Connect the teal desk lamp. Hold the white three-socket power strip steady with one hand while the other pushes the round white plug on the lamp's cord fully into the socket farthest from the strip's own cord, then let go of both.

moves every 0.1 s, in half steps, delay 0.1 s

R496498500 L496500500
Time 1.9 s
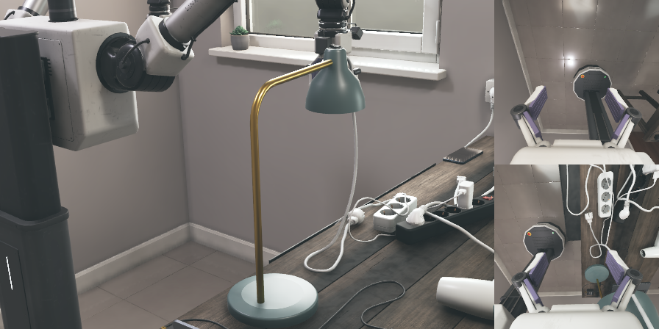C519 R546587631500600500575500434096e508503568 L432588772500600500575500434096e388489723

hold
Re506494506 Le506500506
R496500498e510490506 Le510494508
Re514484507 Le511488513
Re516480509 Le515484515
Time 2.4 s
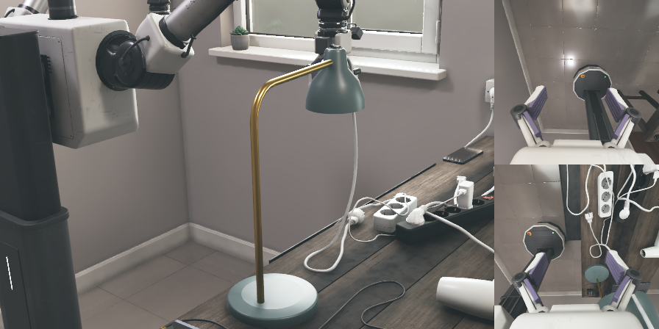C519 R546588631500600500575500434096e509502568 L431588772500600500575500434096e388488724

Re517476511 L498502500e517482517
R498498500e517474513 Le517480517
Re517474513 Le517480519
R496498500e519472513 Le517478519
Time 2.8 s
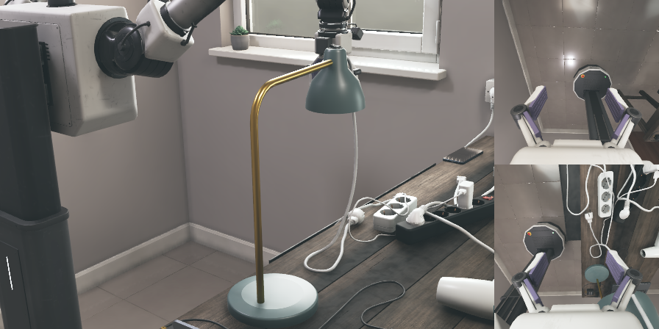C519 R546588631500600500575500434096e512498568 L432588772500600499575500434096e391484726

Re519472513 Le517478519
Re517472515 L496498498e517480517
Re515476515 Le515484515
R496496498e511480513 Le511488513
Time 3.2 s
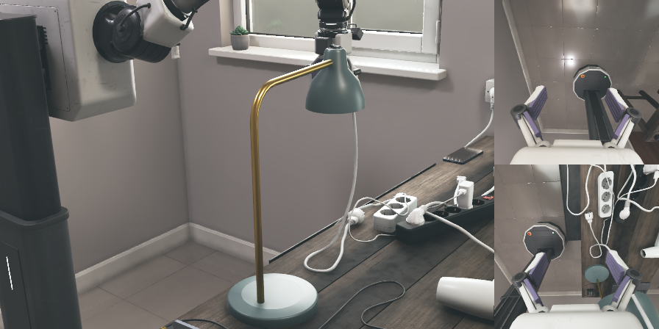C519 R546588631500600500575500434096e515493570 L432588772500600500575500434096e393479729

Re509484512 L496496500e509492510
Le508496508
hold
R496496500
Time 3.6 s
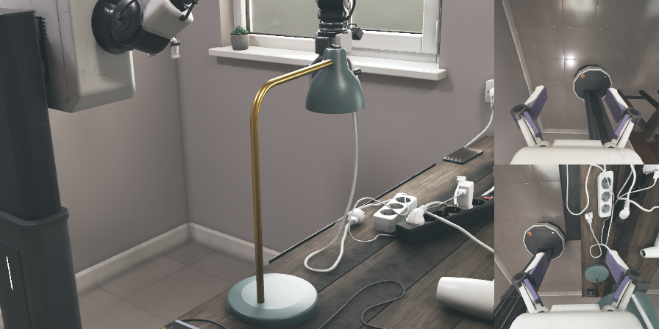C519 R546588631500600500575500434096e517490571 L431588772500600500575500434096e395476731

hold
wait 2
R504524500498498502470 L505508484492502492470
R512554503496498504500 L512518465485504485500
R520588505492496506500 L519528447477506479500
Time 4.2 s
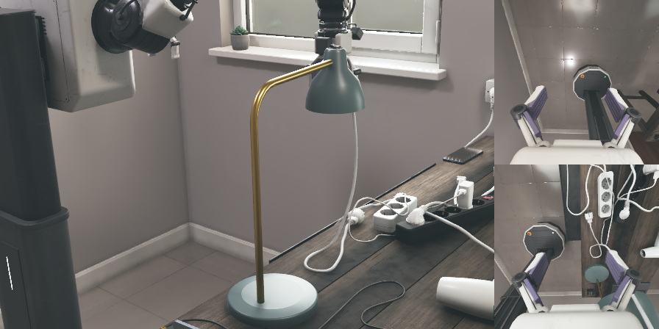C519 R546589631499600500575500434094e517491572 L432588771501600498575498434095e395477731

R524600505490496505500 L523534437471506477500
R526610501490494505500 L525536431467506472500
R524610497492494508500 L524536429467506470500
R522610491492494508500 L524534427467506470500
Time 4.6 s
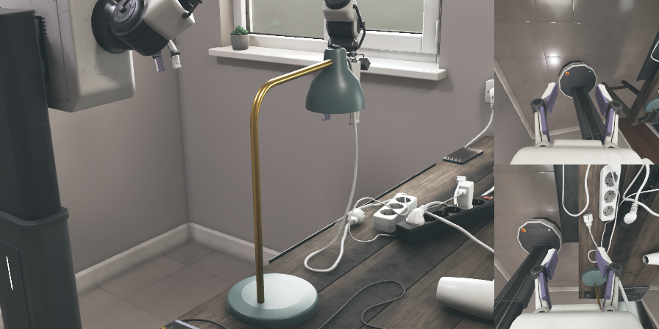C519 R551607632495600493577499436066e524496589 L437594760515597482570477433066e396479733

R521610487492494506500 L522534427467506470500
R519610481492494506500 L524532429467508470500
R517610477490496505500 L524534429465508470500
R517608473490496505500 L524534429465506470500
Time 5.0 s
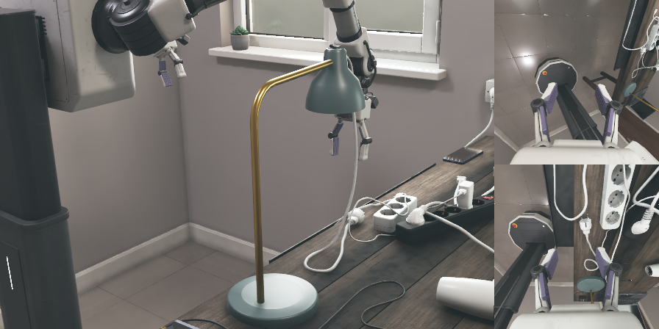C519 R556629630489598486579500439066e531510605 L442601746531587462561451437066e399485737

R522604469492494504500 L524534429467506470500
R530586457494494504500 L524534427467506470500
R541564446496496502500 L524532427467506470500
R551538436 L522532427467506470500
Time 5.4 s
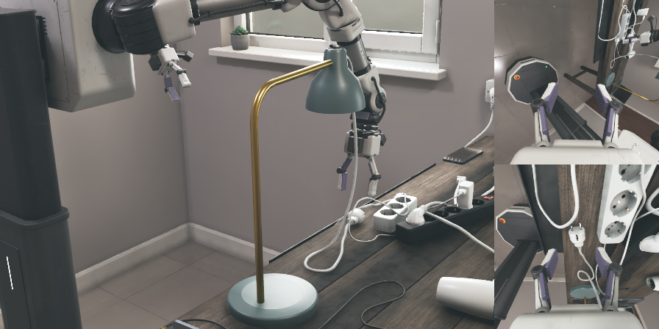C519 R561651622485597479581500442066e534531614 L448609731544568442546427449066e406499742

R555518439 L522532429467506470500
R548502452 L522534429467506470500
R534498470 L521530435469506472500
R517496487 L512520457479504481500
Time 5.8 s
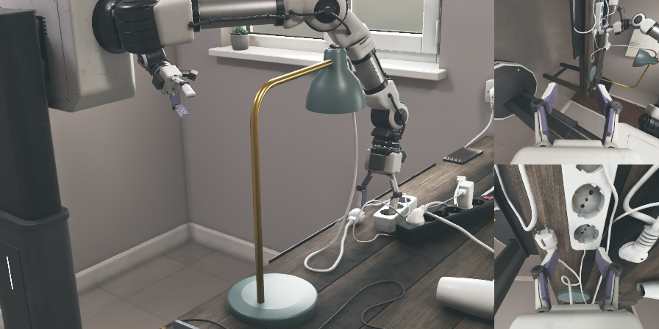C519 R571655613485597479582501442066e536537610 L453614719551549430531413462066e412511743

R504496494 L503508480489502489500
hold
hold
R496496500
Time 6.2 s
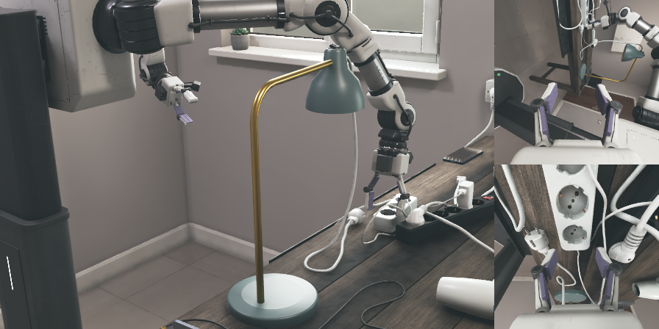C519 R573655611485597479582500442066e536538609 L455617714554537424522407470066e416519743

hold
hold
R494496500 L496498500
R494494500 L494498500
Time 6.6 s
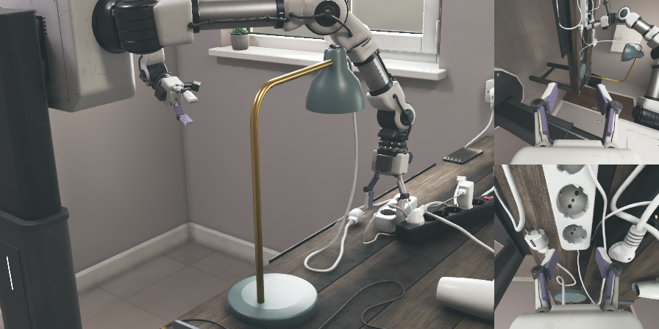C519 R573655611485597479582500442066e536538609 L455617714554537424522407470066e416520743

hold
hold
hold
R500512504504500496500 L507512472489502489500
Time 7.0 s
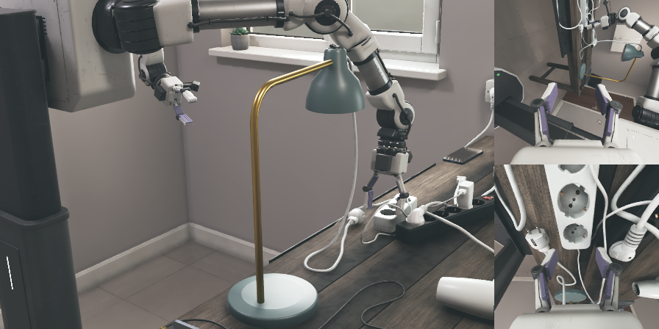C519 R573655611485597479582500442066e536538609 L454617714554537424522407470066e415519743

R503526512510500493500 L517524447477506481500
R511540521517500487500 L521532431469506474500
R519542529523502483500 L523532431469506472500
R526532539529502479500 L522532429467506470500
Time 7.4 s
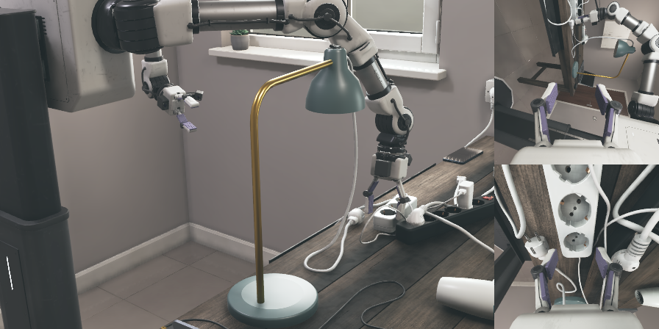C519 R574659613489598485582500442066e536541610 L457621706555523419513403481066e420530741

R532518548533500478530 L522532429467506470500
R535504554533500476500 L519532431467506470500
R537500554533500476500 L519532431469506472500
R539496552531500476500 L521532431469506472500
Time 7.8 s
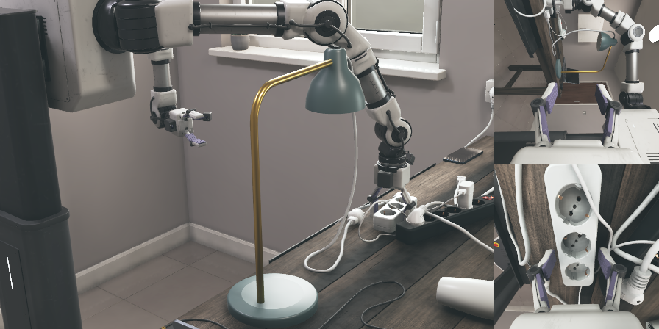C519 R580665622502600504581500442082e536544610 L462627693552496415494400501066e426551734

R542496546529500477500 L521530433469504472500
R540494534523500483500 L517526447475502479500
R539494522515500489500 L508516462481502485500
R529494511 L503508480
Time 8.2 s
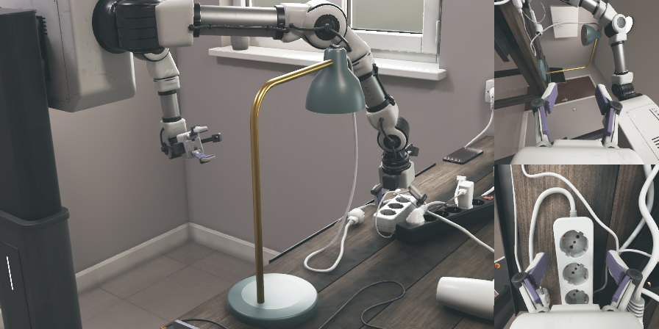C519 R588665631515596522581500442096e535547611 L467633681546471416477405520066e427572724

R516494505 L498502492496500496500
R490496503
R470496505
R470496505
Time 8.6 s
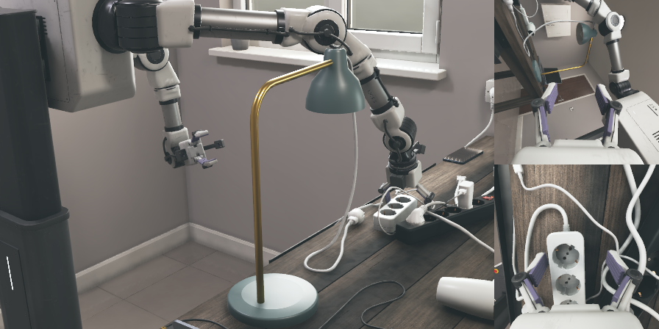C519 R592665632517595524581500442096e535549612 L468635679544466417474407525066e426576722

hold
hold
R496498500500500500460
R496498500500500500460
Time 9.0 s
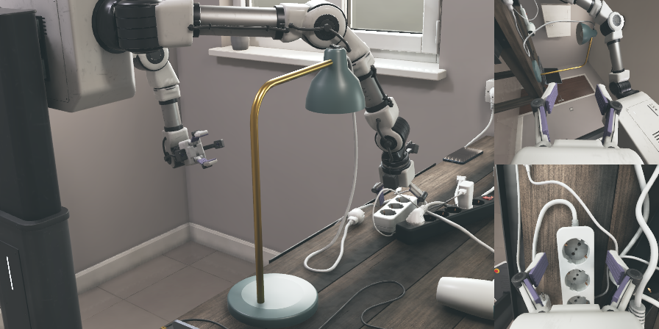C519 R588665633518595524581500442096e535547611 L468634679545466417474407524066e426576722

R496496500500500500460
R496496500500500500460
R496496500500500500460
R496498500500500500490
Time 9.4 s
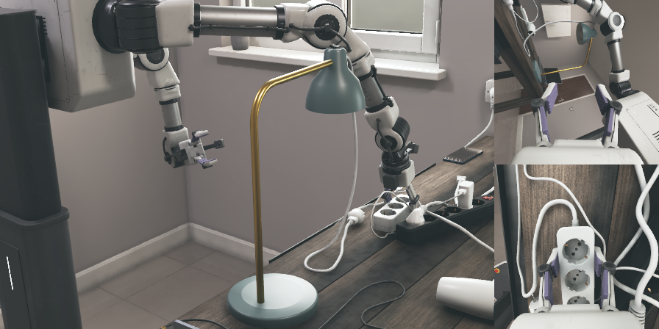C519 R588665633518595524581500442052e535546611 L468635679545466417474407524066e426576722

R498496500500500498490
R496496500500500500490
hold
hold
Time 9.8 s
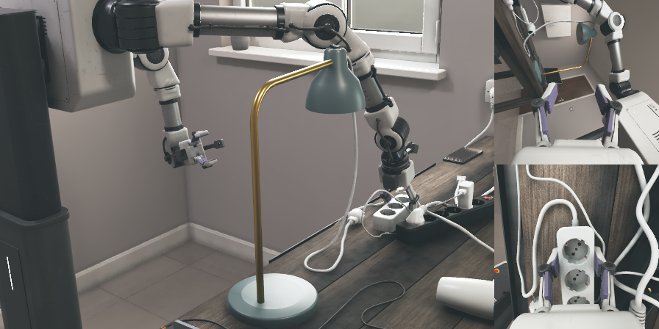C519 R588665633518595524581500442052e535546611 L468635679545466417474407524066e426576722

hold
hold
hold
hold
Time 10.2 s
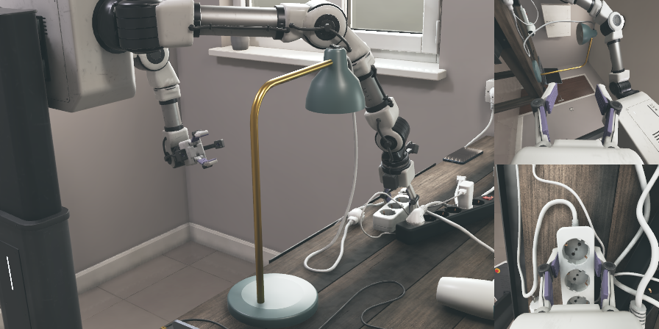C519 R588665633517595524581500442052e535546611 L468635679545466417474407524066e426576722

hold
L496496500
hold
hold
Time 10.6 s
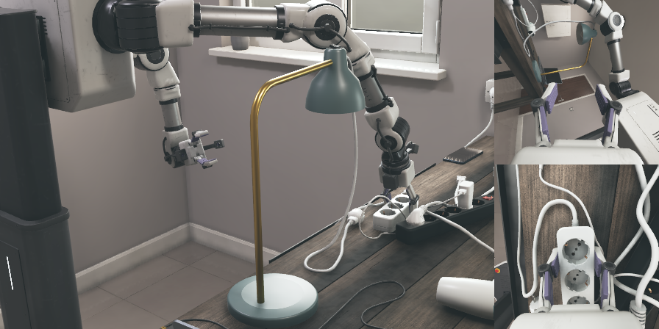C519 R588665633517595524581500442052e535546611 L468634679545466417474407524066e426576722

hold
R482472505498500502500
R465446514498500506500
R440430529500500510500
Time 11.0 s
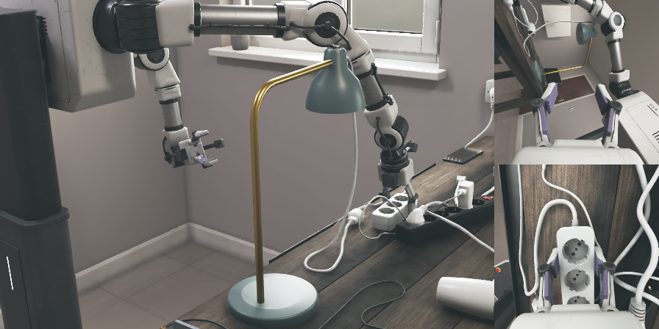C519 R586661634516596524581500442052e536541610 L468634679545466417474407524066e426576722

R420436540505498516500
R401456553513498521500
R393476563521500525500
R392486571527502527500
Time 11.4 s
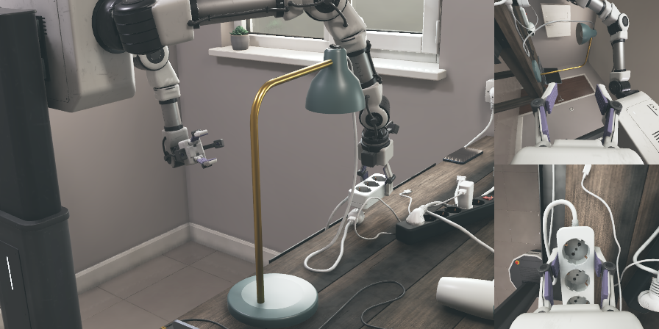C519 R572652642507596528581511442052e535531609 L467634679544466417474407524066e426576722

R396482579531504530500
R406474585533506530500
R411470590532508532500
R415466592532508532500
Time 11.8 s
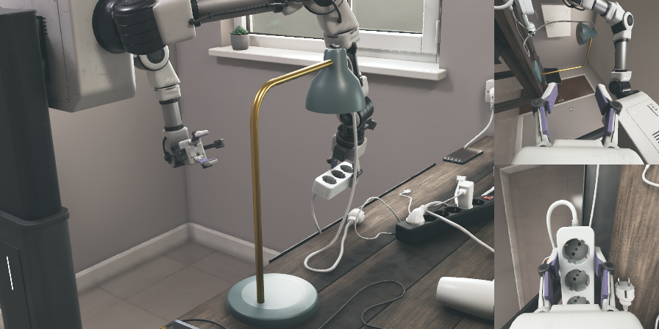C519 R553649657492589545575536444052e534528613 L468634679545466417474407524066e426576722

R415466592532510532500
R417466592533510530500
R417466590532510532500
R419466590532508532500
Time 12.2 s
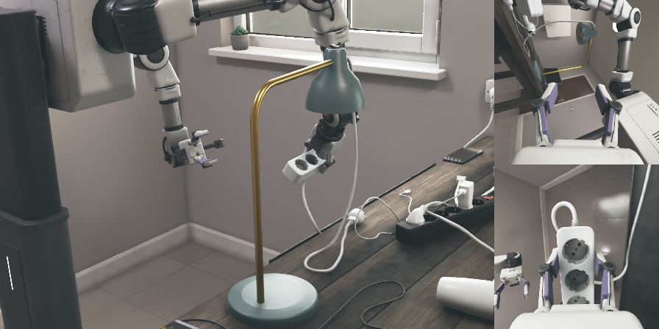C519 R538644674479575563562560449052e532527622 L468634679545466417474407524066e426576722

R419466590532510532500
R419466592533510530500
R419466590533510530500
R417464590533510530500
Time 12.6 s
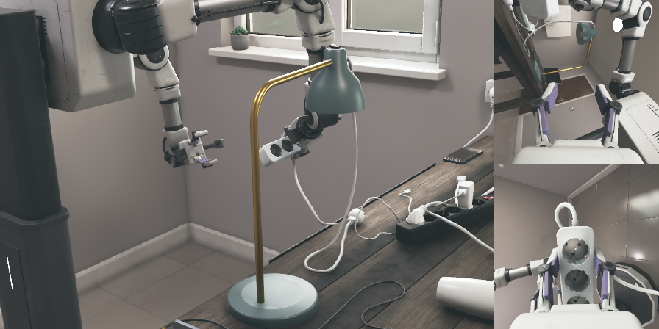C519 R524638692471556577545580459052e528530634 L468634679545466417474407524066e426576722

R422466586531510530500
R437472569525508525500
R456480548519504517500
R475488523512502509500
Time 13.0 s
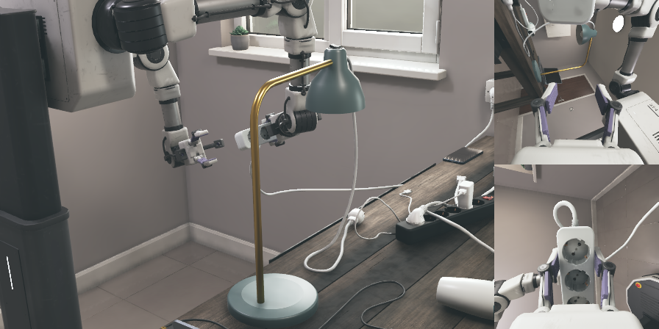C519 R510632707467537587528592472052e521534649 L467634679545466417474407524066e427576722

hold
R496496500
hold
R496496500500500502500
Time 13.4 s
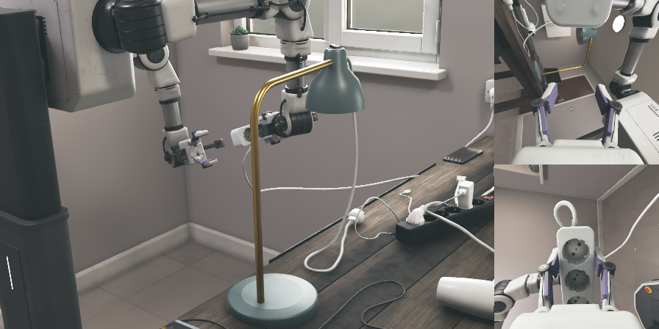C519 R509632709467533588525593475052e519536652 L468634679545466417474407524066e427576722

hold
hold
hold
R498498500
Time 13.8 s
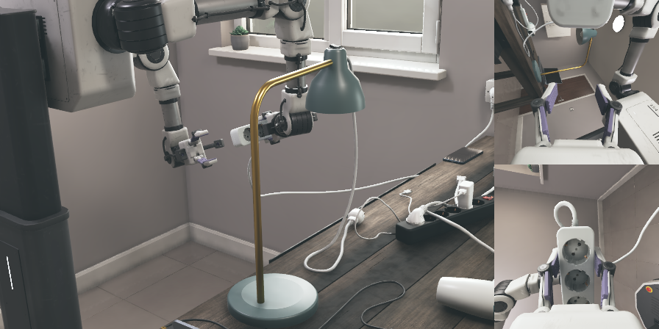C519 R509632709467533588525594475052e519536652 L468634679545466417474407524066e427576722

hold
hold
hold
hold
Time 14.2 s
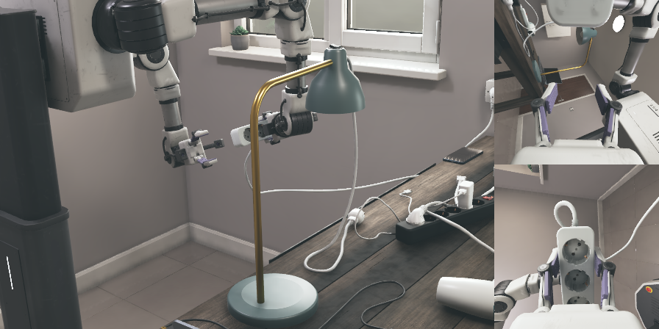C519 R509632709467533588525594475052e519536652 L468634679545466417474407524066e427576722

hold
hold
hold
hold
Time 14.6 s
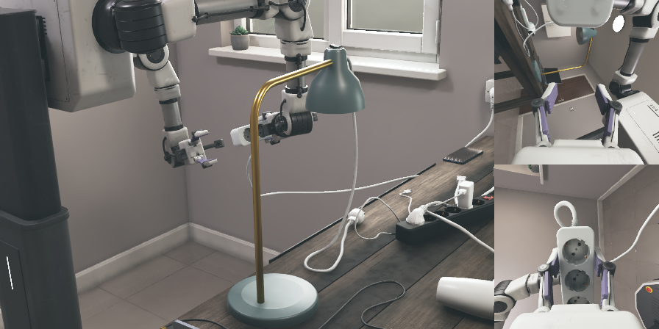C519 R509632709467533588525594475052e519536652 L468634679545466417474407524066e427576722

hold
hold
hold
hold
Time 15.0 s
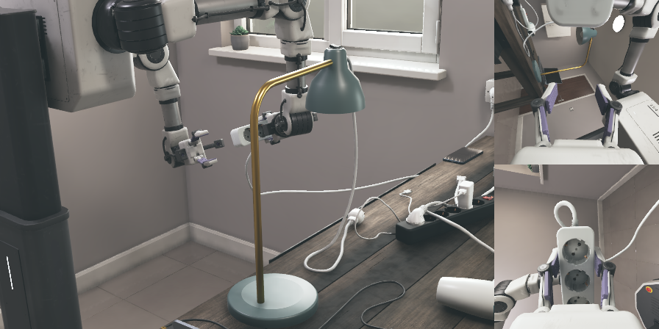C519 R509632709467533588525594475052e519536652 L468634679545466417474407524066e427576722

hold
hold
hold
hold
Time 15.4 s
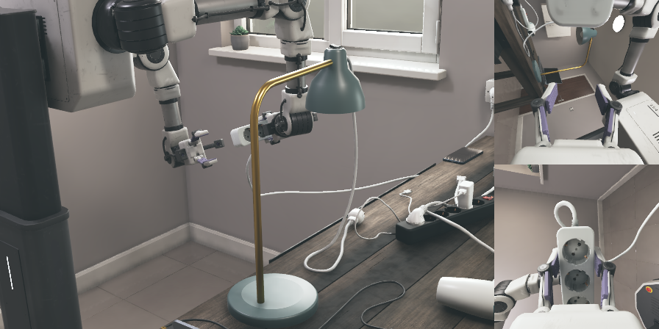C519 R509632709467533588525594475052e519536652 L468634679545466417474407524066e427576722

hold
hold
hold
hold
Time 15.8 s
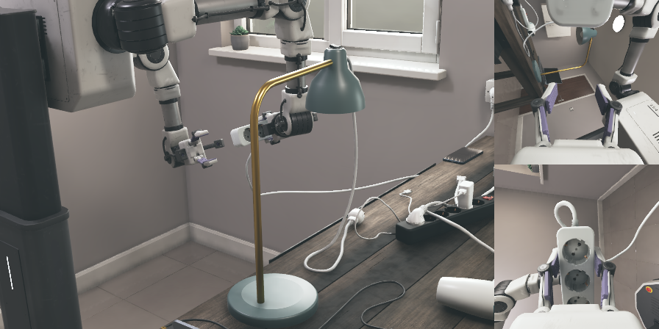C519 R509632709467533588525594475052e519536652 L468634679545466417474407524066e427576722

hold
hold
L524492503500504500500
L552488511500508498500
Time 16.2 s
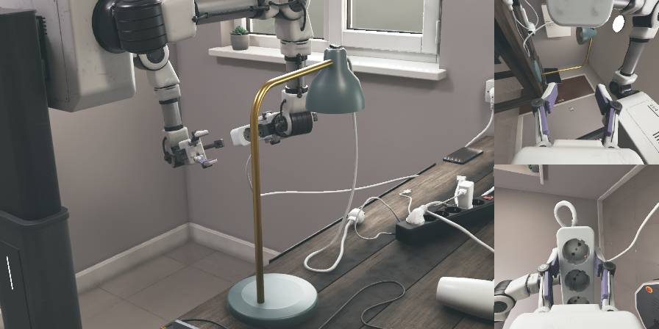C519 R509632709467533588525594475052e519536652 L468634679545466417474407524066e427576722

L575484518502510498500
L579484524502508498500
L579484530
R496496500 L569486531
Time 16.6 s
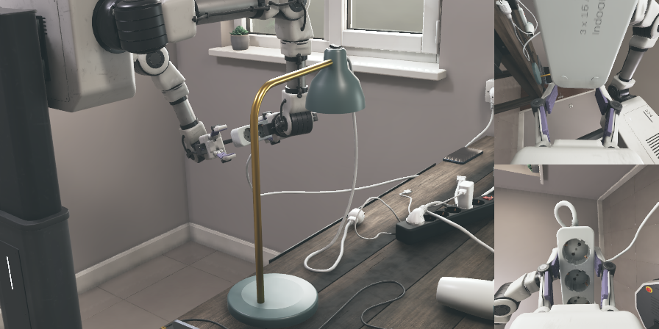C519 R509632709467533588525594475052e519536652 L482632683538466414474407525066e427579719

L551490527
L533492518
L516494509
hold
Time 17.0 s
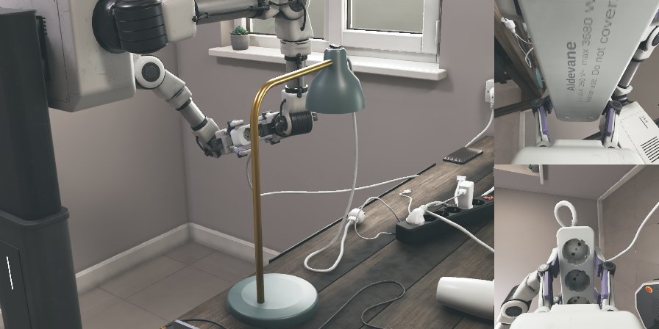C519 R509632709467533588525594475052e519536652 L492630687538466414474407525066e423588716

hold
L496498500500498500460
L494496498500498500460
L494496498500500500460
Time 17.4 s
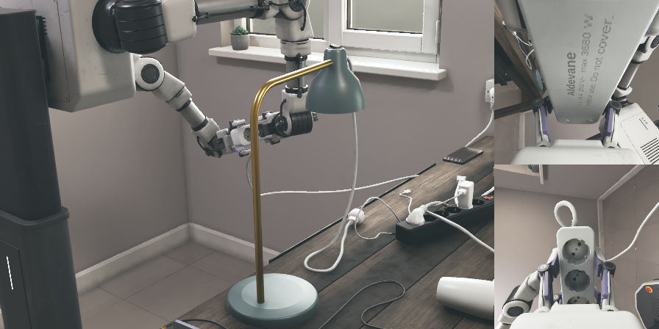C519 R509632709467533588525594475052e519536652 L493630688539466414474407525058e423589715

L494496498500500500460
L494498498500500500490
L494496498500500500490
L494496498500500500490
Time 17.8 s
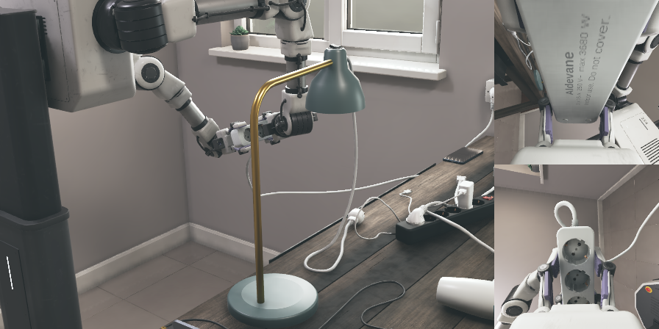C519 R509632709467533588525594475052e519536652 L493630688539466414474407525051e423589715

hold
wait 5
R498498500500500500515
hold
R496498500
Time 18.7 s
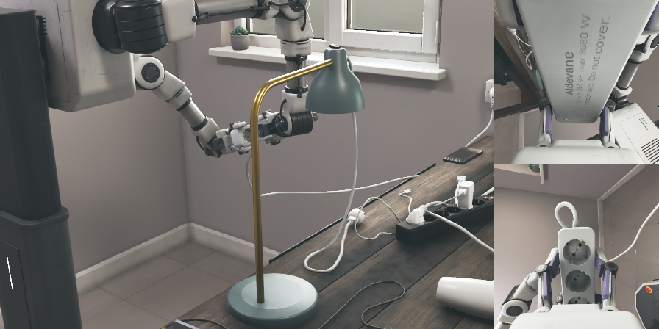C519 R509632709466532588525594475065e519536652 L492630688539466415475407525051e423589716

hold
R501492486 L496496500
R510484460
R523482433496498496488
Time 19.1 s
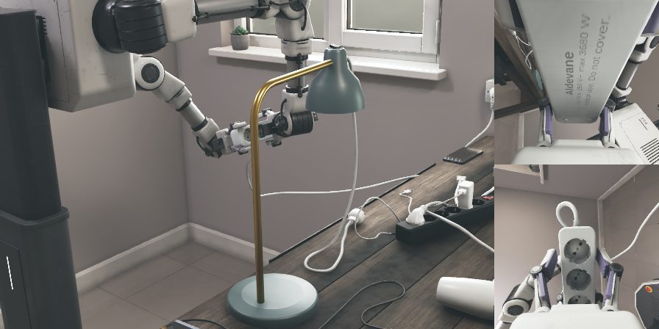C519 R509631708467533588525594475067e519535651 L492630688539466415475407526051e423589715

R530490413486494491500
R535502410477488487500
R532516415471484483500
R530524425467482480500
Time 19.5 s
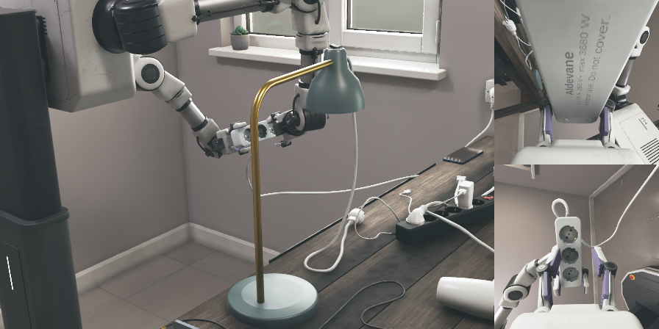C519 R516630692465543583532589468055e527530637 L493630688539466415475407526051e423589715

R528526429465482480500
R528526429465482480500
R530526427465484478500
R530526427465484478500
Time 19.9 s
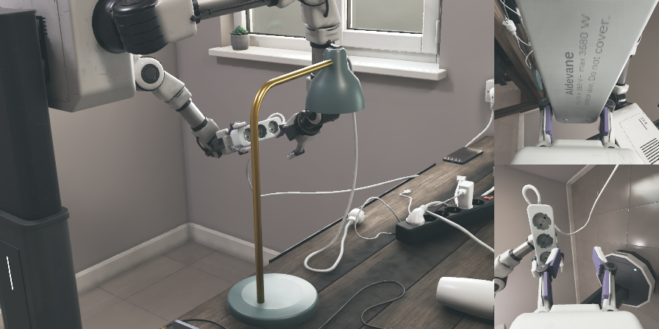C519 R522635678463563568547576455055e531525625 L492630688539466415475407526051e423589715

R530526427465482480500
R530526427465482480500
R530526427465482478500
R532526427463482478500
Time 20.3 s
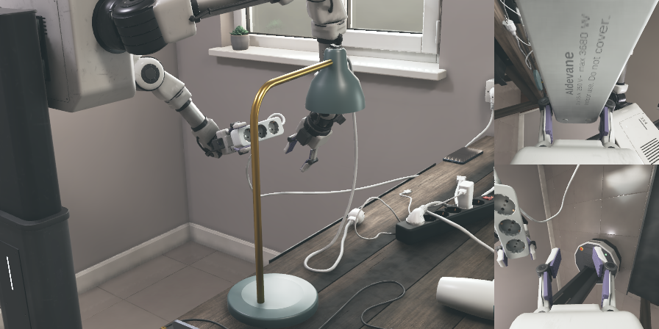C519 R528641664466581549561558446055e532522618 L493630688539466415475407526051e423589715

R532526427463482478500
R532526427465484478500
R532526427465484478500
R532524427465484478500
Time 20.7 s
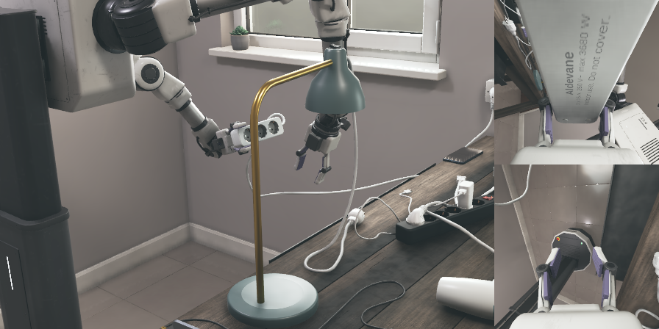C519 R534646650474593526573537443055e533520614 L493630688539466415475407526051e423589715

R532524427463482478500
R534526426463482478500
R540528420463484478500
R550528414469486480500
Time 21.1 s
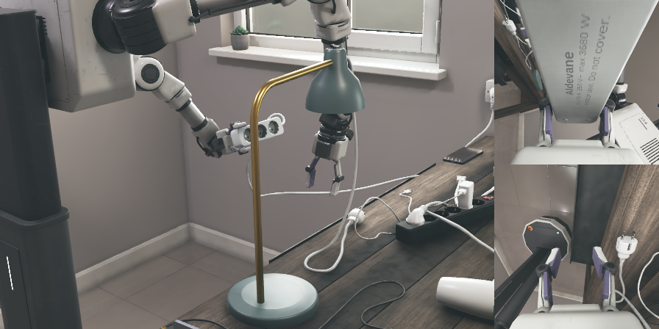C519 R541651636485599503583514446055e533522614 L493630688539466415475407526051e423589715

R560530411477490485500
R560528419484494491500
R549522436
R530512463
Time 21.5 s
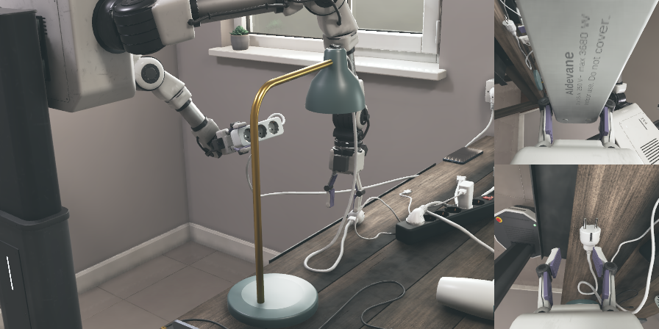C519 R552657621492599489587501450055e535528609 L493630688539466415475407525051e423589715

R513504485
hold
hold
R496496498
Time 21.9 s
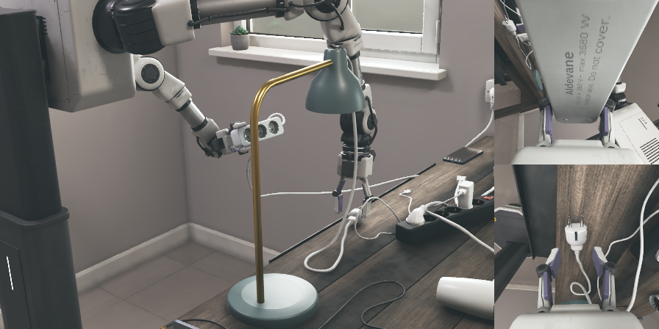C519 R555658618493599488587500451055e535530607 L492630688539466415475407526051e423589715

hold
hold
hold
hold
hold
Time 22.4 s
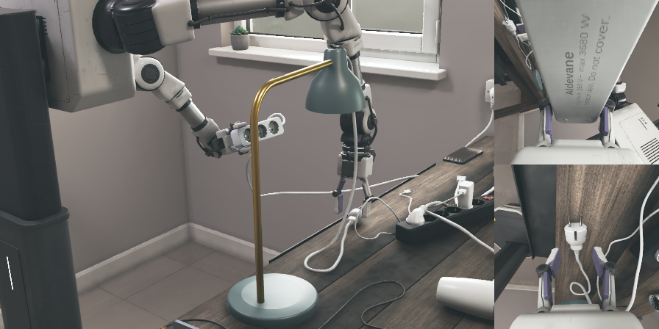C519 R555658617493599488587500451055e535530607 L493630688539466415475407526051e423589715

R494496500
hold
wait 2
R496510498504498496500
R496526498506498494500
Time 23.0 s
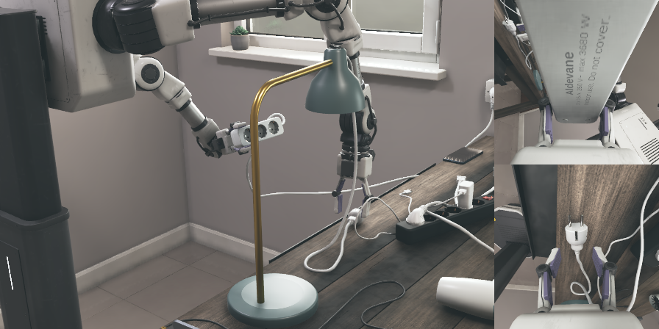C519 R555658617493599488587500451055e535530607 L493630688539466415475407526051e423589715

R496536496508500494500
R496534498508500494500
R496520498
hold
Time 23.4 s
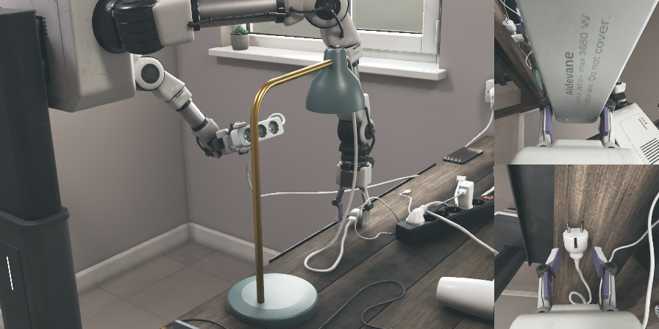C519 R555664617496600493587500451055e536535608 L493630688539466415475407526051e423589715

hold
R494496500500500500460
R494496500500500500460
R494496498500500500460
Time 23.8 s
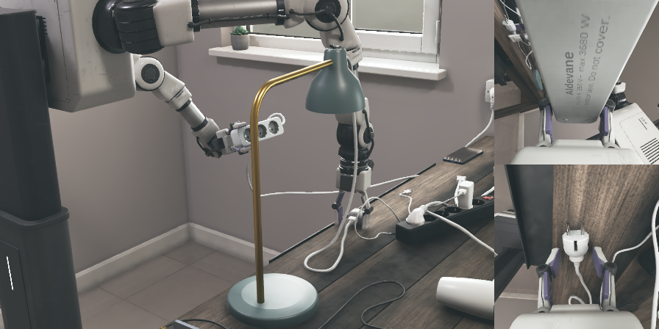C519 R555666617497600494587500451051e536536608 L493630688539466415475407526051e423589715

R496496498500500498469
hold
hold
R494496500500500500500
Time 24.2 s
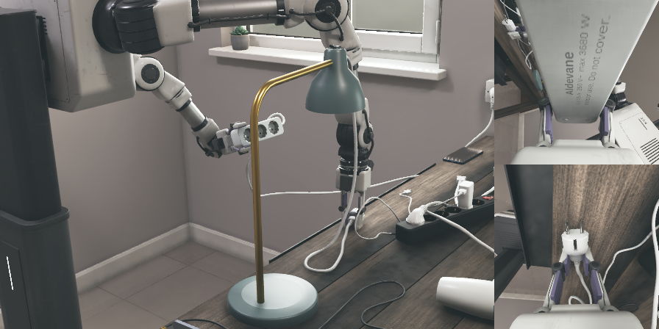C519 R556666617498600494587499451020e536536608 L493630688539466415475407526051e423589715

hold
hold
hold
R473488519498500502500
R450476540496498506500
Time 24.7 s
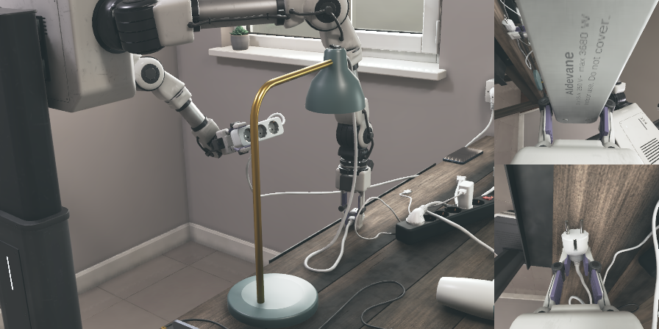C519 R555666617497600494587499451020e536536608 L493630688539466415475407526051e423589715

R431462561494492510500
R427452568491484514500
R435446567489474517500
R445444559487466519500
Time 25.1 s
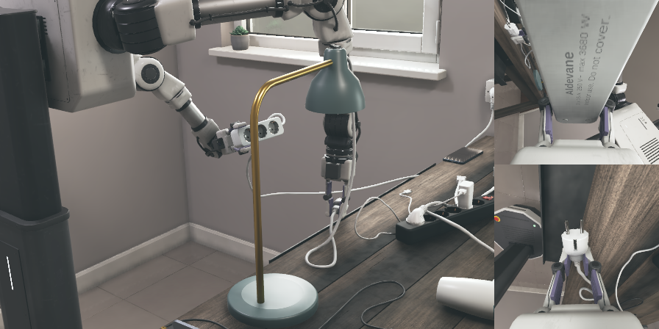C519 R545661627493599490590502455020e534530618 L493630688539466415475407526051e423589715

R453444556487464519500
R455446554487464519500
R457446556487464519500
R457446556487462519500
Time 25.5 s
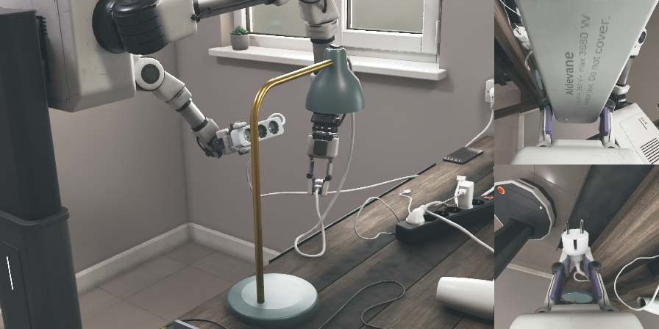C519 R536651638485596478597510476020e528523632 L493630688539466415475407526051e423589715

R457446556485462519500
R457446556485464521500
R457446556487464521500
R457446556487464521500
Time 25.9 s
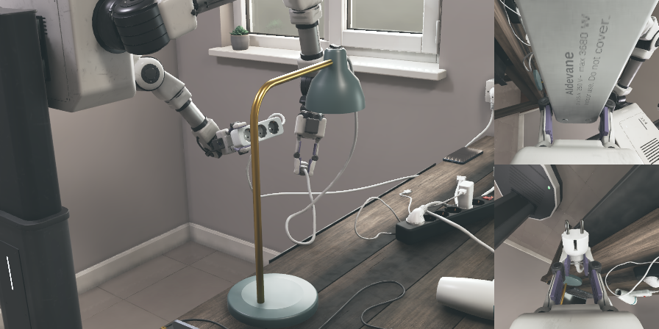C519 R529641649481591465598520499020e519517647 L492630688539466415475407526051e423589715

R457446556487462519500
R457446558487462519500
R459446558487464519500
R457448558487464519500
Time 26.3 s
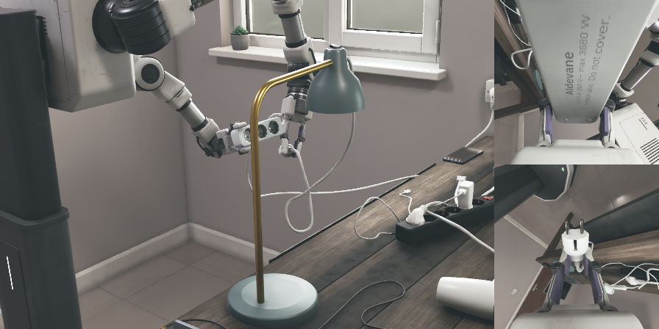C519 R521631660480585452592533520020e508514659 L493630688539466415475407526051e423589715

R455452560487466519500
R453462562489470517500
R453482560491480512500
R457502552496490506500
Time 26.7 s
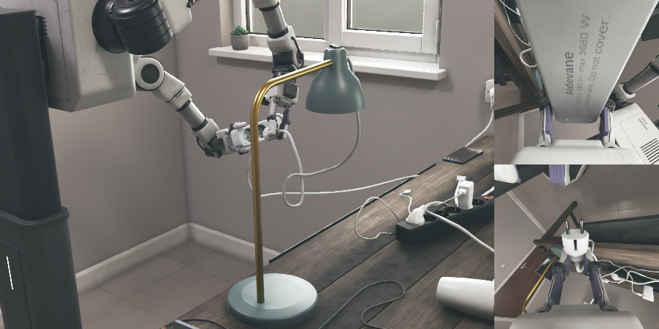C519 R513622671483579441581546537020e495513670 L493630688539466415475407526051e423589715

R466512538
R477510523
R487504511
hold
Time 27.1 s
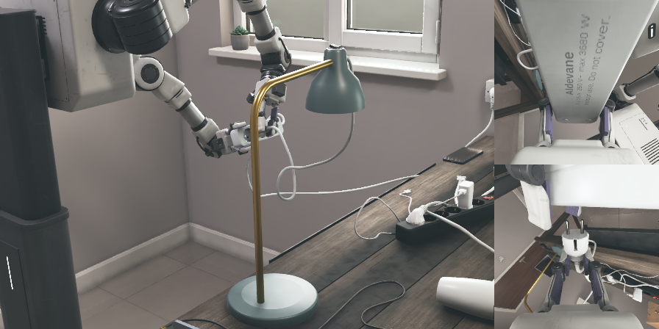C519 R507623679483577438578549539020e488517676 L492630688539466415475407526051e423589715

hold
hold
hold
hold
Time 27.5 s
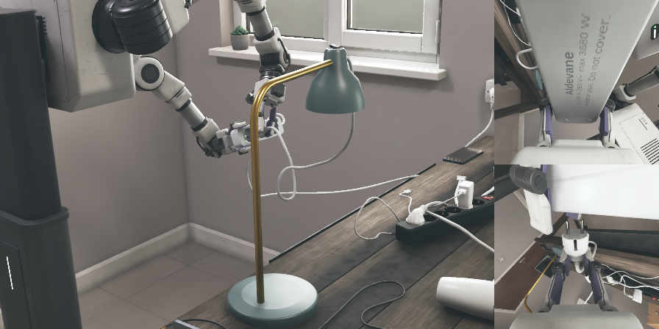C519 R506624680483577438578549539020e488517676 L493630688539466415475407526051e423589715

R498500498
hold
hold
hold
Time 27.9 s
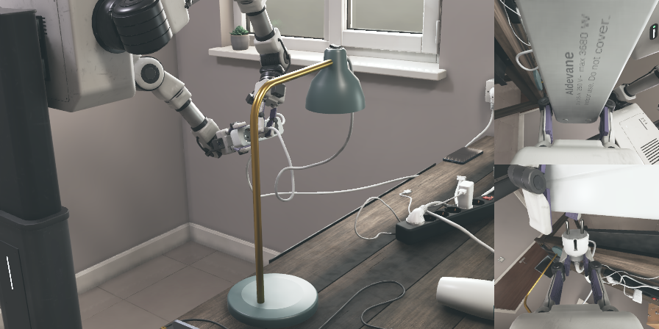C519 R507624680483577438578549539020e488517676 L492630688539466415475407526051e423589715

hold
hold
R490506509
R479512521502500502500
R475516527502502502500
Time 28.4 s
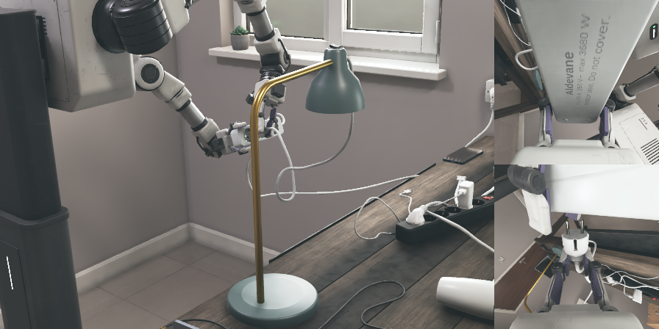C519 R506624680483577438578549539020e488518676 L493630688539466415475407526051e423589715

R475514525
R477512521 L496496496
R481510517 L498494494
R483506515 L500492492
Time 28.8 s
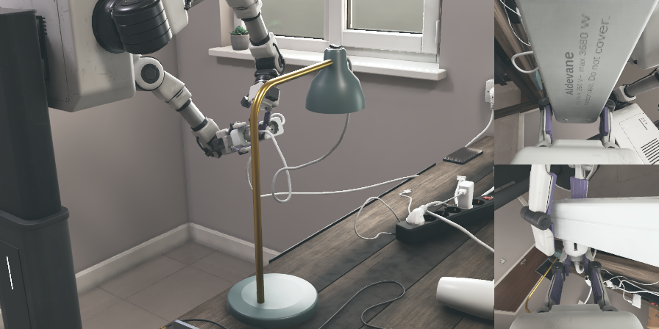C519 R502628685482577439578549539020e485522679 L493630688539466415475407526051e423589715

R483508517 L505490486
R481508519 L509488482
R481508519 L511486479
R479508517 L511484477
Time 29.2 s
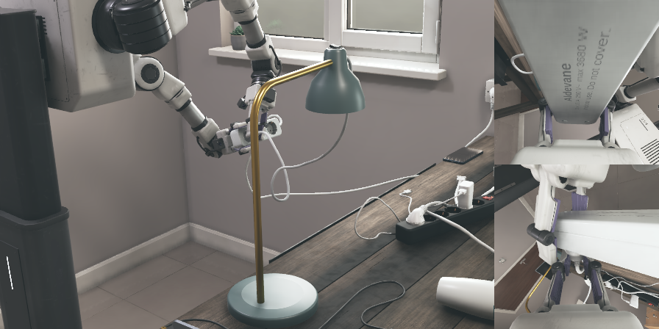C519 R500629688483577438577550540020e483524681 L493631688539466415475407526051e423589715

R479508515
L511484477
R485506511
hold
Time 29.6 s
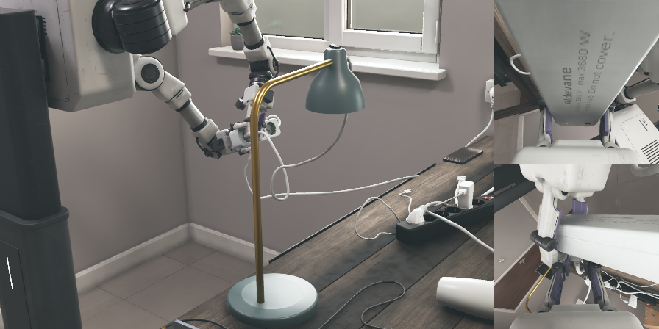C519 R499630689483576438577550540020e482525681 L493631688540466415475407526051e423589715

hold
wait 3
R490502503 L505488482
R494500500 L500490490
R498498496 L496492494
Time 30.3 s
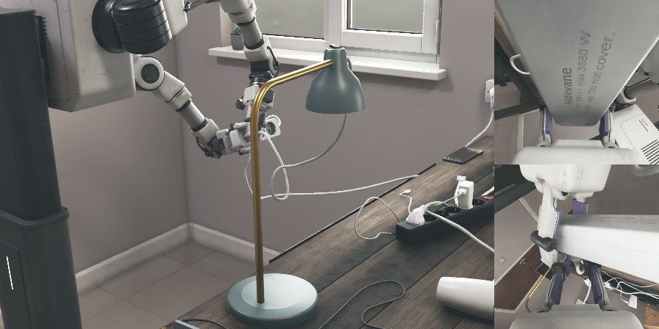C519 R499630689483577438577550540020e482525681 L493631688540466415475407526051e423589715

R500496494 L494494498
hold
hold
R500498496
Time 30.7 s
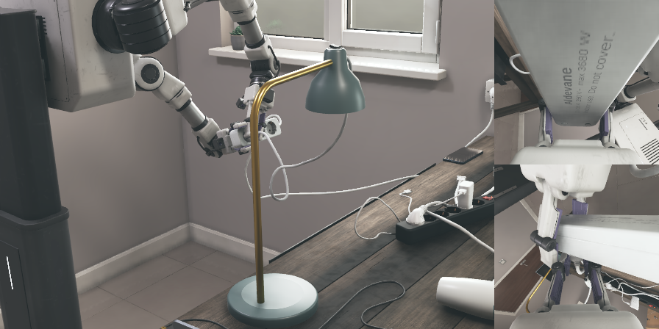C519 R499629689482577439577549539020e483524681 L493630687539466414475407526051e423589715

hold
hold
R500498496500502500510
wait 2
R496498496500500500500
R502486502502502500540
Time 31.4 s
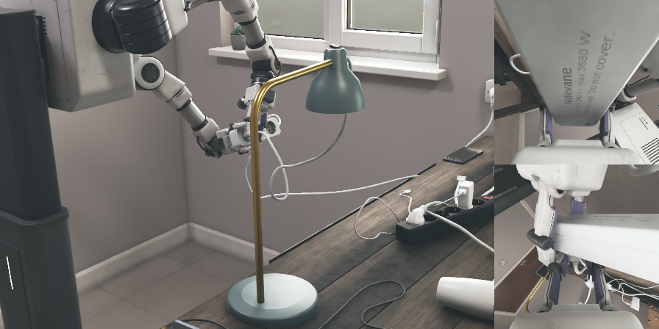C519 R500630689481577439578550539029e483525681 L492630687539466414474407525051e423589715

R511464513502504502540
R513454517506514504535 L498500502
R505464514509526510500
R504486508513534513500
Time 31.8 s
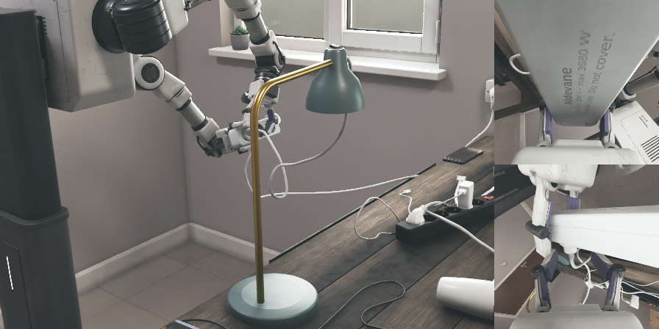C519 R502625691478578441578550537069e485522679 L492630688539466414474407525051e423589715

R506500504515538515500
R506504504515538515500
R504504504515538513500
R502502504515538513500
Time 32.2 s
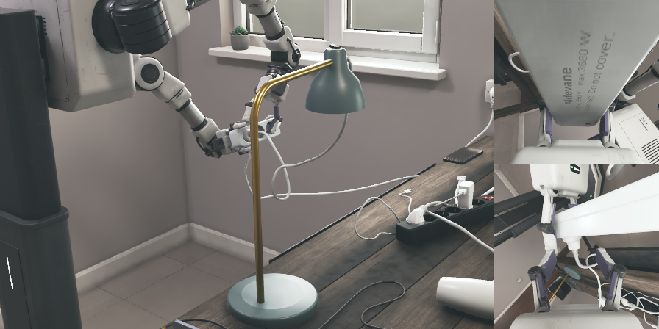C519 R503624693459580456581554523072e493521674 L493631688539466415475407526051e423589715

R502502504517538513500
R502502504517538515500
R504502504517538515500
R504504504515538513500
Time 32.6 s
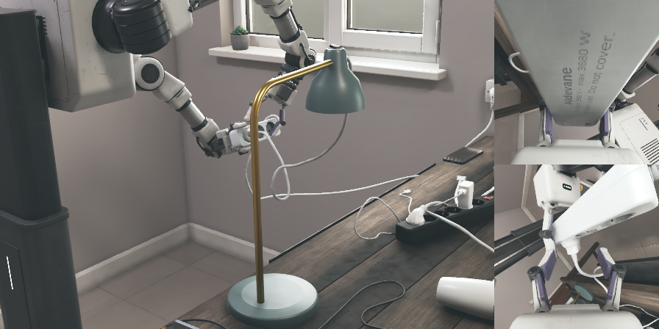C519 R504625694444579477580559509072e501521668 L493631688539466415475407526051e423589715

R504502506515538513500
R502502506515538513500
R502502506515538515500
R504502506515538513500
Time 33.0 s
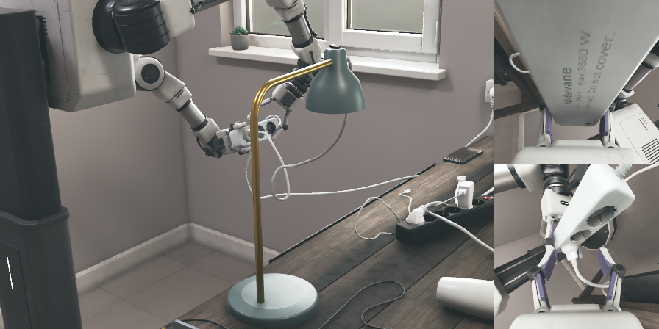C519 R505626695433575500575566495072e509521661 L493631688539466415475407526051e423589715

R506502506517538513500
R506502504517538513500
R504502504515538513500
R504502504515538513500
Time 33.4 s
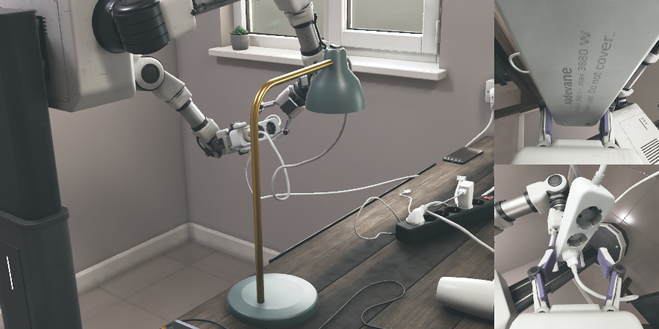C519 R507627696430567525566574485072e515522654 L493631688539466415475407526051e423589715

R504502504515538513500
R506502504515538513500
R506502506515538515500
R506500506517538515500
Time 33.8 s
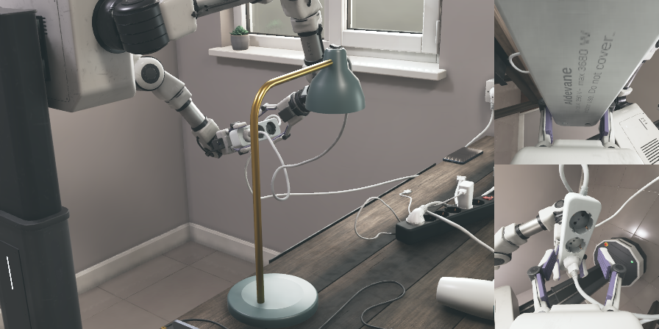C519 R508628697434557549554581478072e520524648 L493631688539466415475407526051e423589715

R506502504517538513500
R506502504515538513500
R506502504515538513500
R506502508515538513500
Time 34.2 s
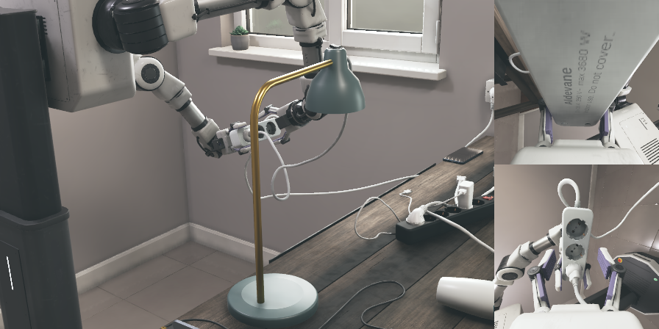C519 R510629699446544572538589475072e524529643 L493631688539466415475407526051e423589715

R503504512517538513500
R495508524513532511500
R484514543510520506500
R477516551
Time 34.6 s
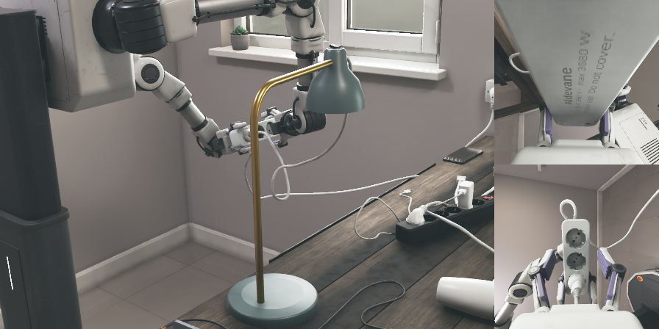C519 R511630701460533585526594476072e524534644 L493630688539466415475407525051e423589715

R478514543
R485506525
hold
hold
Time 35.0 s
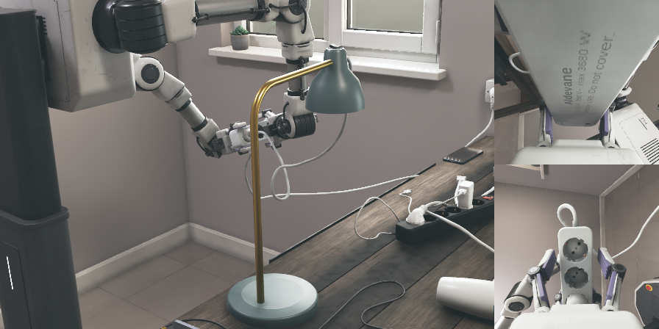C519 R508633709463531587524594477072e519538652 L493631688539466415475407526051e423589715

hold
hold
hold
hold
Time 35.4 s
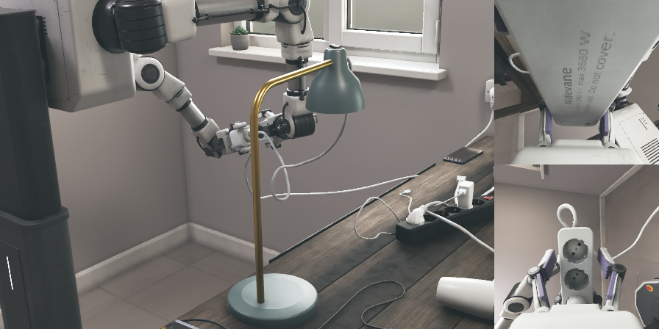C519 R508633709463531587524594477072e519538652 L493630688539466415475407526051e423589715

hold
R496498500
hold
hold
R496498500500500500460
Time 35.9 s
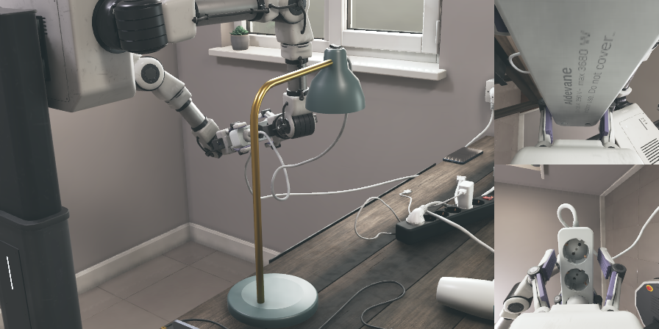C519 R508633710463531587524594477072e519538653 L493631688539466415475407526051e423589715

R496498500500500500460
R496498500500500500460
R498498500500500500460
R498498500500500500490
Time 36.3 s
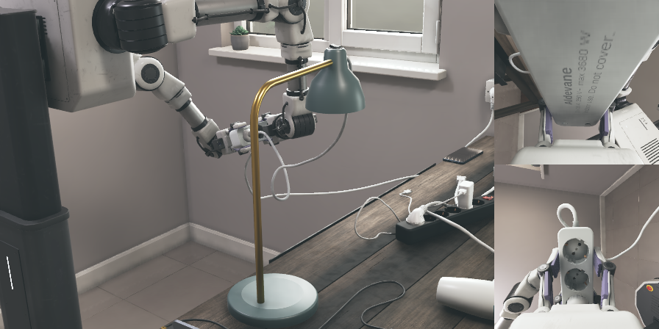C519 R508633710463531587524594477053e519538653 L493631688539466415475407526051e423589715

R498498500500500500490
R496498500500500500490
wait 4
L496496498500500498529
hold
hold
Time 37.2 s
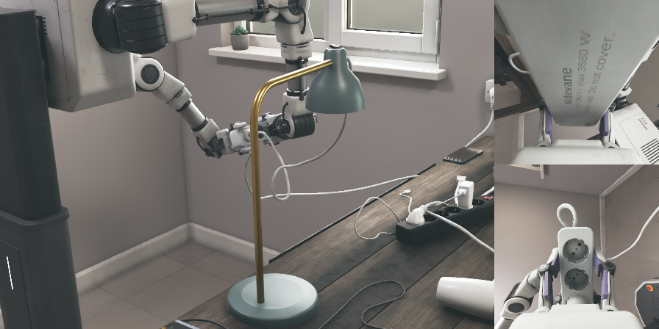C519 R508633710463531587524594477052e519538653 L493631688539466415475407526057e423589715

L494496498502500500500
hold
hold
R509492488498500498500 L476502503
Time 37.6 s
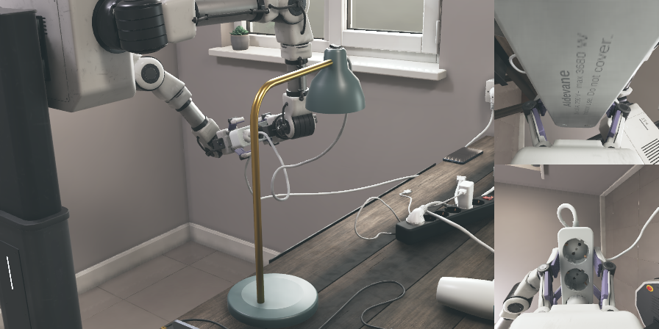C519 R508633710463531587524594477052e519538653 L493631688539466414475407525080e423589715

R528486465494498492500 L445510509
R549480440489496487500 L419518516
R566476421485496483500 L407520519
R574470412485496481500 L405522517
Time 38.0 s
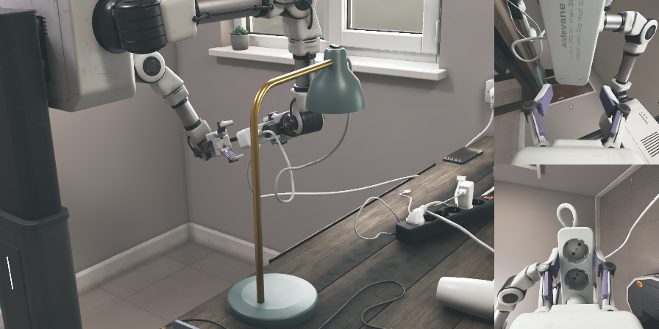C519 R516630700464538585531591472052e525532642 L481634690540467415475406525080e423583722

R579468408483494479500 L407524519
R579468408483494479500 L425520514
R579470410483494477500 L455510510
R581472410483494477500
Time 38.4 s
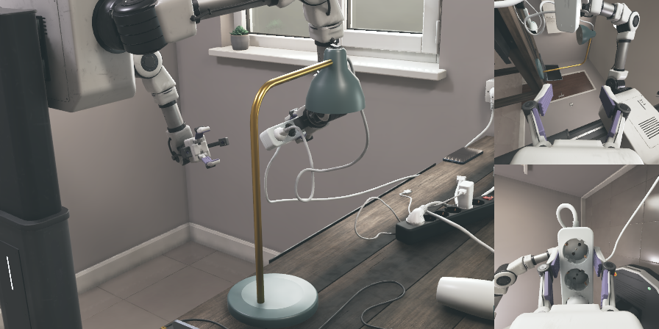C519 R530625685466550580543584466052e531524625 L468638693540467415475406525080e420582727

R583472408483494479500
R583470406483496479500
R581470408481496479500
R579470408481496477500
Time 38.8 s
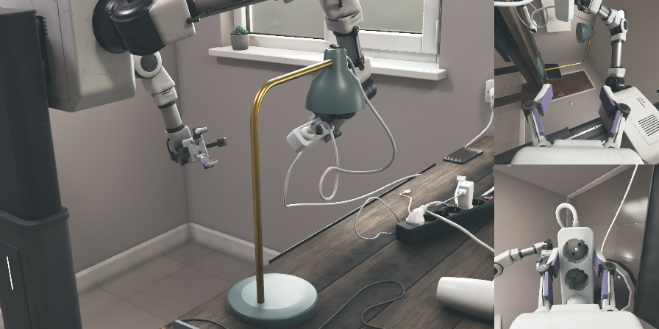C519 R546620667472562573555573460052e533518602 L467638693539467414475407525080e420583728

R581470408481494477500
R581470408483494479500
R583470408483494479500
R583474408481496479500
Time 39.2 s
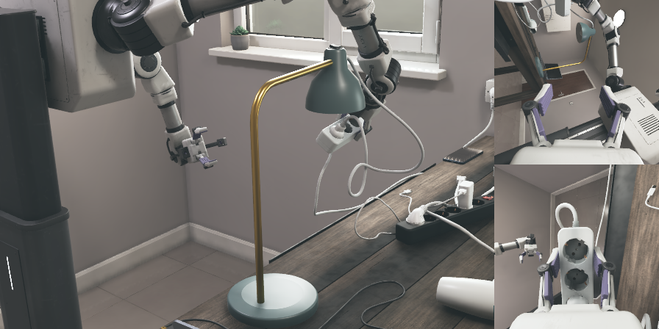C519 R561615650478573565566560455052e532516583 L467638693539466414475407525080e420583728

R585480408479496477500
R580502418473494477500
R575536438467492476500
R562558461465494480500
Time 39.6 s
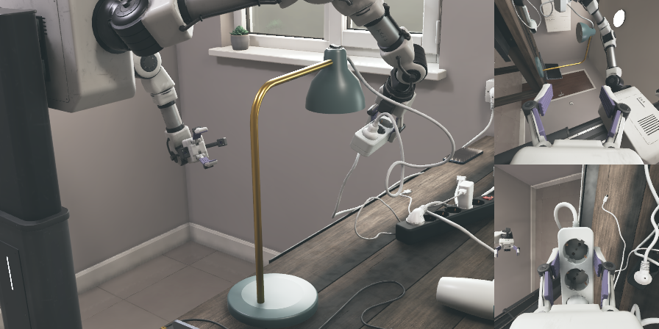C519 R578614633487583554576543451052e530517574 L467638693539467414475407525080e420583728

R543556482471496485500
R522536491480498491500
R506514494
hold
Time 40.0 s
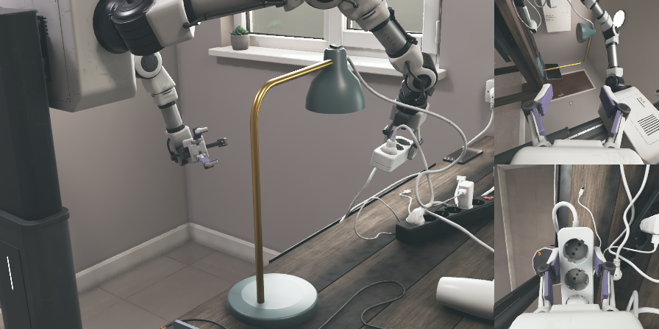C519 R586624630493591540580529448052e534521586 L467638693539466414475407525080e420583728

hold
hold
hold
hold
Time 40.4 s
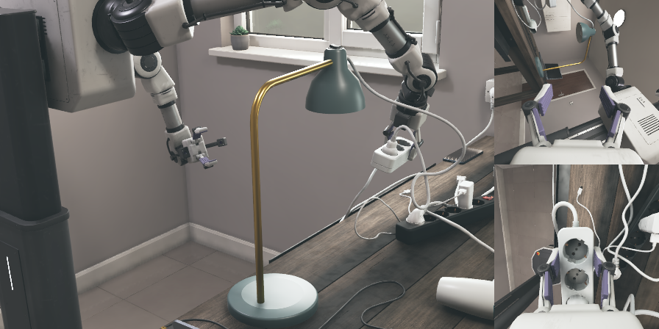C519 R586625629493592540580528448052e534521587 L467638693539467414475407525080e420583728

hold
hold
hold
R511468479494502492500
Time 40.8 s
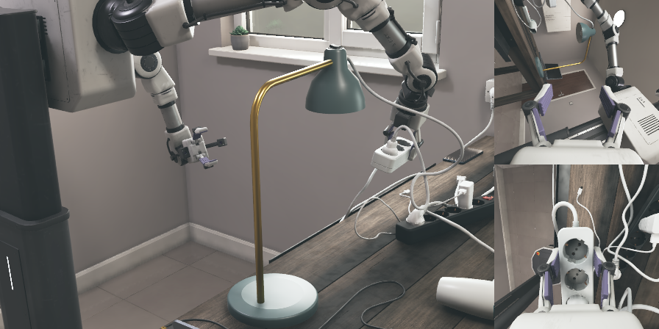C519 R586625629493592540580528448052e534521587 L467638693539467414475407525080e420583728

R528444457491502484500
R537424444489502479500
R535428446489504479500
R522450463491504486500
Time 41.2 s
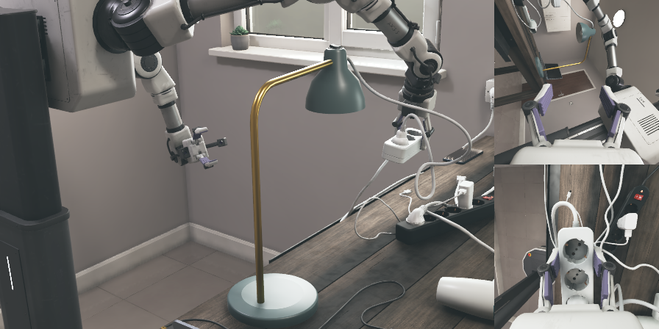C519 R592615622503594535582518446052e531518578 L467638693539466414475407525080e420583728

R509476484494502494500
hold
hold
hold
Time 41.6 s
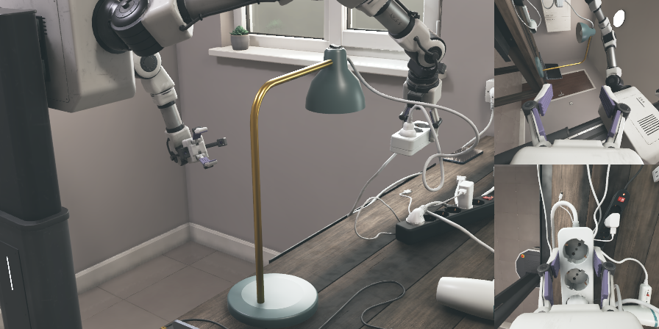C519 R594611619508594533582513444052e530516574 L467638693539466414475407525080e419583728

hold
R492492496
R490492496
R490492496
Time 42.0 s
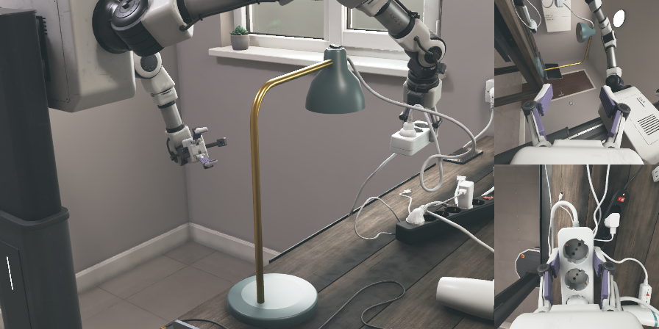C519 R594611619508594533582513444052e530516573 L467638693539467414475407525080e420583728

hold
R494494498
hold
hold
hold
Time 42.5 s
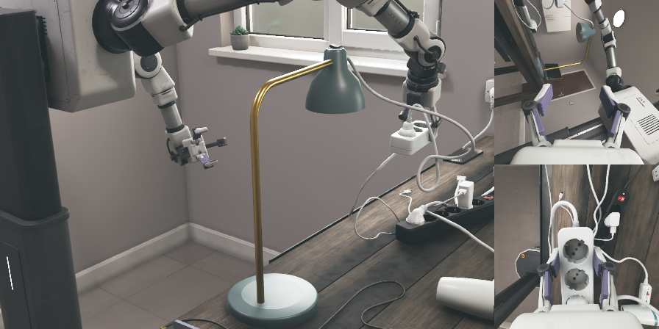C519 R594611618508594533582513444052e529516572 L467638693539466414475407525080e419583728

R485520511496500498500
R479548525494500498500
R470576541490500496500
R468590548488500495500
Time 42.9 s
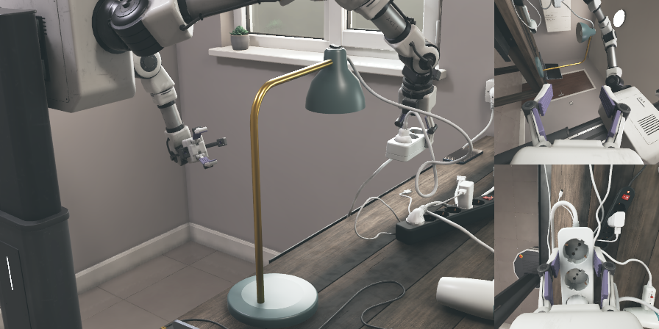C519 R592617621508595531582511444052e530516576 L467638693539467414475407525080e419583728

R463598552488500493500
R463600550488498493500
R468600542492498494500
R474596533496500494500
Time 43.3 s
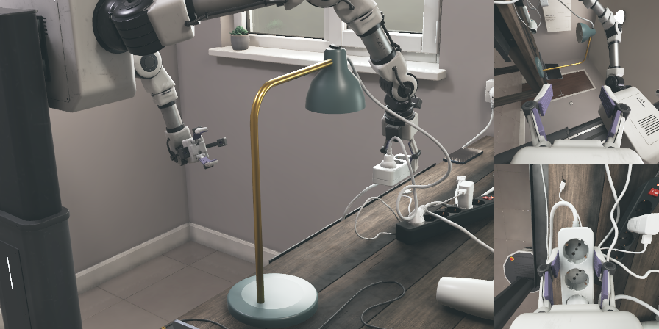C519 R586637631512597523583503444052e534521594 L467638693539467414475407525080e420583728

R485594519500500492500
R494588508504500492500
R498578500504500494500
R500564498504500496500
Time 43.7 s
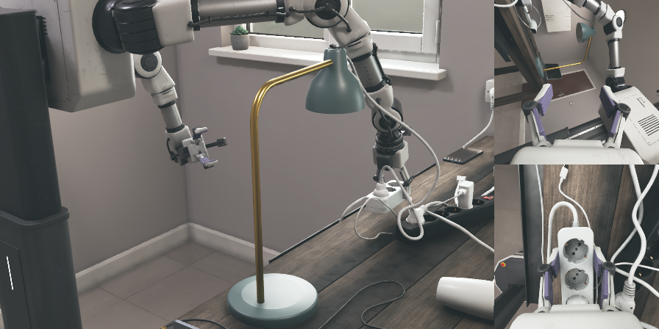C519 R584656635515596524583501444052e536534607 L467638693539467414475407525080e420582728

R500540500502500496500
R498522500
R496506498
hold
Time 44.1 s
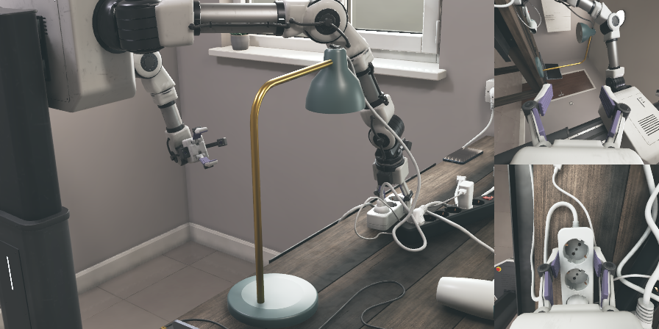C519 R585663635517595526583500444052e536543611 L467638693539467414475407525080e420582728

R496502498
hold
hold
hold
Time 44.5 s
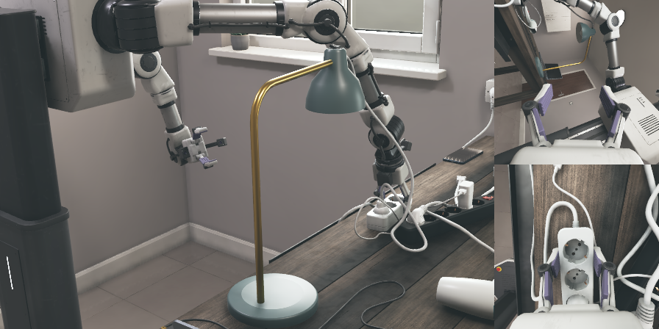C519 R585663635517595526583501444052e535544611 L467638693539466414475407525080e420583728

R496502500500500500515
hold
hold
hold
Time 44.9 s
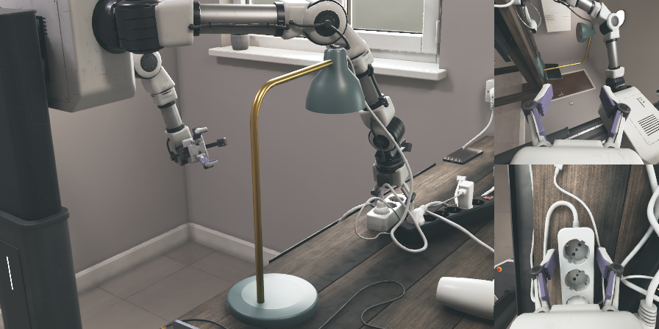C519 R585664635517595527583501444068e535544611 L467638693539467414475407525080e420583728

R496494498
R496476498496500500500
R496454500492500504500
R494428504490500507500
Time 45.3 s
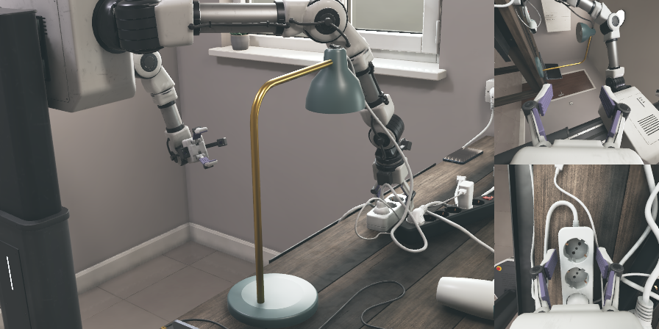C519 R585662635517595525583500444068e536543611 L467638693539466414475407525080e420583728

R486416507485500511500
R463422528483500511500
R435438555481500513500
R414452574479500513500
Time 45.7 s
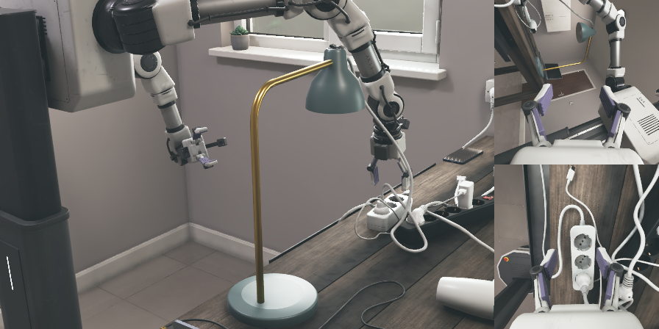C519 R580648638511598517583501444068e535530609 L467638693539466414475407525080e420583728

R406456579479500513500
R402458579481500513500
R404460575483500513500
R421468562485500511500
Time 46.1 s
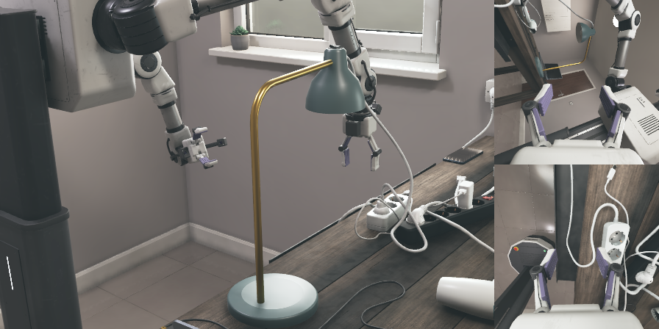C519 R564640654503600504583500444068e530519623 L467638693539466414475407525080e420583728

R442476543490500509500
R467486522
L498498498
hold
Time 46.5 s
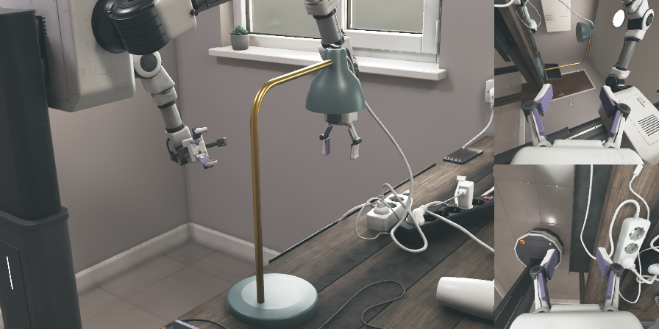C519 R554636661498600498583500444068e525514634 L467638693539466414475407525080e420583728

hold
R496498500
hold
hold
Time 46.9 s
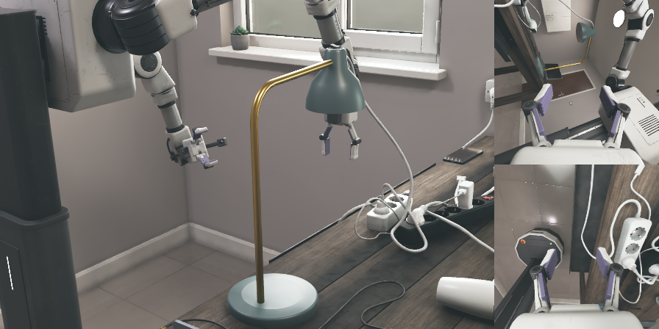C519 R554637661498600498583501444068e525514634 L467638693539467414475407525080e420582728

R498498502
R500500504
hold
hold
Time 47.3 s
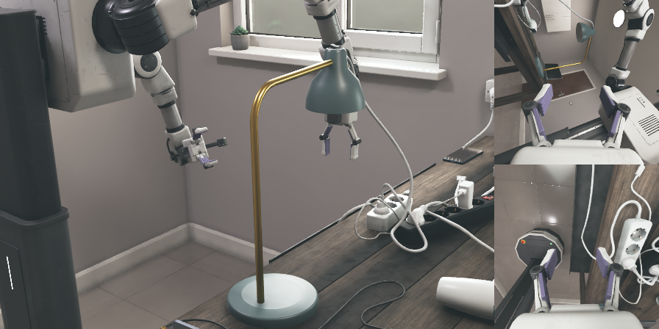C519 R554637662498600498583501444068e524515635 L467638693539467414475407525080e420582728

hold
hold
hold
hold
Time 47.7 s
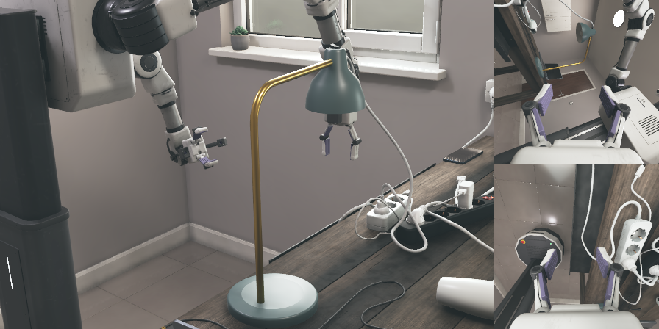C519 R554637662498600498583501444068e524515635 L467638693539466414475407525080e420583728

hold
hold
hold
hold
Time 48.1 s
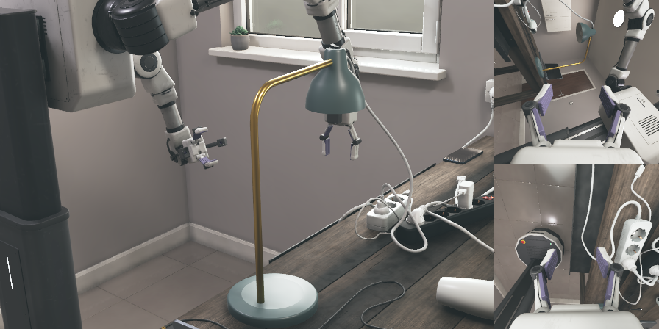C519 R554637662498600498583501444068e524515635 L467638693539466414475407525080e420583728

done
